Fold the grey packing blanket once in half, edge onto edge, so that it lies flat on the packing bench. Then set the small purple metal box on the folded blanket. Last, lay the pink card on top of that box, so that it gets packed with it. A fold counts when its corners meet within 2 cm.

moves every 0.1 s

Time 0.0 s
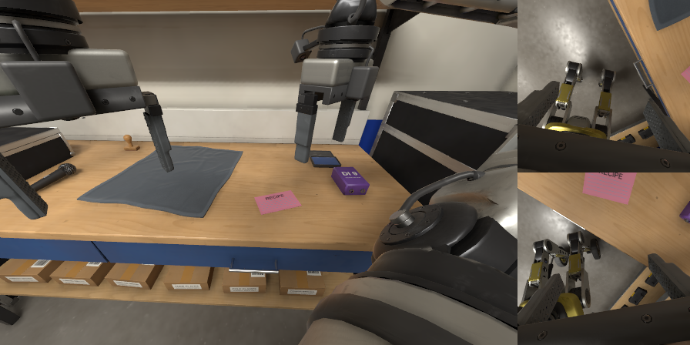C533 R527533319500600500573500568110e594494296 L458532290500600500574500568110e416489233

R500500500500500500495 L500500500500500500497
R497505504502500501500 L496503502501501500500
R493514511504501504491 L489507505502502501491
R489525520507501506500 L477513511503503502500
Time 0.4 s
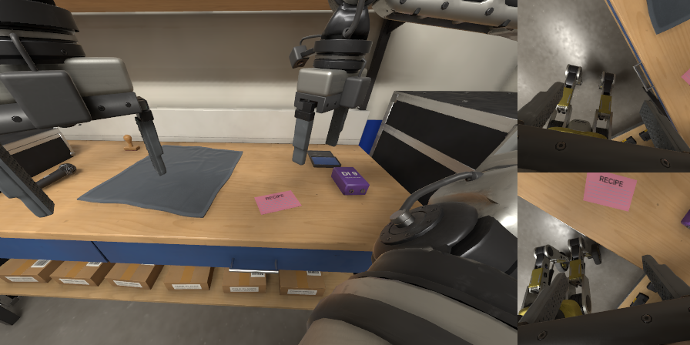C533 R525537322496600504574500567096e594496298 L454534292499600502575499566100e415490233

R485535528510501508491 L466520516505504503491
R481539531511501510500e505521514 L458525520507505504500
R480540532512502511491 L455527521507506505492
R480540532512502511500 L455527521507507505500e483516494
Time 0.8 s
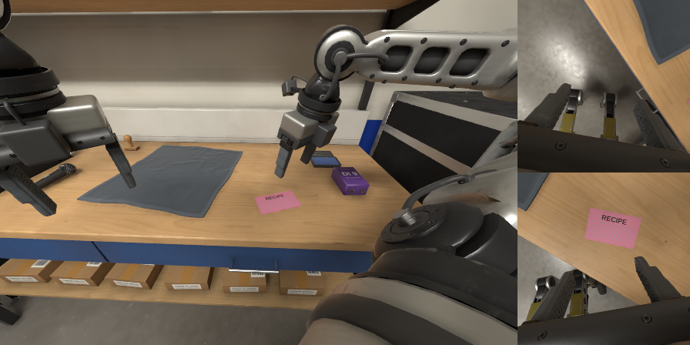C533 R518554335483596520575500566078e596505304 L437544300494599512580498560083e407497231

R480540532512502511490 L455527521507507505492e484517494
R479533526510503509500 L460523519507506504500e487515495
R478524517507504506500 L469518515505504503500
R478518511504505504500e487525528 L475514512504503503500
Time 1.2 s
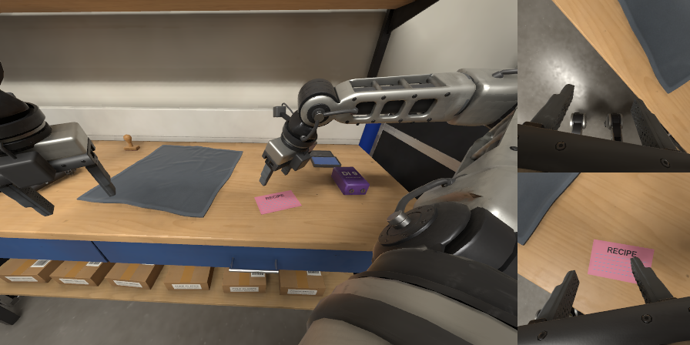C533 R508566345473591533578500562068e595512311 L421553308490597521585498553075e401503229

R479516509503506503494e487527528 L477514511504503503492
R483511506500507502500 L480512510504503502500
R485506501498507500500e481485513 L483509507503502501500
R485504498496507499500e477471509 L486507506503502502500
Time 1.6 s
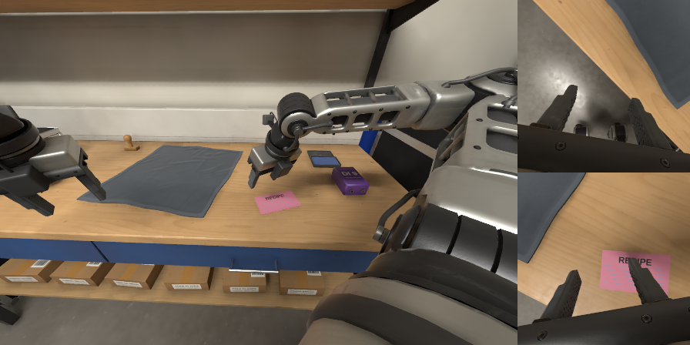C533 R501571347475590535584502554062e587515320 L413558311488596526587498550067e399507228

R485504497496507499500 L487508506502502502500
R485504497496507499500 L487509507502502501500
R485504497496507499500 L486508507502502501500
R480504496494509499494 L481510508503502502492
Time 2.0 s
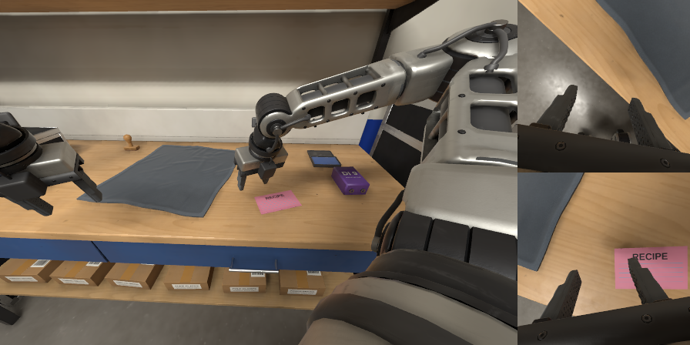C533 R494572345481593531590504544060e576502323 L407561314487595529588498547067e397510228

R467505493491514498500 L470517514505504503500
R455506489489519497495 L460524519507506504491
R449506487488521497500e432490514 L455528521507506504500e494521502
R449506486487521498494e441510517 L460524520507506504497e497518504
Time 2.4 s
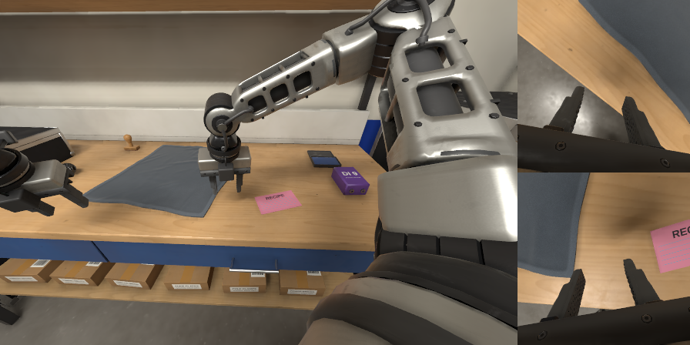C533 R475575341492598519598505517045e550493328 L390572322484591539592499540047e395518229

R450506487487521498500e445518515 L472516515505504504500
R452505487488520497496e449522512 L482510509503503502500
R457504487490517498500e460538516 L489506506502502501500
R469504491492513499500e475545517 L493504504502501501500
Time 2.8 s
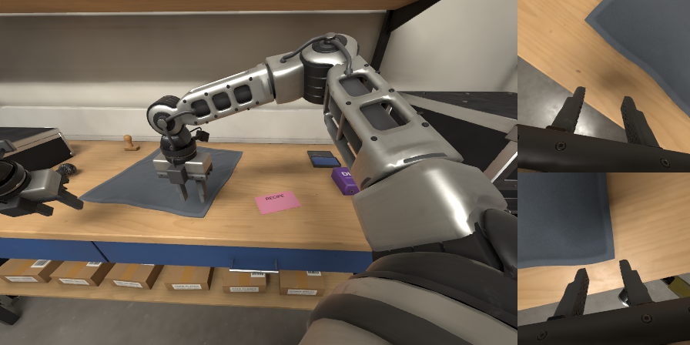C533 R456577335499600504599501489041e528504334 L383576326484589544593500536048e395523230

R486502497496507500500e490529510
hold
R500499500500500501500
hold
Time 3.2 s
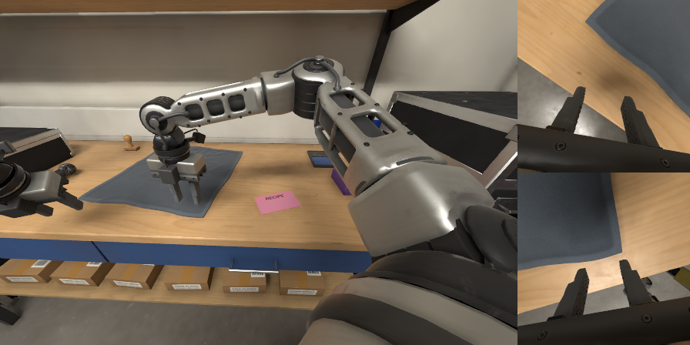C533 R454577335499600501599501485041e525512337 L382577326483588544593500536048e394523230

hold
hold
hold
R503499503501500500500
R508496509502501500500
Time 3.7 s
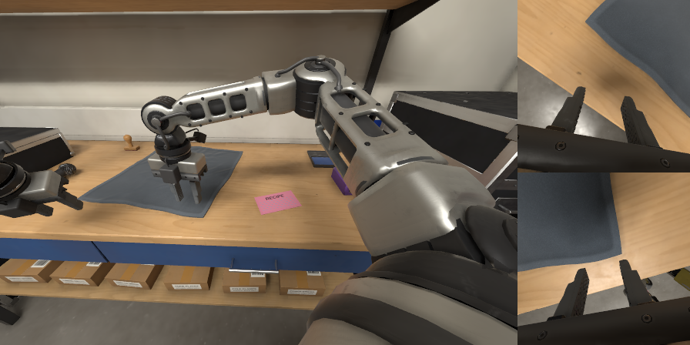C533 R455577335499600502599501485041e526511337 L382577326483588544593500536048e394523230

R514492516503503501500
R520489523505504501500
R527486528506505501500e529488498
R534484531507506502500e536487496
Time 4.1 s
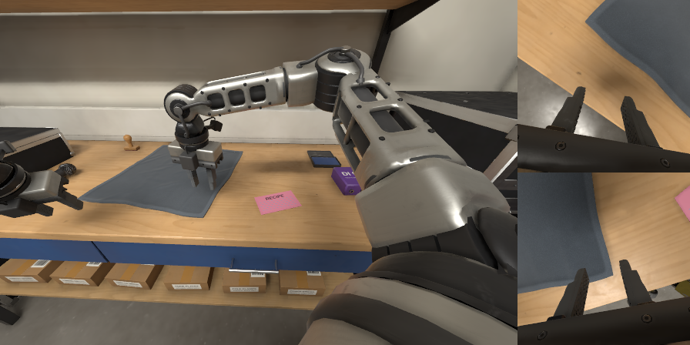C533 R464572346497599510598505479041e535508337 L382577326483588544593500536048e394523230

R540482531507507503500e543489494
R545482531506508503500e547494493
R548483528505508504500e550498491
R550487523505507505500e553503488
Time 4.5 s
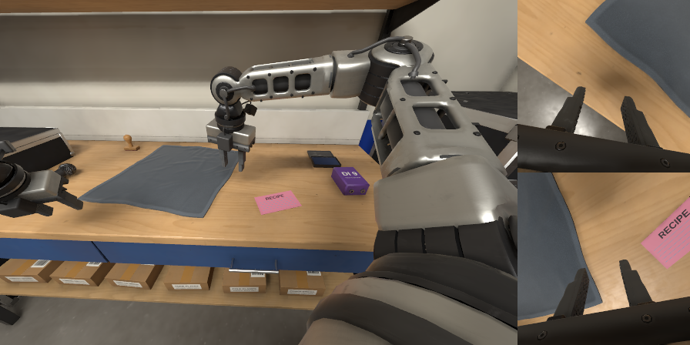C533 R484565358493598519594513468041e555506334 L382577326483588544593500536048e394523230

R549491517504506506500e553510485
R545496511502504507500e551518484
R539501505501502508500e547525484
R531505499500501509500e541531485
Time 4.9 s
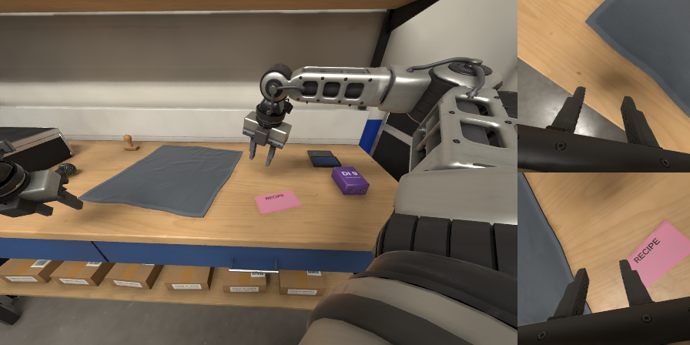C533 R502563362482596523590525464041e578513327 L382576326483588544593500536048e394523230

R521509493500499510500e534537486
R510511488499496510500e528543488
R500511484499493511500e518545490
R492510482500492511500e511543493
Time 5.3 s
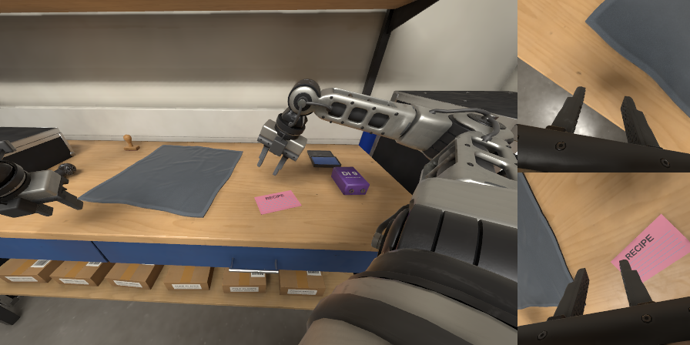C533 R505568357465592520587539470041e590531322 L382576326483588544593500536048e394523230

R484507480500491511500e504541496 Le500500500
R480505480500490511500e498539498
R477502480501489510500e492536501
R478500480501490509500e491532501
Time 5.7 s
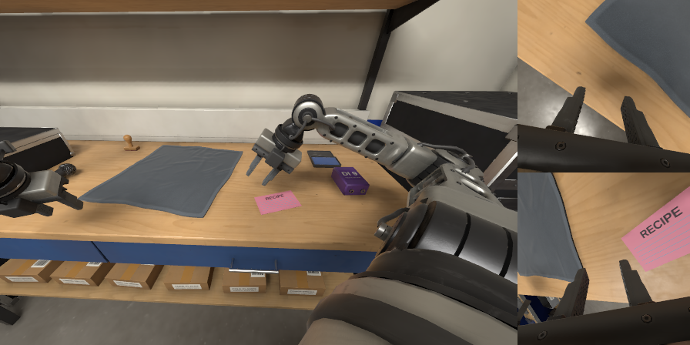C533 R496570348449585514583553484041e589548321 L382576326483588544593500536048e394523230

R479498482502491508500e489526502
R482497485501493507500e491520502
R486497489501494506500e492515501
R491498492501496504500e495510500
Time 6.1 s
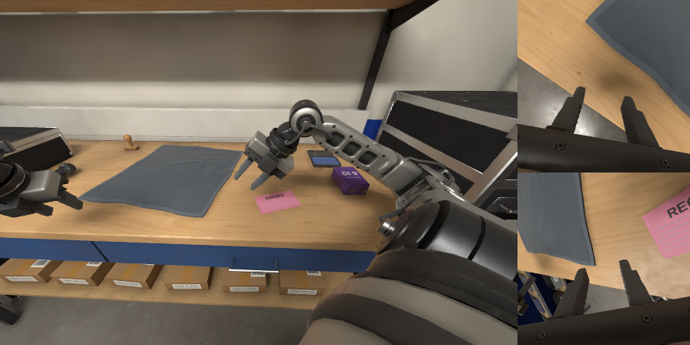C533 R490568342441580511579560493041e585557321 L382576326483588544593500536048e394523230

R495499496e496504501
hold
hold
hold
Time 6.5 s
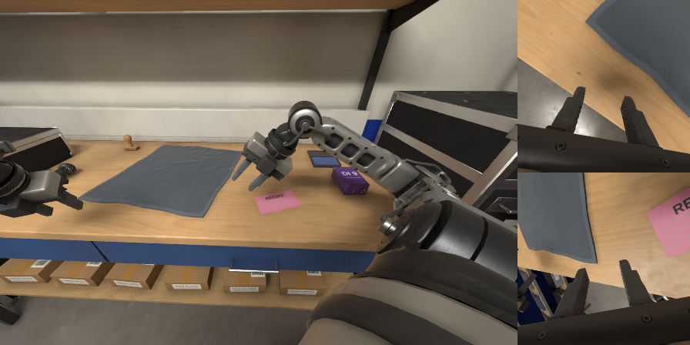C533 R489568341439579510579561494041e585558322 L382576326483588544593500536048e394523230

R493503499499500496500e490500509
R486506498498501492500e474503518
R480508498498502490500e459513522
R473511496497502487500e443517524
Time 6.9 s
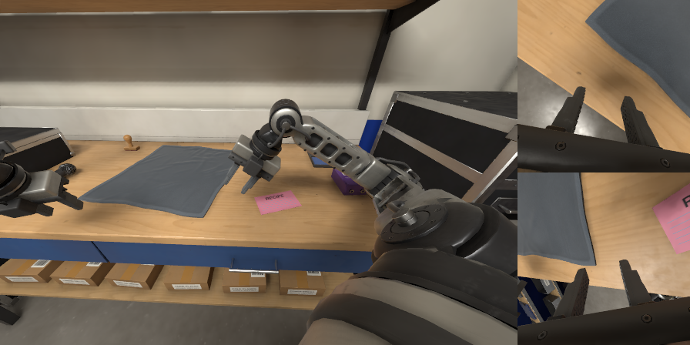C533 R482571341449586509585552491041e575560328 L382576326483588544593500536048e394523230

R467513495496502483500e432510525
R463513494496502481500e432497522
R464513494497502481500e437487517
R464512494497502481500e442479513
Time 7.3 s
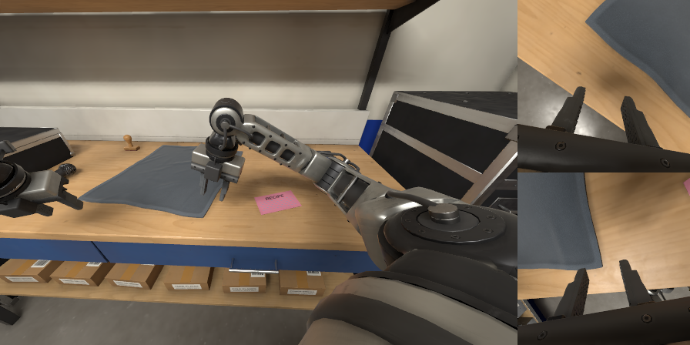C533 R467577338475597505596525486041e546561337 L382576326483588544593500536048e394523230

R465512494497502481500e444477508
R469513494497502482500e449477503
R474516495497501485500e459480499
R484522497498501492500e479487499
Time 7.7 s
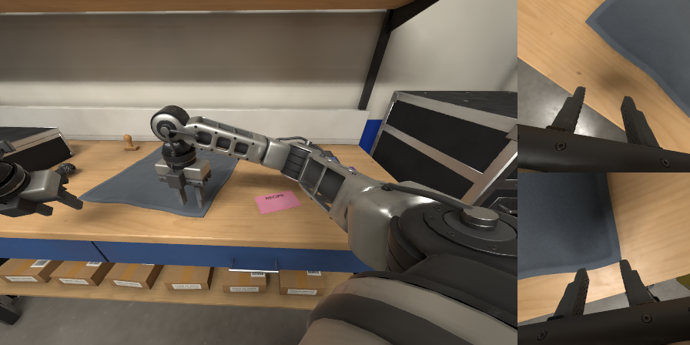C533 R454583336500600500599500483041e525551339 L382576326483588544593500536048e394523230

R492526499e497492501
R498523500e505495502
R500516500e504499501
R500508500
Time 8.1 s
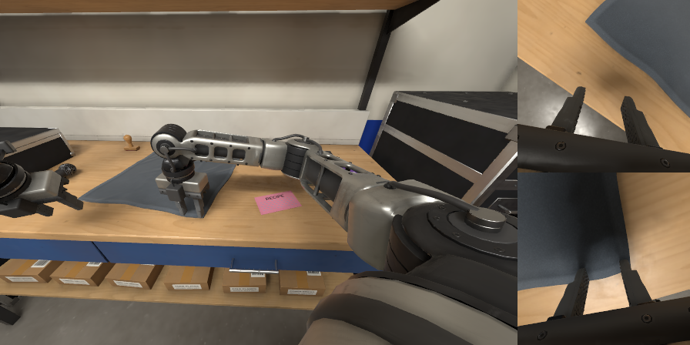C533 R453591336500600500598500482041e524549339 L382577326483588544593500536048e394523230

R500504500500500500497
hold
hold
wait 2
R499504500499500500490
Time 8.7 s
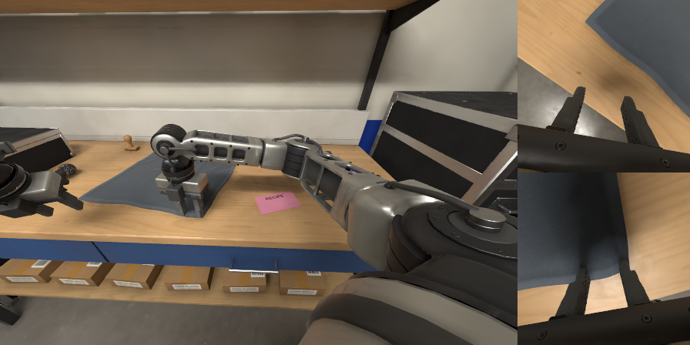C533 R453591336500600501598500482038e524549339 L382577326483588544593500536048e394523230

R498503500499500500490
R498503500500500499490
R497504500500499499490
R497503500500499500491
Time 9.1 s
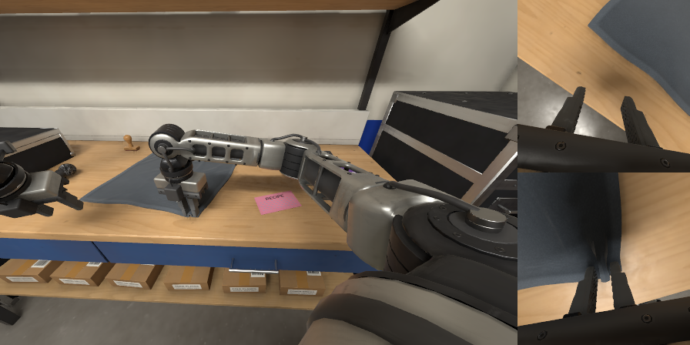C533 R452591336500600500598500482018e523549339 L382577326483588544593500536048e394523230

R497503501500500500491
R497503501500500500495
R497503500500500500495
R497503500
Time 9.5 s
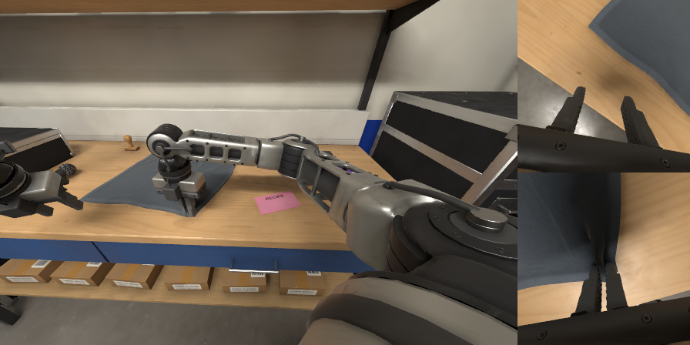C533 R451591336500600501598500483008e522549339 L382577326483588544593500536048e394523230

hold
hold
hold
R506496498
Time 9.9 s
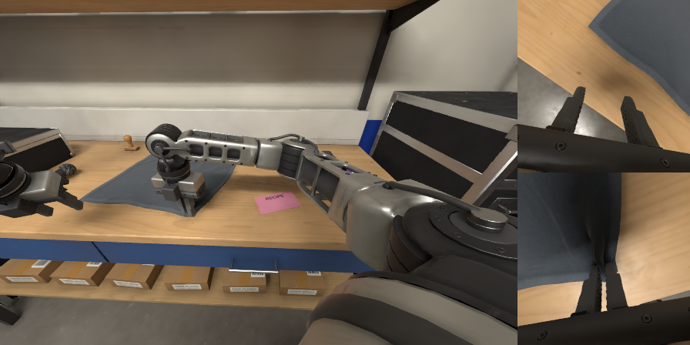C533 R451591336500600501598500483008e521549339 L382577326483588544593500536048e394523230

R514490496499499500500
R524491494499496500500
R532495492500492500500
R536499491500490500500
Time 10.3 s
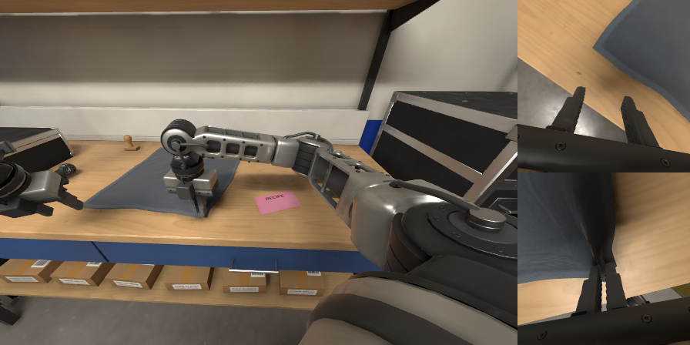C533 R462588333500600501600500490008e530548340 L382577326483588544593500536048e394523230

R535501491500490500500
R528502493499492500500
R519501495499494500500
R510500497
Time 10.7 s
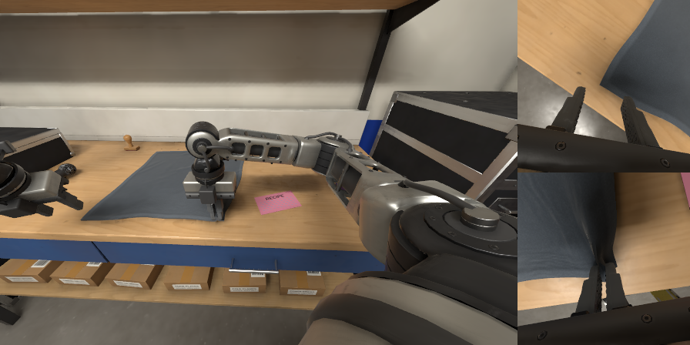C533 R472589331499600500600501501008e542548341 L382577326483588544593500536048e394523230

R503500499500499499500
hold
hold
L504507507500499500500
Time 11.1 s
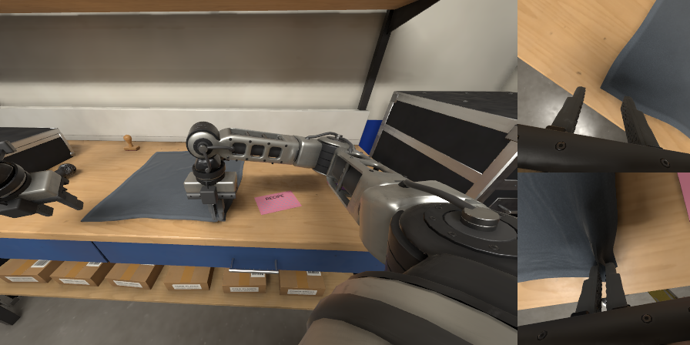C533 R473589331500600500600500501008e543548341 L382577326483588544593500536048e394523230

L508515513500498500500
L511521518500497500500
L512522519500497500500
L510520515500498500500
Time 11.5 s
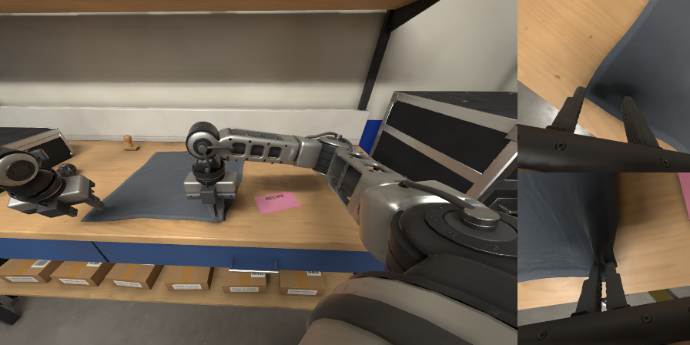C533 R473589331500600500600500501008e542548341 L387585334482588543592500539048e399528238

L506517510
L502513504500499500500
L501511501
L500506500
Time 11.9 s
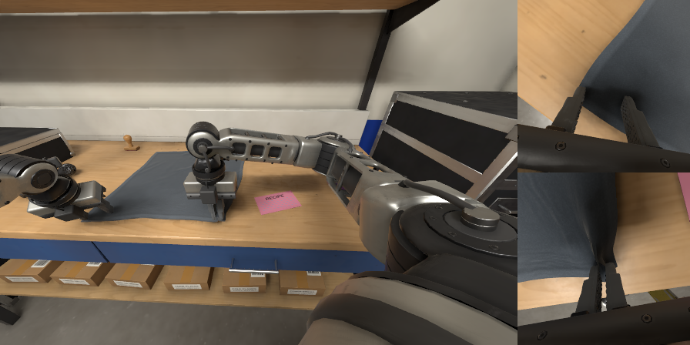C533 R473589331500600500600500501008e542548341 L388590336481588543592500540048e401531241

L500503500500500500497
hold
hold
hold
hold
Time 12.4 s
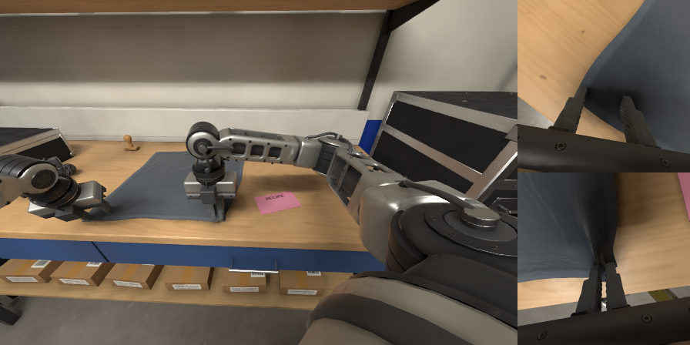C533 R473589331500600500600500501008e542548341 L388590336481588543592500540045e401531241

L501502500500500500490
L502502501500500500490
L502502501500500500490
L503502501499500500490
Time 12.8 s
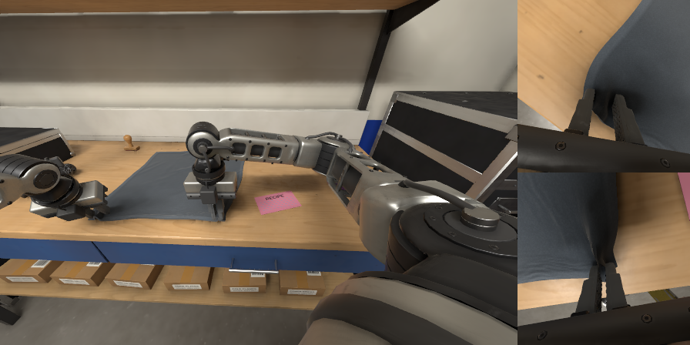C533 R473589331500600500600500501008e542548341 L389590336481588543591500540025e401531241

L503502501499500500490
L503502501500500500490
L502502500500500500492
L503502501500500500492
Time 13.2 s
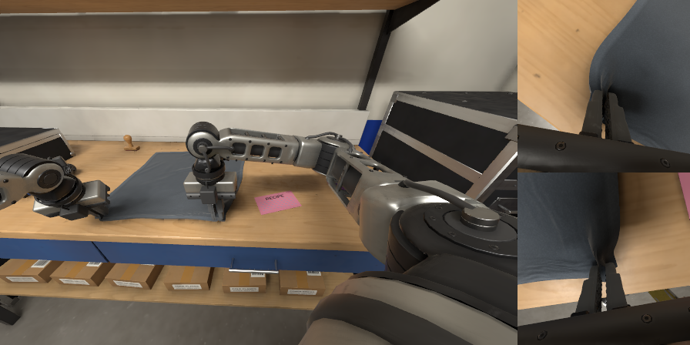C533 R472589331500600500600500501008e542548341 L390590337481588543591500540006e402531241

hold
L502502500
hold
hold
hold
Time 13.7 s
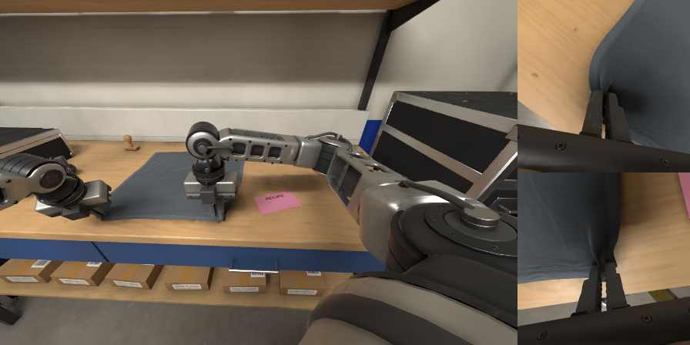C533 R473589331500600500600500502008e542548341 L390590337480588543591500541006e402531242

R501492496501500500500 L501490496498500499500
R501482492502500500500e497488502 L501477491
R501474487503501500500e496476503 L500467485498500499500e493477488
R501470483504503500500e495469503 L500464481497500498500
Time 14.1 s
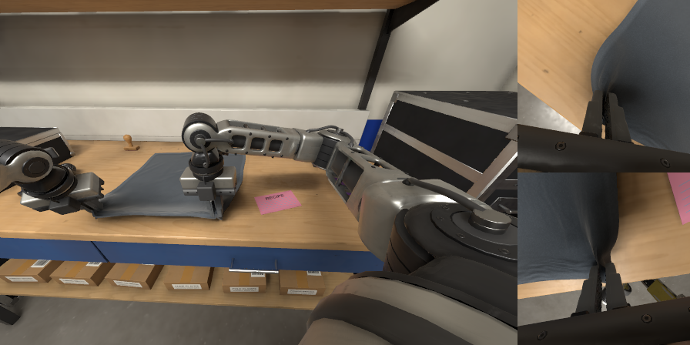C533 R473582327500600503600500501008e542543341 L391582333482589541591500541006e400525239

R501465480505506499500 L501463478495500498500
R502463477506508499500 L502463474495501498500
R502462475506509499500e491445496 L502464472495500498500
R502461475506510499500e494430491 L502464472495500498500
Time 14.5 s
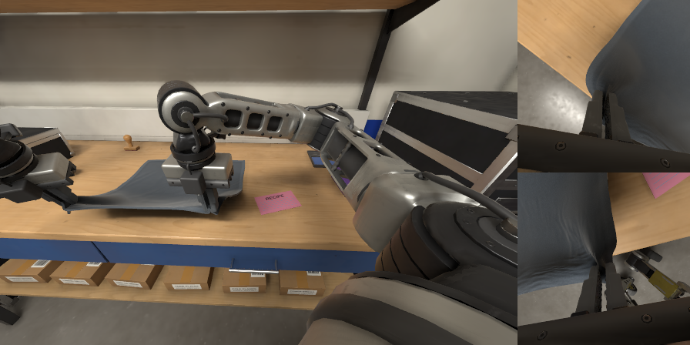C533 R473567318501599511600500491008e537528341 L392566323484592535592500540006e397516231

R503459475506511499500e491435485 L502464472494500498500
R502461474506510499500e489449483 L501465472495500497500
R502464476506509499500e490453480 L501467474495500497500
R502467479505508499500e493457478 L501470476495500498500
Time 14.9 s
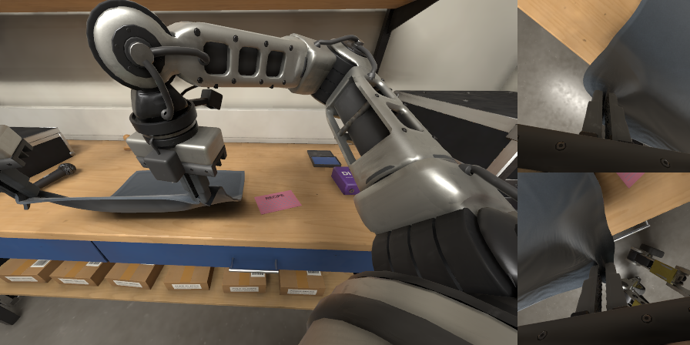C533 R474550307505598520597500476008e533503334 L392551311488595529592499540006e396509224

R502476485503506499500e496471484 L502479483
R501487492502503499500e497486491 L501488491498500500500
R500495497 L500495497
hold
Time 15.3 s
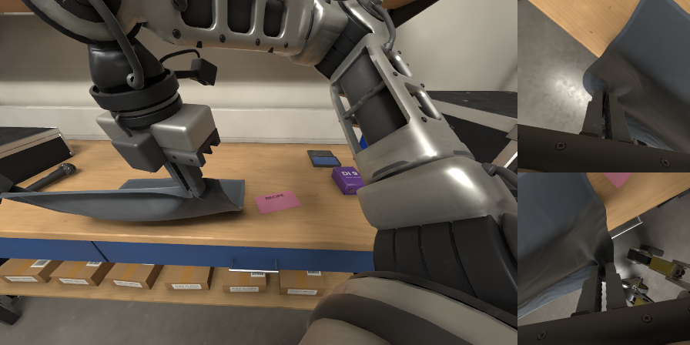C533 R475543303507597523596500471007e531495329 L393545306489596525592500540006e396505221

hold
hold
hold
hold
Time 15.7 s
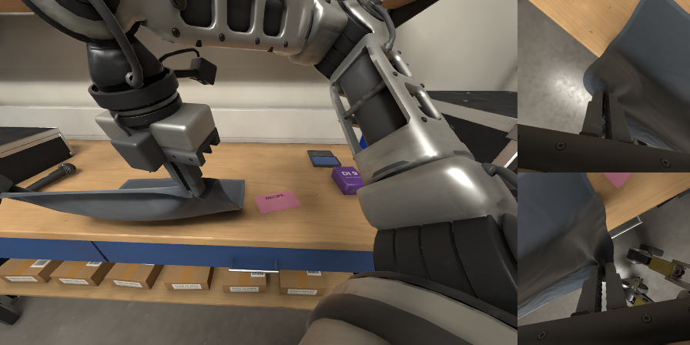C533 R475543303507597523596500471007e531495329 L393545306489596525592500540006e396505221

hold
hold
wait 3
R501501502 L499501502
R501505512499499500500 L500505511502500501500
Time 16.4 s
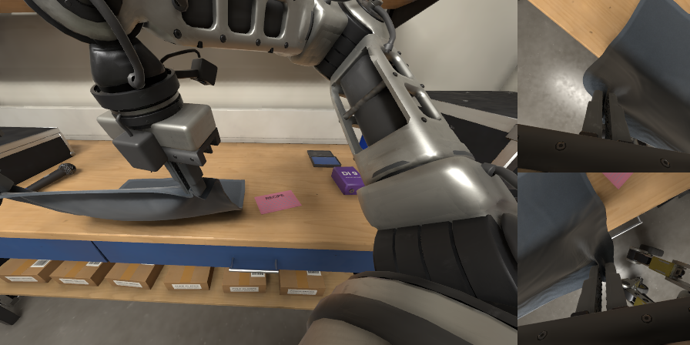C533 R475543304507597523596500471007e532495330 L393545307489596526592500540006e396505222

R502511523497497500500 L501511521504501502500
R503517535496495501500 L502517532506502502500
R504520542496494501500 L501520539508502503500
R504522545496494501500 L502521541509502504500
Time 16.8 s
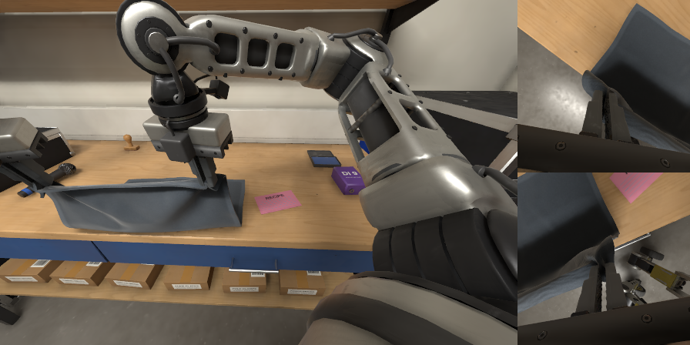C533 R476551319504598518598500478008e539504335 L394553321486593535593500538006e398510229

R503523545496494501500 L502521540509503504500e509513522
R503524543496493501500 L501522540509503504500e511513522
R503525542495493501500 L500523539510502504500
R502528539493493501500 L500525538511502504500
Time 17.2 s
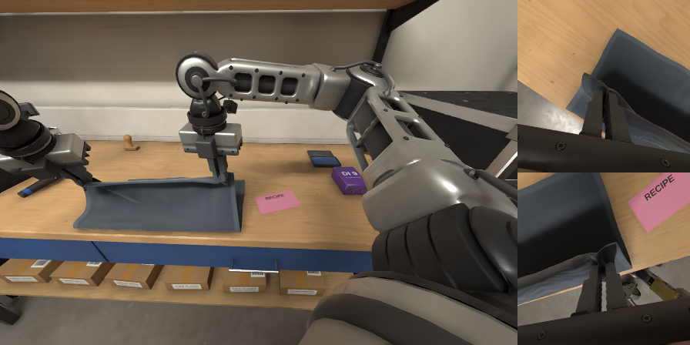C533 R477561337501599510599500488008e547514338 L394562338483586548594500534006e402516239

R500530537492493501500 L499527536511503504500
R500531534494493500500e503514503 L499528532509503504500
R500532531496494500500 L499528529508502503500
R500531527497496500500 L499526527507501502500
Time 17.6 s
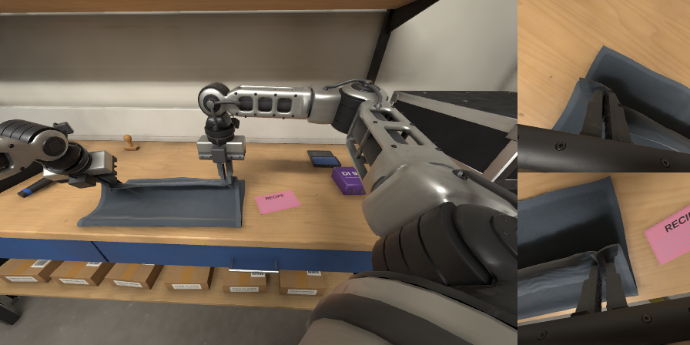C533 R477575351500600501600500497008e549521340 L395574351481579559595500531006e407526246

R500530525498497500500 L499525525506501502500
R500525522499497500500 L499521521505501502500
R500519518 L499516517504500502500
R499511512 L499509512
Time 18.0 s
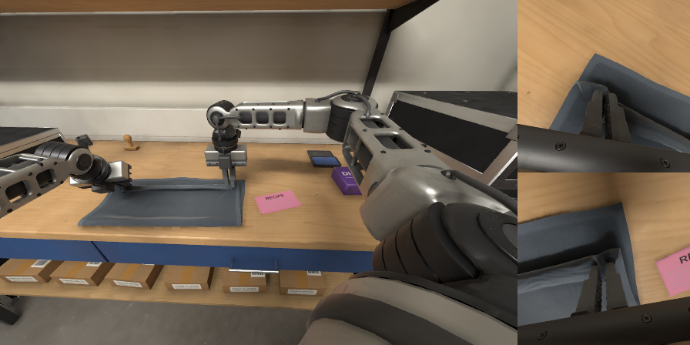C533 R477584359500600499600500500008e547526341 L395583360480575564595500530006e415535253

R500504506501500500518 L500503506501500500519
L499500502
R499498501500500500517 L499498500500500500516
R499497501 L501498501
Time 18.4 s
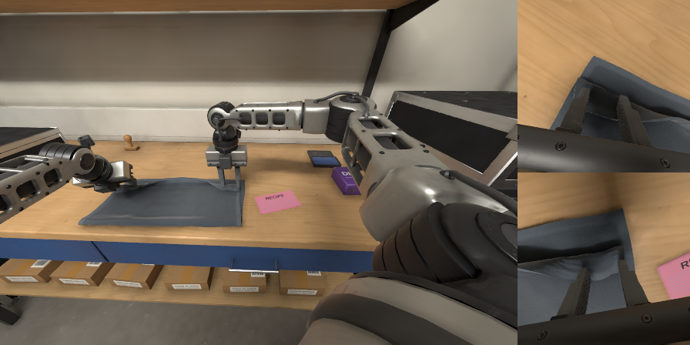C533 R477585361500600500600500500036e546526341 L394583361480574564595500530036e417536255

R499496500 L500497500
R500493499 L501493500
R500489500 L500488500
R500481500 L501481500
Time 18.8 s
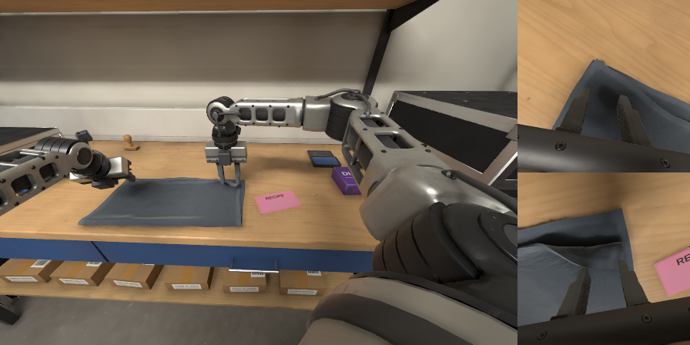C533 R477581361500600500600500500036e546525341 L394579361480574564595500530036e417535255

R500474500 L500474499
R500471500 L500471496
R500475500 L500475493e491480492
R499485500 L500485495e493487494
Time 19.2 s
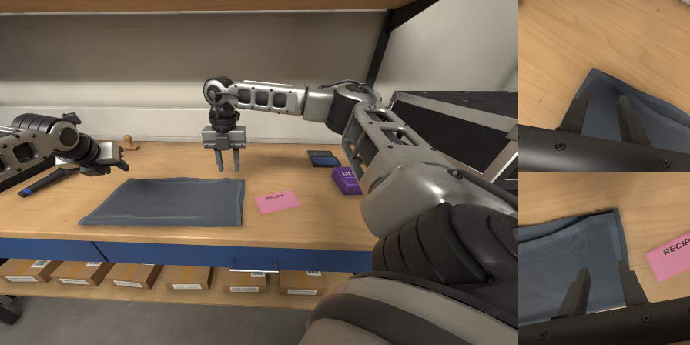C533 R477570361500600500600500500036e546521340 L394568359480574564595500530036e415528253

hold
hold
L500501500
hold
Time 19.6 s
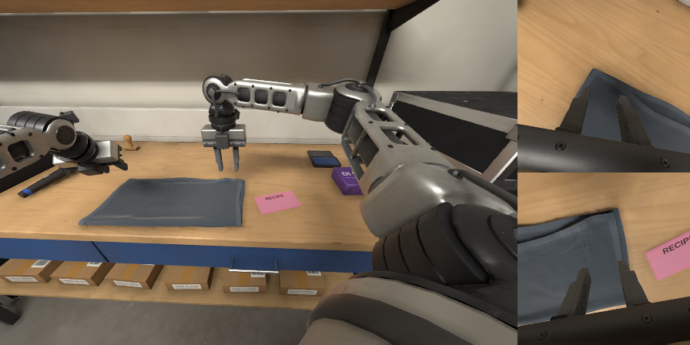C533 R477570360500600500600500500036e546521340 L394568359480574564595500530036e414528252

R501500500500500500503 L499499498
R507500500 L494494489496500499500
R517500501500500500507 L488488477492500498500
R531500502 L484482467490500497500
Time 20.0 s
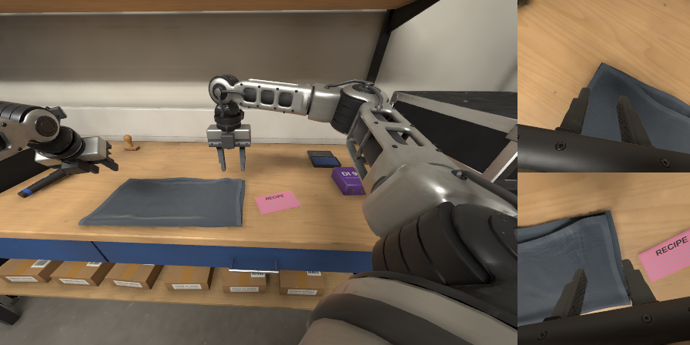C533 R482570361500600500600500500046e549522340 L391564352482579558595500530036e411525250

R543501503500499500508 L481479461488500496500
R551501503 L479478458487500496500
R554501503500500500507 L481479460487500496500
R554501503500500500500 L486484469490500496500
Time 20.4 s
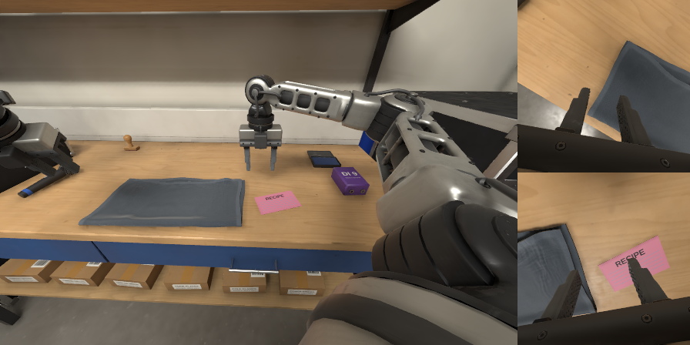C533 R504570362500600500600500501061e567525336 L383555335486589543595500530036e405519243

R553501503500500500508 L491489480493500497500e500490496
R553501503 L495495491496500499500
R554501504500499500508
R554501504 L500501500
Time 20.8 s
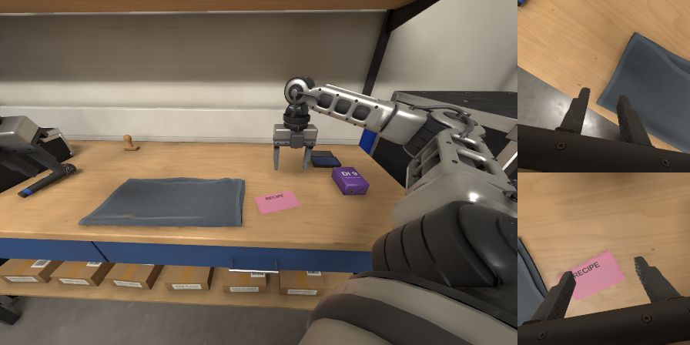C533 R527570364499600500600501502077e584531326 L381553332488591539596500530036e405516242

R553501503500500499508
R553501503500500499500
R553501503499500500508e522515476
R554502504e517516478
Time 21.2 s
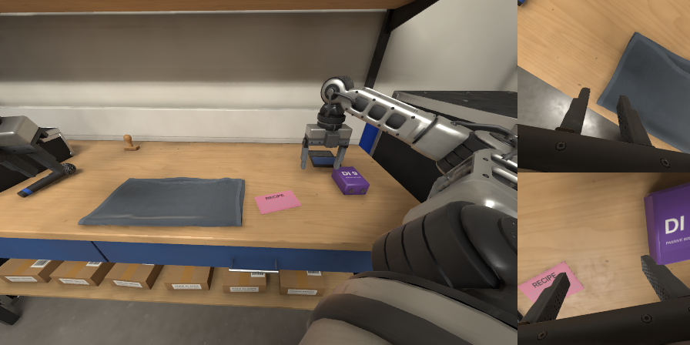C533 R550570365499600500600501502093e596537316 L381553332488591539595500530036e405516242

R553501504500499499507
R552501503
R549502502e513501481
R536501502e510495485
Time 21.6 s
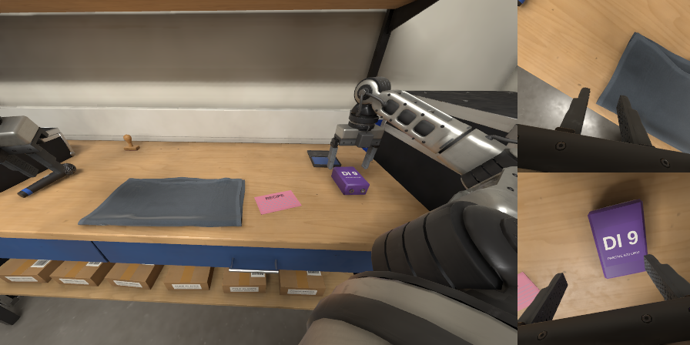C533 R571571366500600500600500503100e602541307 L381553332488591539595500530036e405516242

R522500502500500500504e506494491
R512500502e503497495
R509500501e502498497
R505500500e501497499
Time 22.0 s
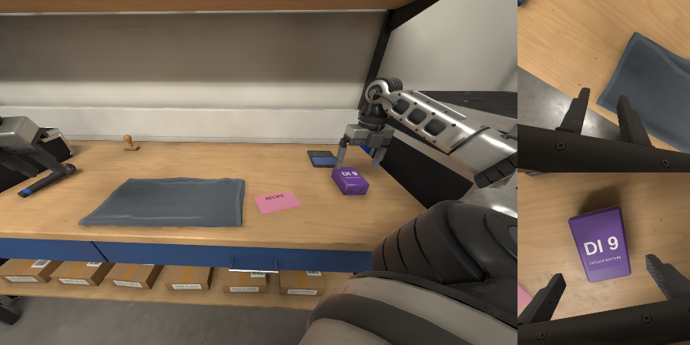C533 R577571367500600500600500503104e604539304 L381553332488591539595500530036e405516242

hold
hold
R499510507
R499521513e498493505
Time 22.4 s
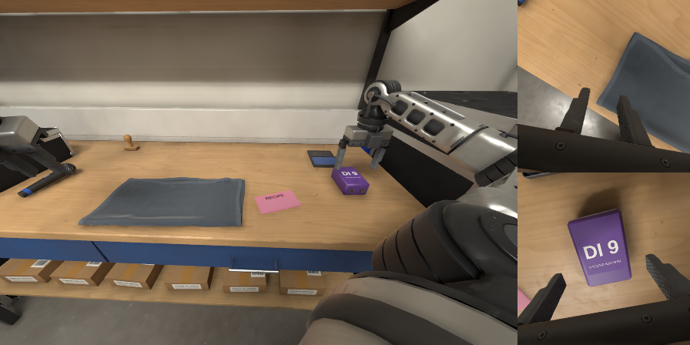C533 R577574369500600500600500503104e604539304 L381553332488591539595500530036e405516242

R499530511500501500500e499494502
R500533505e501498498
R500529501e502501496
R500522500500500500460
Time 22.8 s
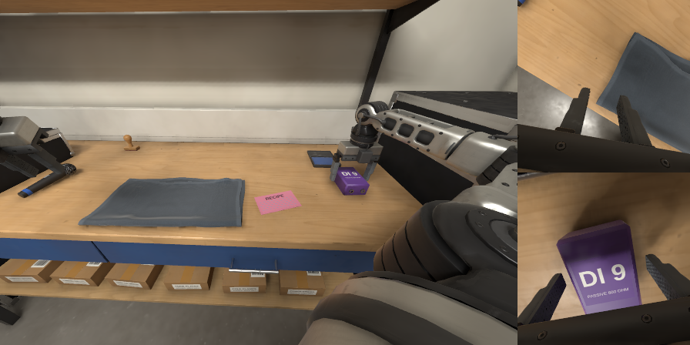C533 R576587371500600500600500502104e604538304 L381553332488591539595500530036e405516242

R500513500500500500460
R500505500500500500460
R500500500500500500460
R500500500500500500490
R500500500500500500490
R500500500500500500490
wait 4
R500484500
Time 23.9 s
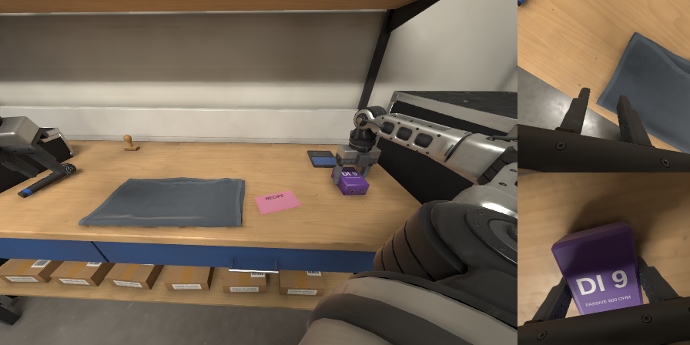C533 R577589371500600500600500502075e604538304 L381553332488591539595500530036e405516242

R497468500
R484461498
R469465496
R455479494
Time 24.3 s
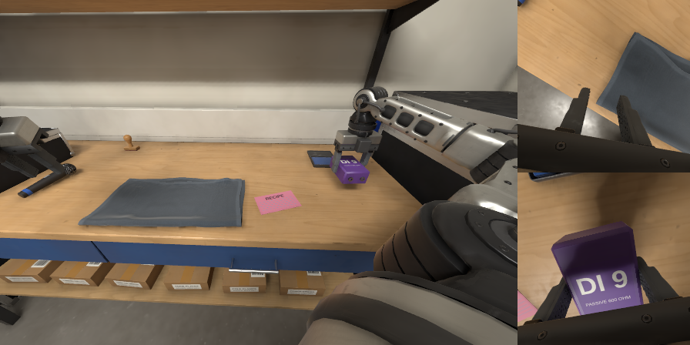C533 R570575370500600500600500502075e602536307 L381553332488591539595500530036e405516242

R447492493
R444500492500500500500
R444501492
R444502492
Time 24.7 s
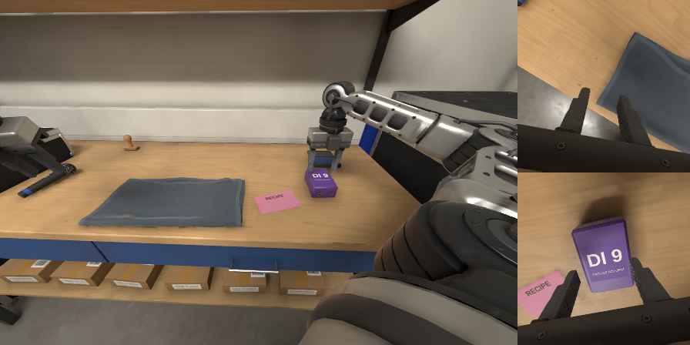C533 R547574367500600500600500502065e596535316 L381553332488591539595500530036e405516242

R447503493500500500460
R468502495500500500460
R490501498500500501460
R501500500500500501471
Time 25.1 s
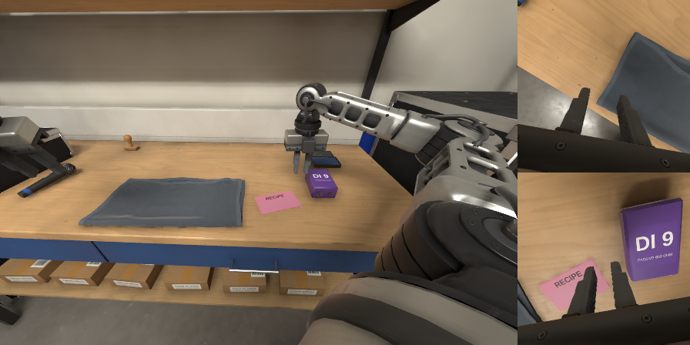C533 R532574364500600500600500502020e589534322 L381553332488591539595500530036e405516242

hold
hold
R511498498500501500532
R523496497500501500540
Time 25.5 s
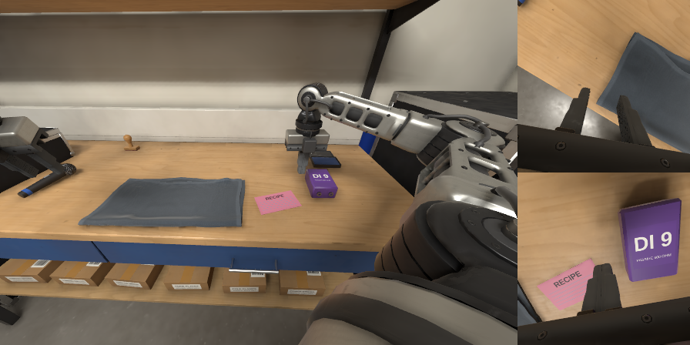C533 R534574364500600500600500501013e590534321 L381553332488591539595500530036e405516241

R534495496500502500540
R538494495500502500540
R532495495500501500540
R521497497500501500524
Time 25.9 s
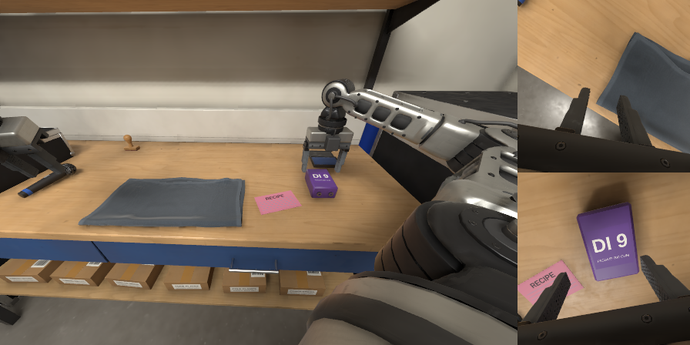C533 R547572363500600500600500499092e598535313 L381553332488591539595500530036e405516242

R510499499
hold
hold
R500500500
R500502501
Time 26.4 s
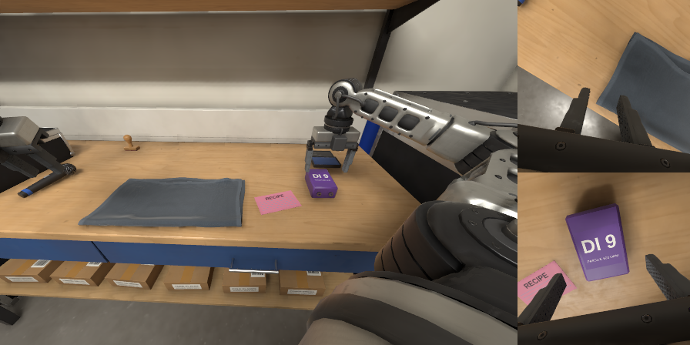C533 R551572362500600500600500498104e599535311 L381553332488591539595500530036e405516242

R499510508
R499519515500501500500
R499528513
R500533507
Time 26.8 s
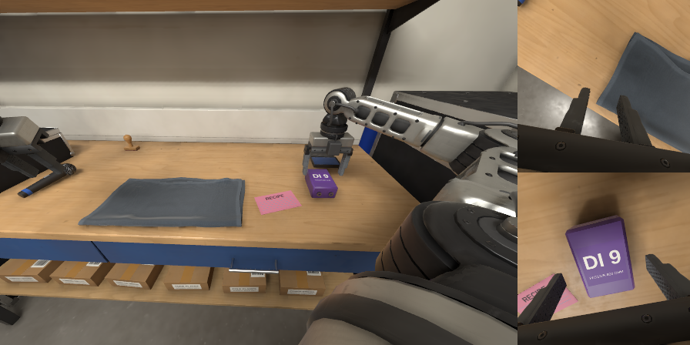C533 R551579366500600500600500497104e598535313 L381553332488591539595500530036e405516241

R500530502500500500500
R500523501500500500460
R500513500500500500460
R500505500500500500460
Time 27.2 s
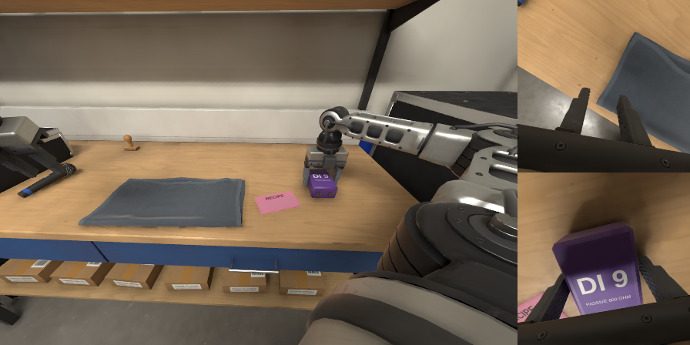C533 R551589367500600500600500498075e598535313 L381553332488591539595500530036e405516242

R500501500500500500460
R500500500500500500490
R500500500500500500490
R500500500500500500490
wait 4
R500484500
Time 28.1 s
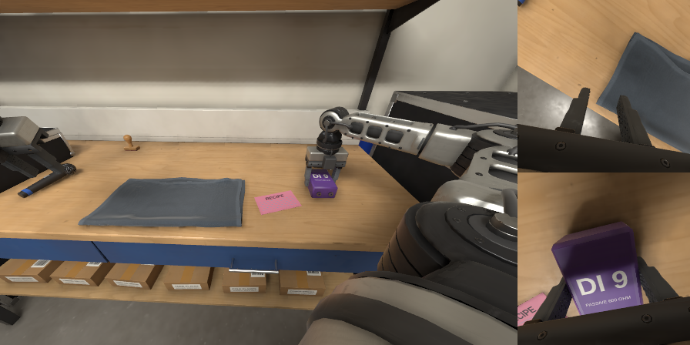C533 R551589367500600499600500498075e598535313 L381553332488591539595500530036e405516242

R497469500
R484461498
R470464496
R456478494
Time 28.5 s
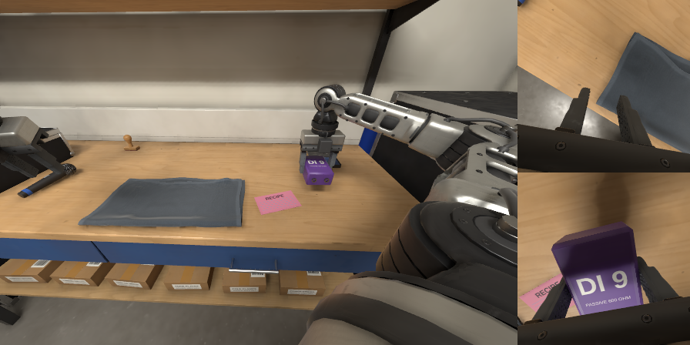C533 R542574366500600500600500497075e595534317 L381553332488591539595500530036e405516241

R448493492
R445501492500499500500
R445501492e468498524
R444501492e464497524
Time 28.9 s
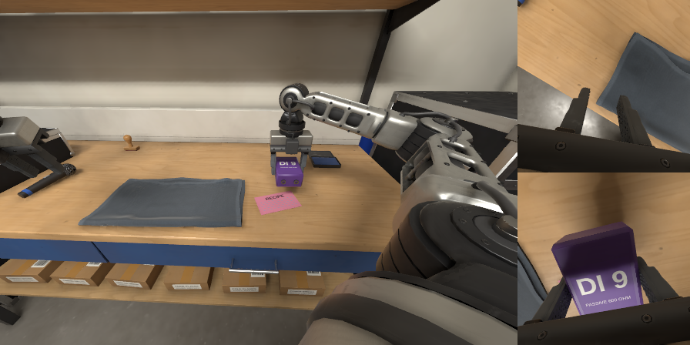C533 R519575363500600500600500498075e583535328 L381554332488591539595500530036e405516241

R444501492e462496523
R444501493e460497521
R445500492
R445500492500499500500
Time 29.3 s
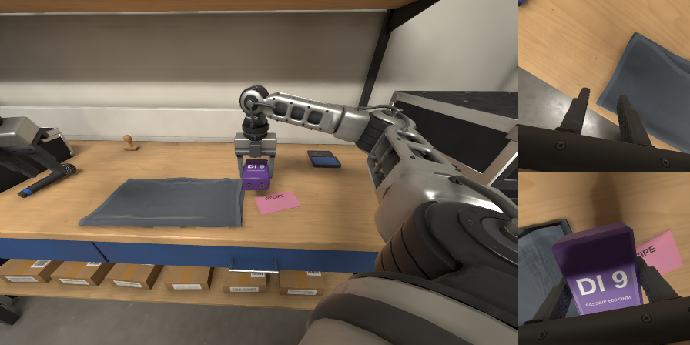C533 R495575359500600500600500498075e565533337 L381553332488591539595500530036e405516241

R445501492
R445501492
R445501492
R445501492
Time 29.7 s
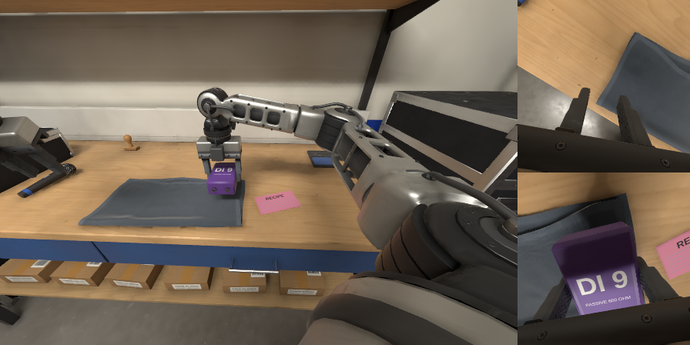C533 R471576356501600499600499499075e543533342 L381553332488591539595500530036e405516241

R444501492
R444501492501499501500
R445501493
R448503493
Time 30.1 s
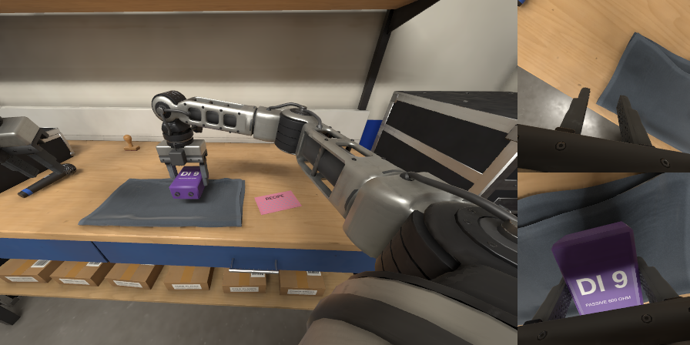C533 R447578352500600500600500500075e520532339 L381553332488591539595500530036e405516241

R453506494
R468511496
R484515498
R495518500
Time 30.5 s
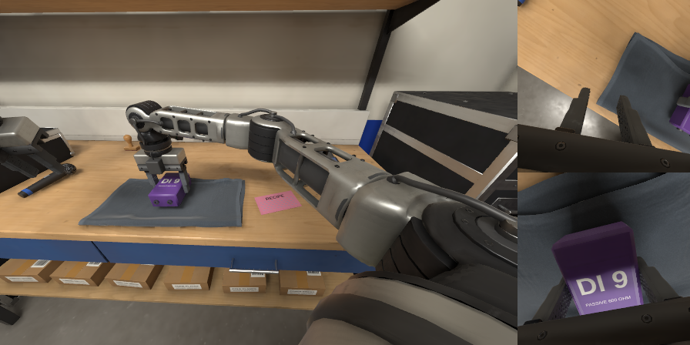C533 R435583351500600500600500500075e505534334 L381553332488591539595500530036e405516241

R499517501
R501510501
R501502500
hold
hold
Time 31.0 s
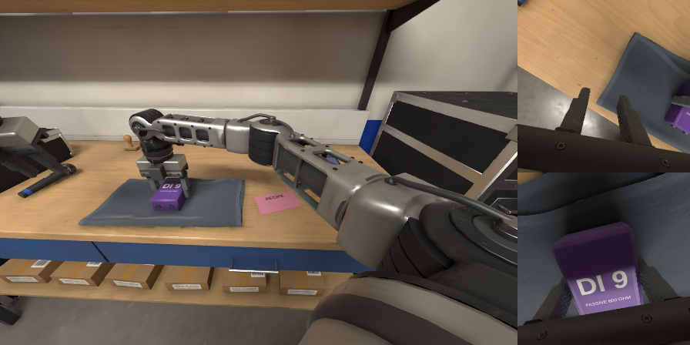C533 R435587351500600500600500500075e505536334 L381553332488591539595500530036e405516242

R501501500500500499525
hold
R500500500
R500496500
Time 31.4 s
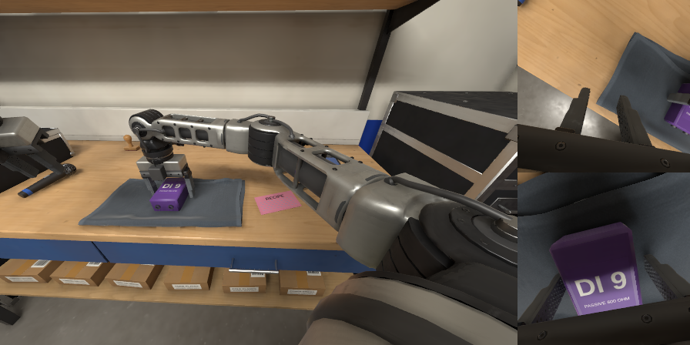C533 R435587351500600500600500500100e505536334 L381553332488591539595500530036e405516242

R500483500
R501470500
R506460500500502501500
R514459499500505500500
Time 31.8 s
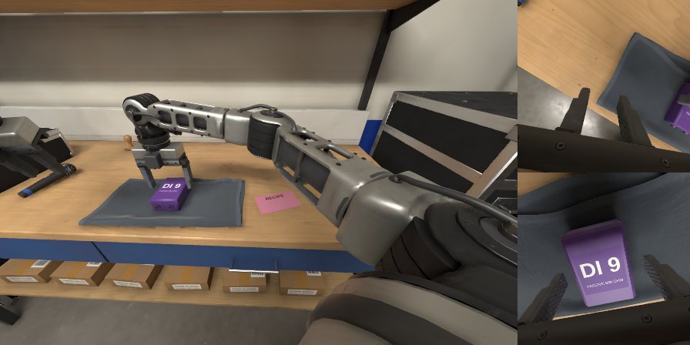C533 R436576351500600500600500499100e506531334 L381553332488591539595500530036e405516242

R530474499500515500500
R544492498500524500497e546497517
R553504498499529500500e556501516
R555508497499529500500e556505512
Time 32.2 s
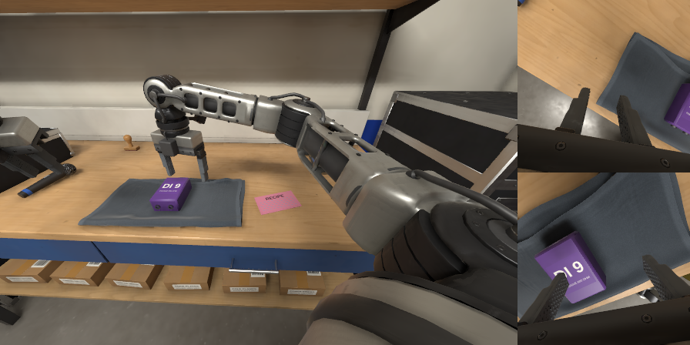C533 R453569350499600501595501469097e523528340 L381553332488591539595500530036e405516242

R556509496499529499500
R556509496499529499500
R556510496499529499500
R555509497500529500496
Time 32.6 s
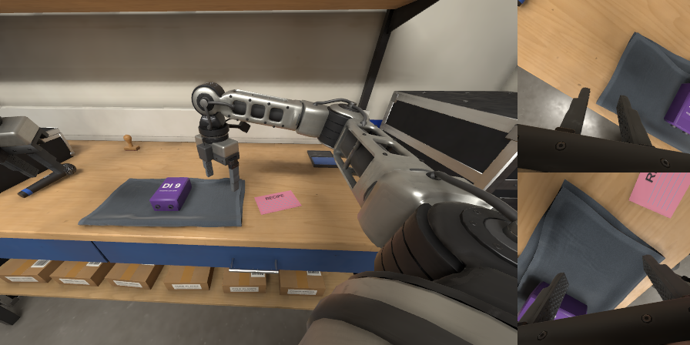C533 R476573349500600500574500433097e547531341 L381553332488591539595500530036e405516242

R555509497500529500500
R554509497499528499500
R547508497499525499500
R538506498500520500500
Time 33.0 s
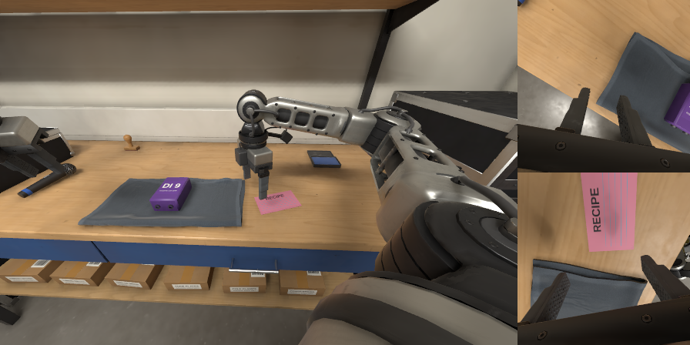C533 R499577347500600500541500409093e569533335 L381553332488591539595500530036e405516242

R525503499500513500500
R513502499500507499500
R505501500
hold
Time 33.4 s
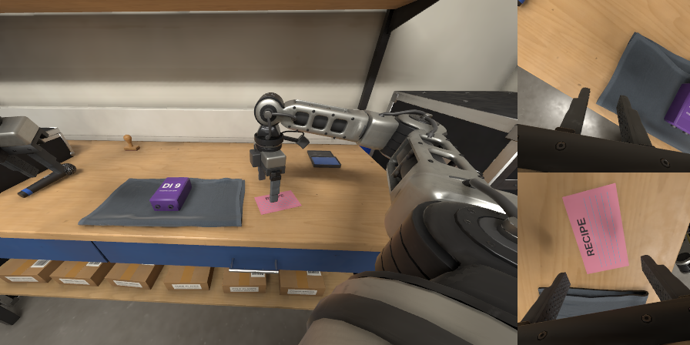C533 R506578347500600500529500404093e576534332 L381553332488591539595500530036e405516242

hold
hold
R508511502
R516522504
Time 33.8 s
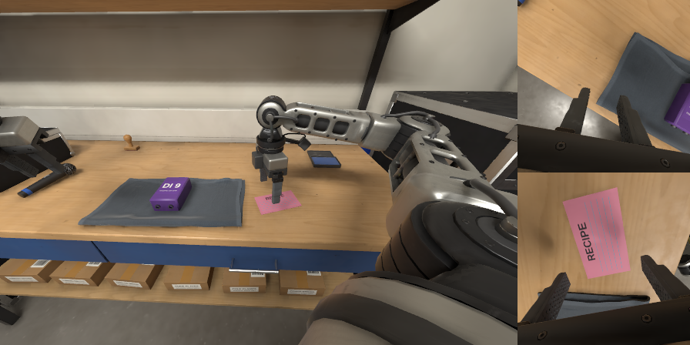C533 R508581348501600500529500404093e577534332 L381553332488591539595500530036e405516242

R519528505
R517527505
R510522503
R504515501
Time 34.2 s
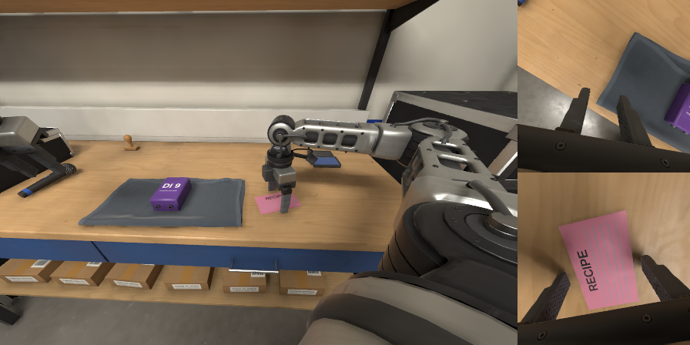C533 R514591349500600500529500404093e582536328 L381553332488591539595500530036e405516242

R501508500
R500504500500501500497
hold
R501503500500500500497
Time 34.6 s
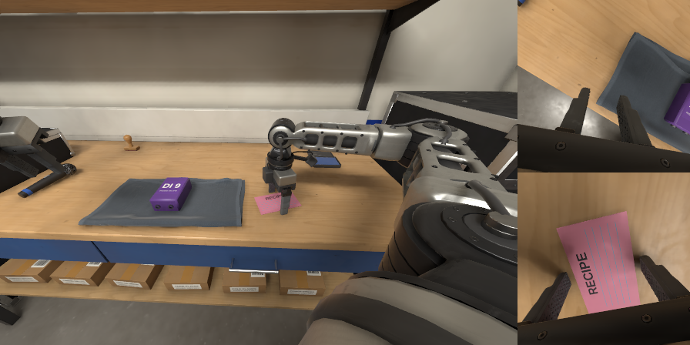C533 R514592350500600500528500404089e583536328 L381553332488591539595500530036e405516242

hold
R500503500500500500497
hold
R500503500500500500497
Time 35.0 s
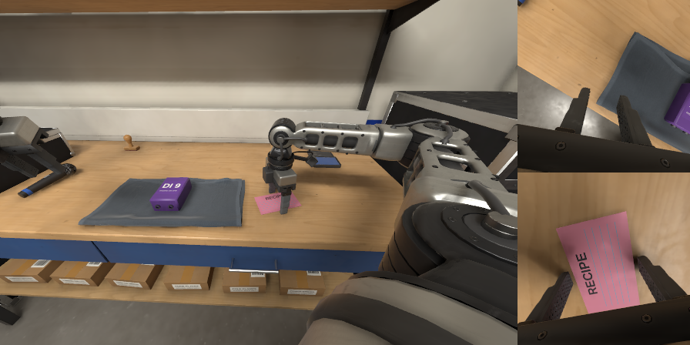C533 R514592349500600500529500404083e583536328 L381553332488591539595500530036e405516242

hold
R500503500500500500497
hold
R500502500500500500497
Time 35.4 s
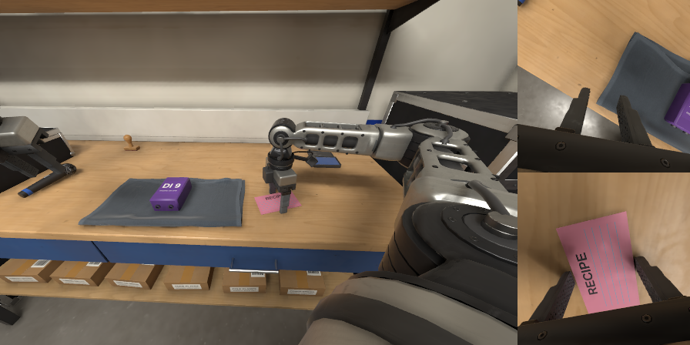C533 R514592349500600500529500404077e583536328 L381553332488591539595500530036e405516242

R501502500
R501502501500500500497
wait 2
R501489501
R500474501
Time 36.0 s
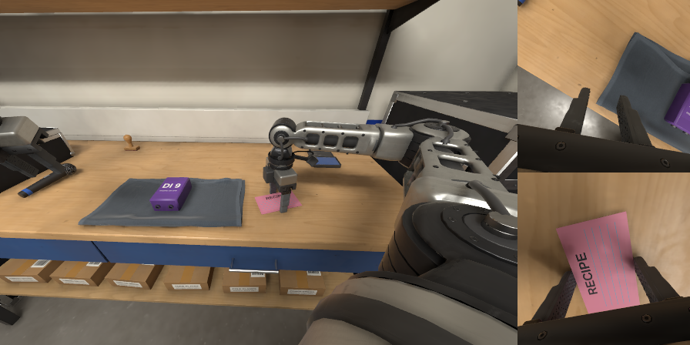C533 R514590349500600500529500404076e583536327 L381553332488591539595500530036e405516242

R497459500
R492453500500499500500
R479460500500491500500e477490514
R465472500500483499500e465489520
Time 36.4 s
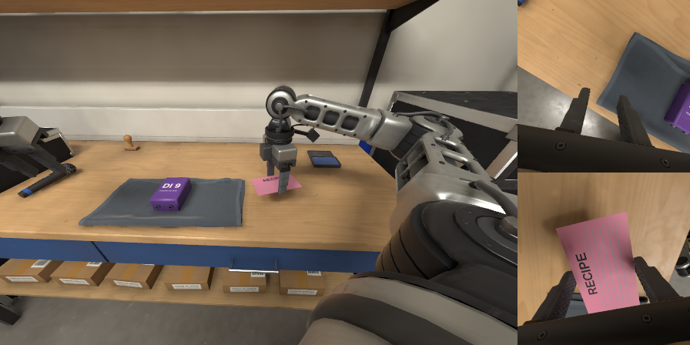C533 R510573350499600500533500406076e578534331 L381553332488591539595500530036e405516242

R454485501500478499500
R450495501500476500500
R448499501500475500500
R447500501500475500500
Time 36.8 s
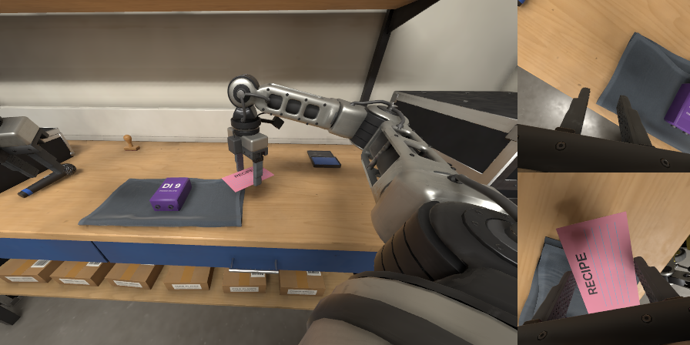C533 R490569350501600500563500423076e559531339 L381553332488591539595500530036e405516242

R447500501500475500500
R448500501500475501500
R448500501500476501500
R447500501500476501500
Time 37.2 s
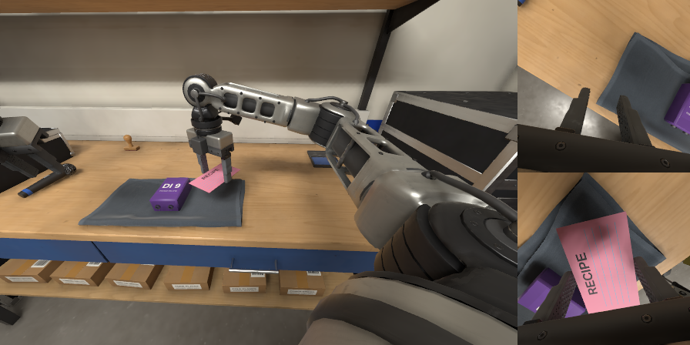C533 R467569350500600500587499451076e536530342 L381553332488591539595500530036e405516242

R447500501500476501500
R448500502501475501500
R451501502501474500500
R455503501501475500500
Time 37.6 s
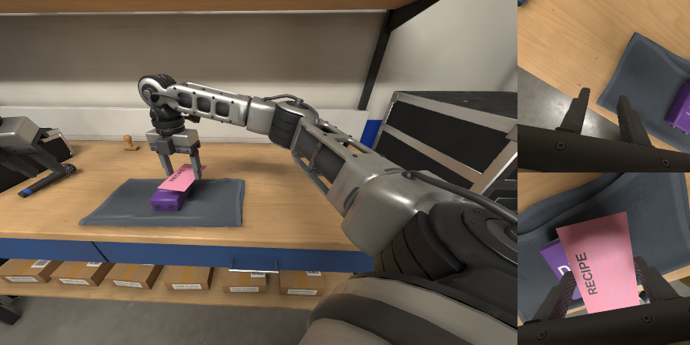C533 R445569351501600500599499486076e514528337 L381553332488591539595500530036e405516242

R467508501500484501500
R481513501500494501500
R493511502
hold
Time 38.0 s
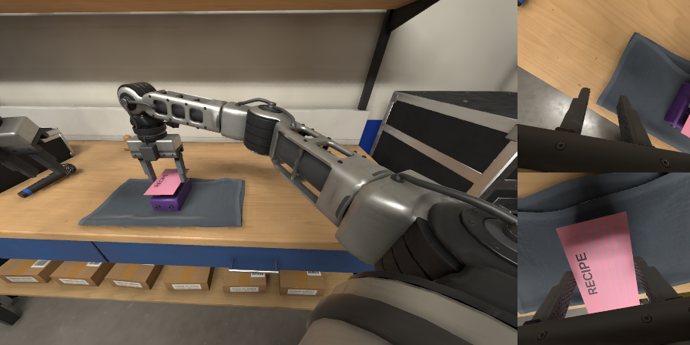C533 R435573351500600499600500501076e504529333 L381553332488591539595500530036e405516242

hold
hold
R500505500
R500510500
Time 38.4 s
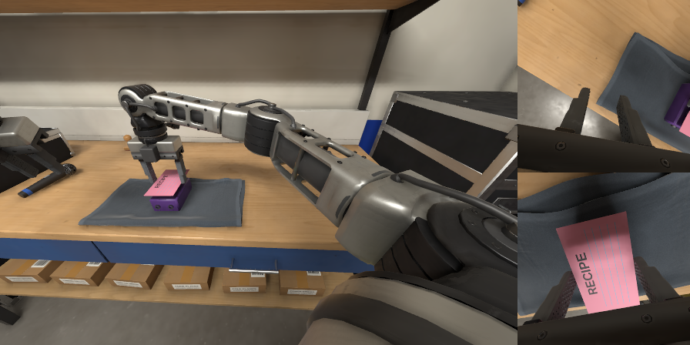C533 R435575351500600500600500500076e504530333 L381553332488591539595500530036e405516242

R500513500
R500512500
R500508500
hold
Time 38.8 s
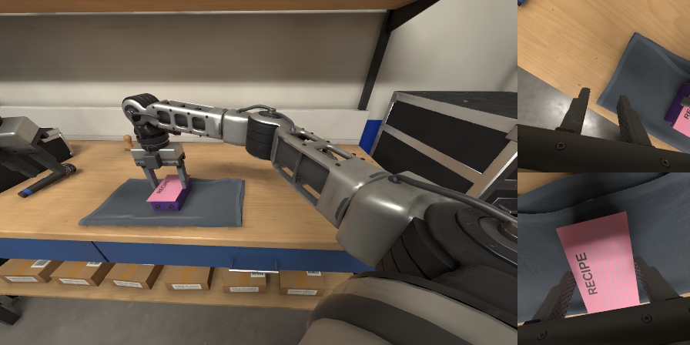C533 R435579351500600500600500500076e504532333 L381553332488591539595500530036e405516242

hold
R500500500500500500520
R500499500
hold
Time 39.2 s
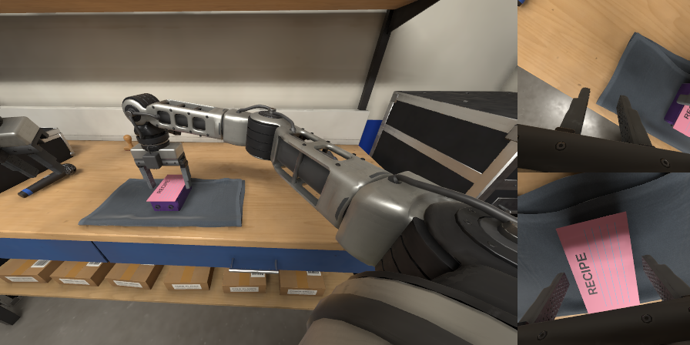C533 R435578351500600500600500500096e504532333 L381553332488591539595500530036e405516242

R500496500
R500487500
R501475499
R505465496
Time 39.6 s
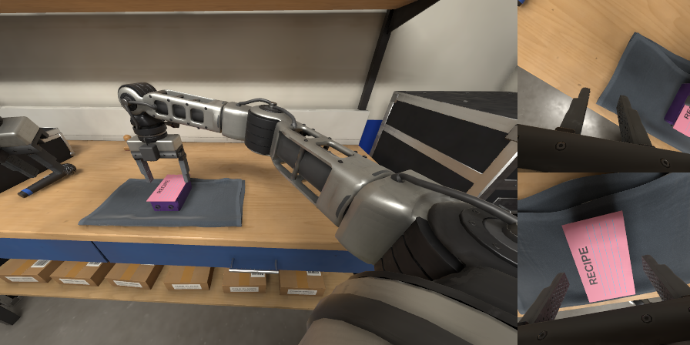C533 R435571350500600500600500500096e504529333 L381553332488591539595500530036e405516242

R510460492
R516460488
R518464485e518478504
R515473488e516477502
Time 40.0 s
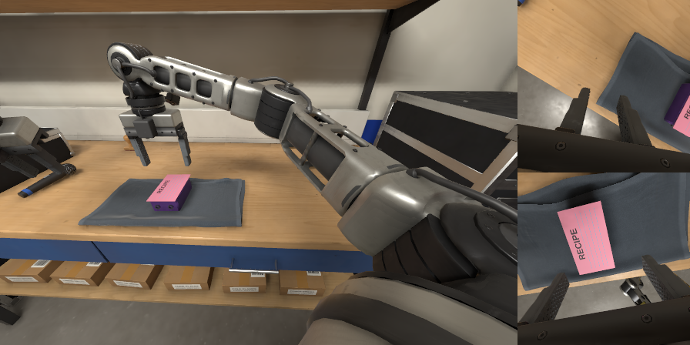C533 R442555345500600500600500500096e510521334 L381553332488591539595500530036e405516242

R510482492e511482500
R505492496e505492500
Re501498500
hold
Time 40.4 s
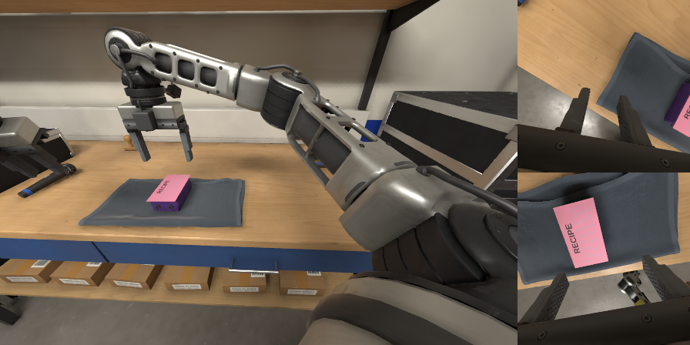C533 R444552344500600500600500500096e513516334 L381553332488591539595500530036e405516242

hold
hold
hold
hold
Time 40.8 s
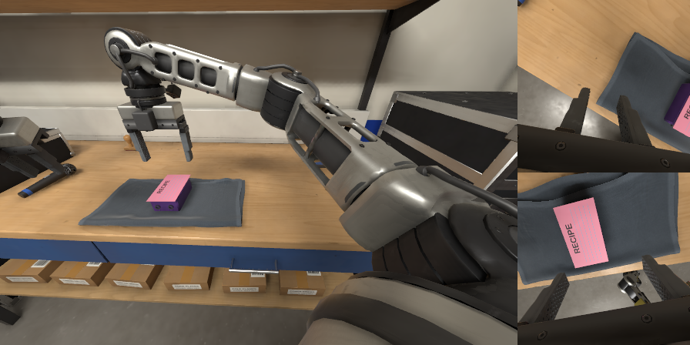C533 R444552344500600500600500500096e513516334 L381553332488591539595500530036e405516242

hold
hold
hold
hold
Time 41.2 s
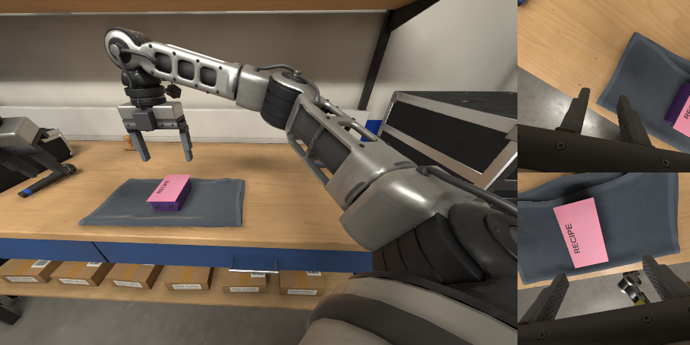C533 R444552344500600500600500500096e513516334 L381553332488591539595500530036e405516242

done
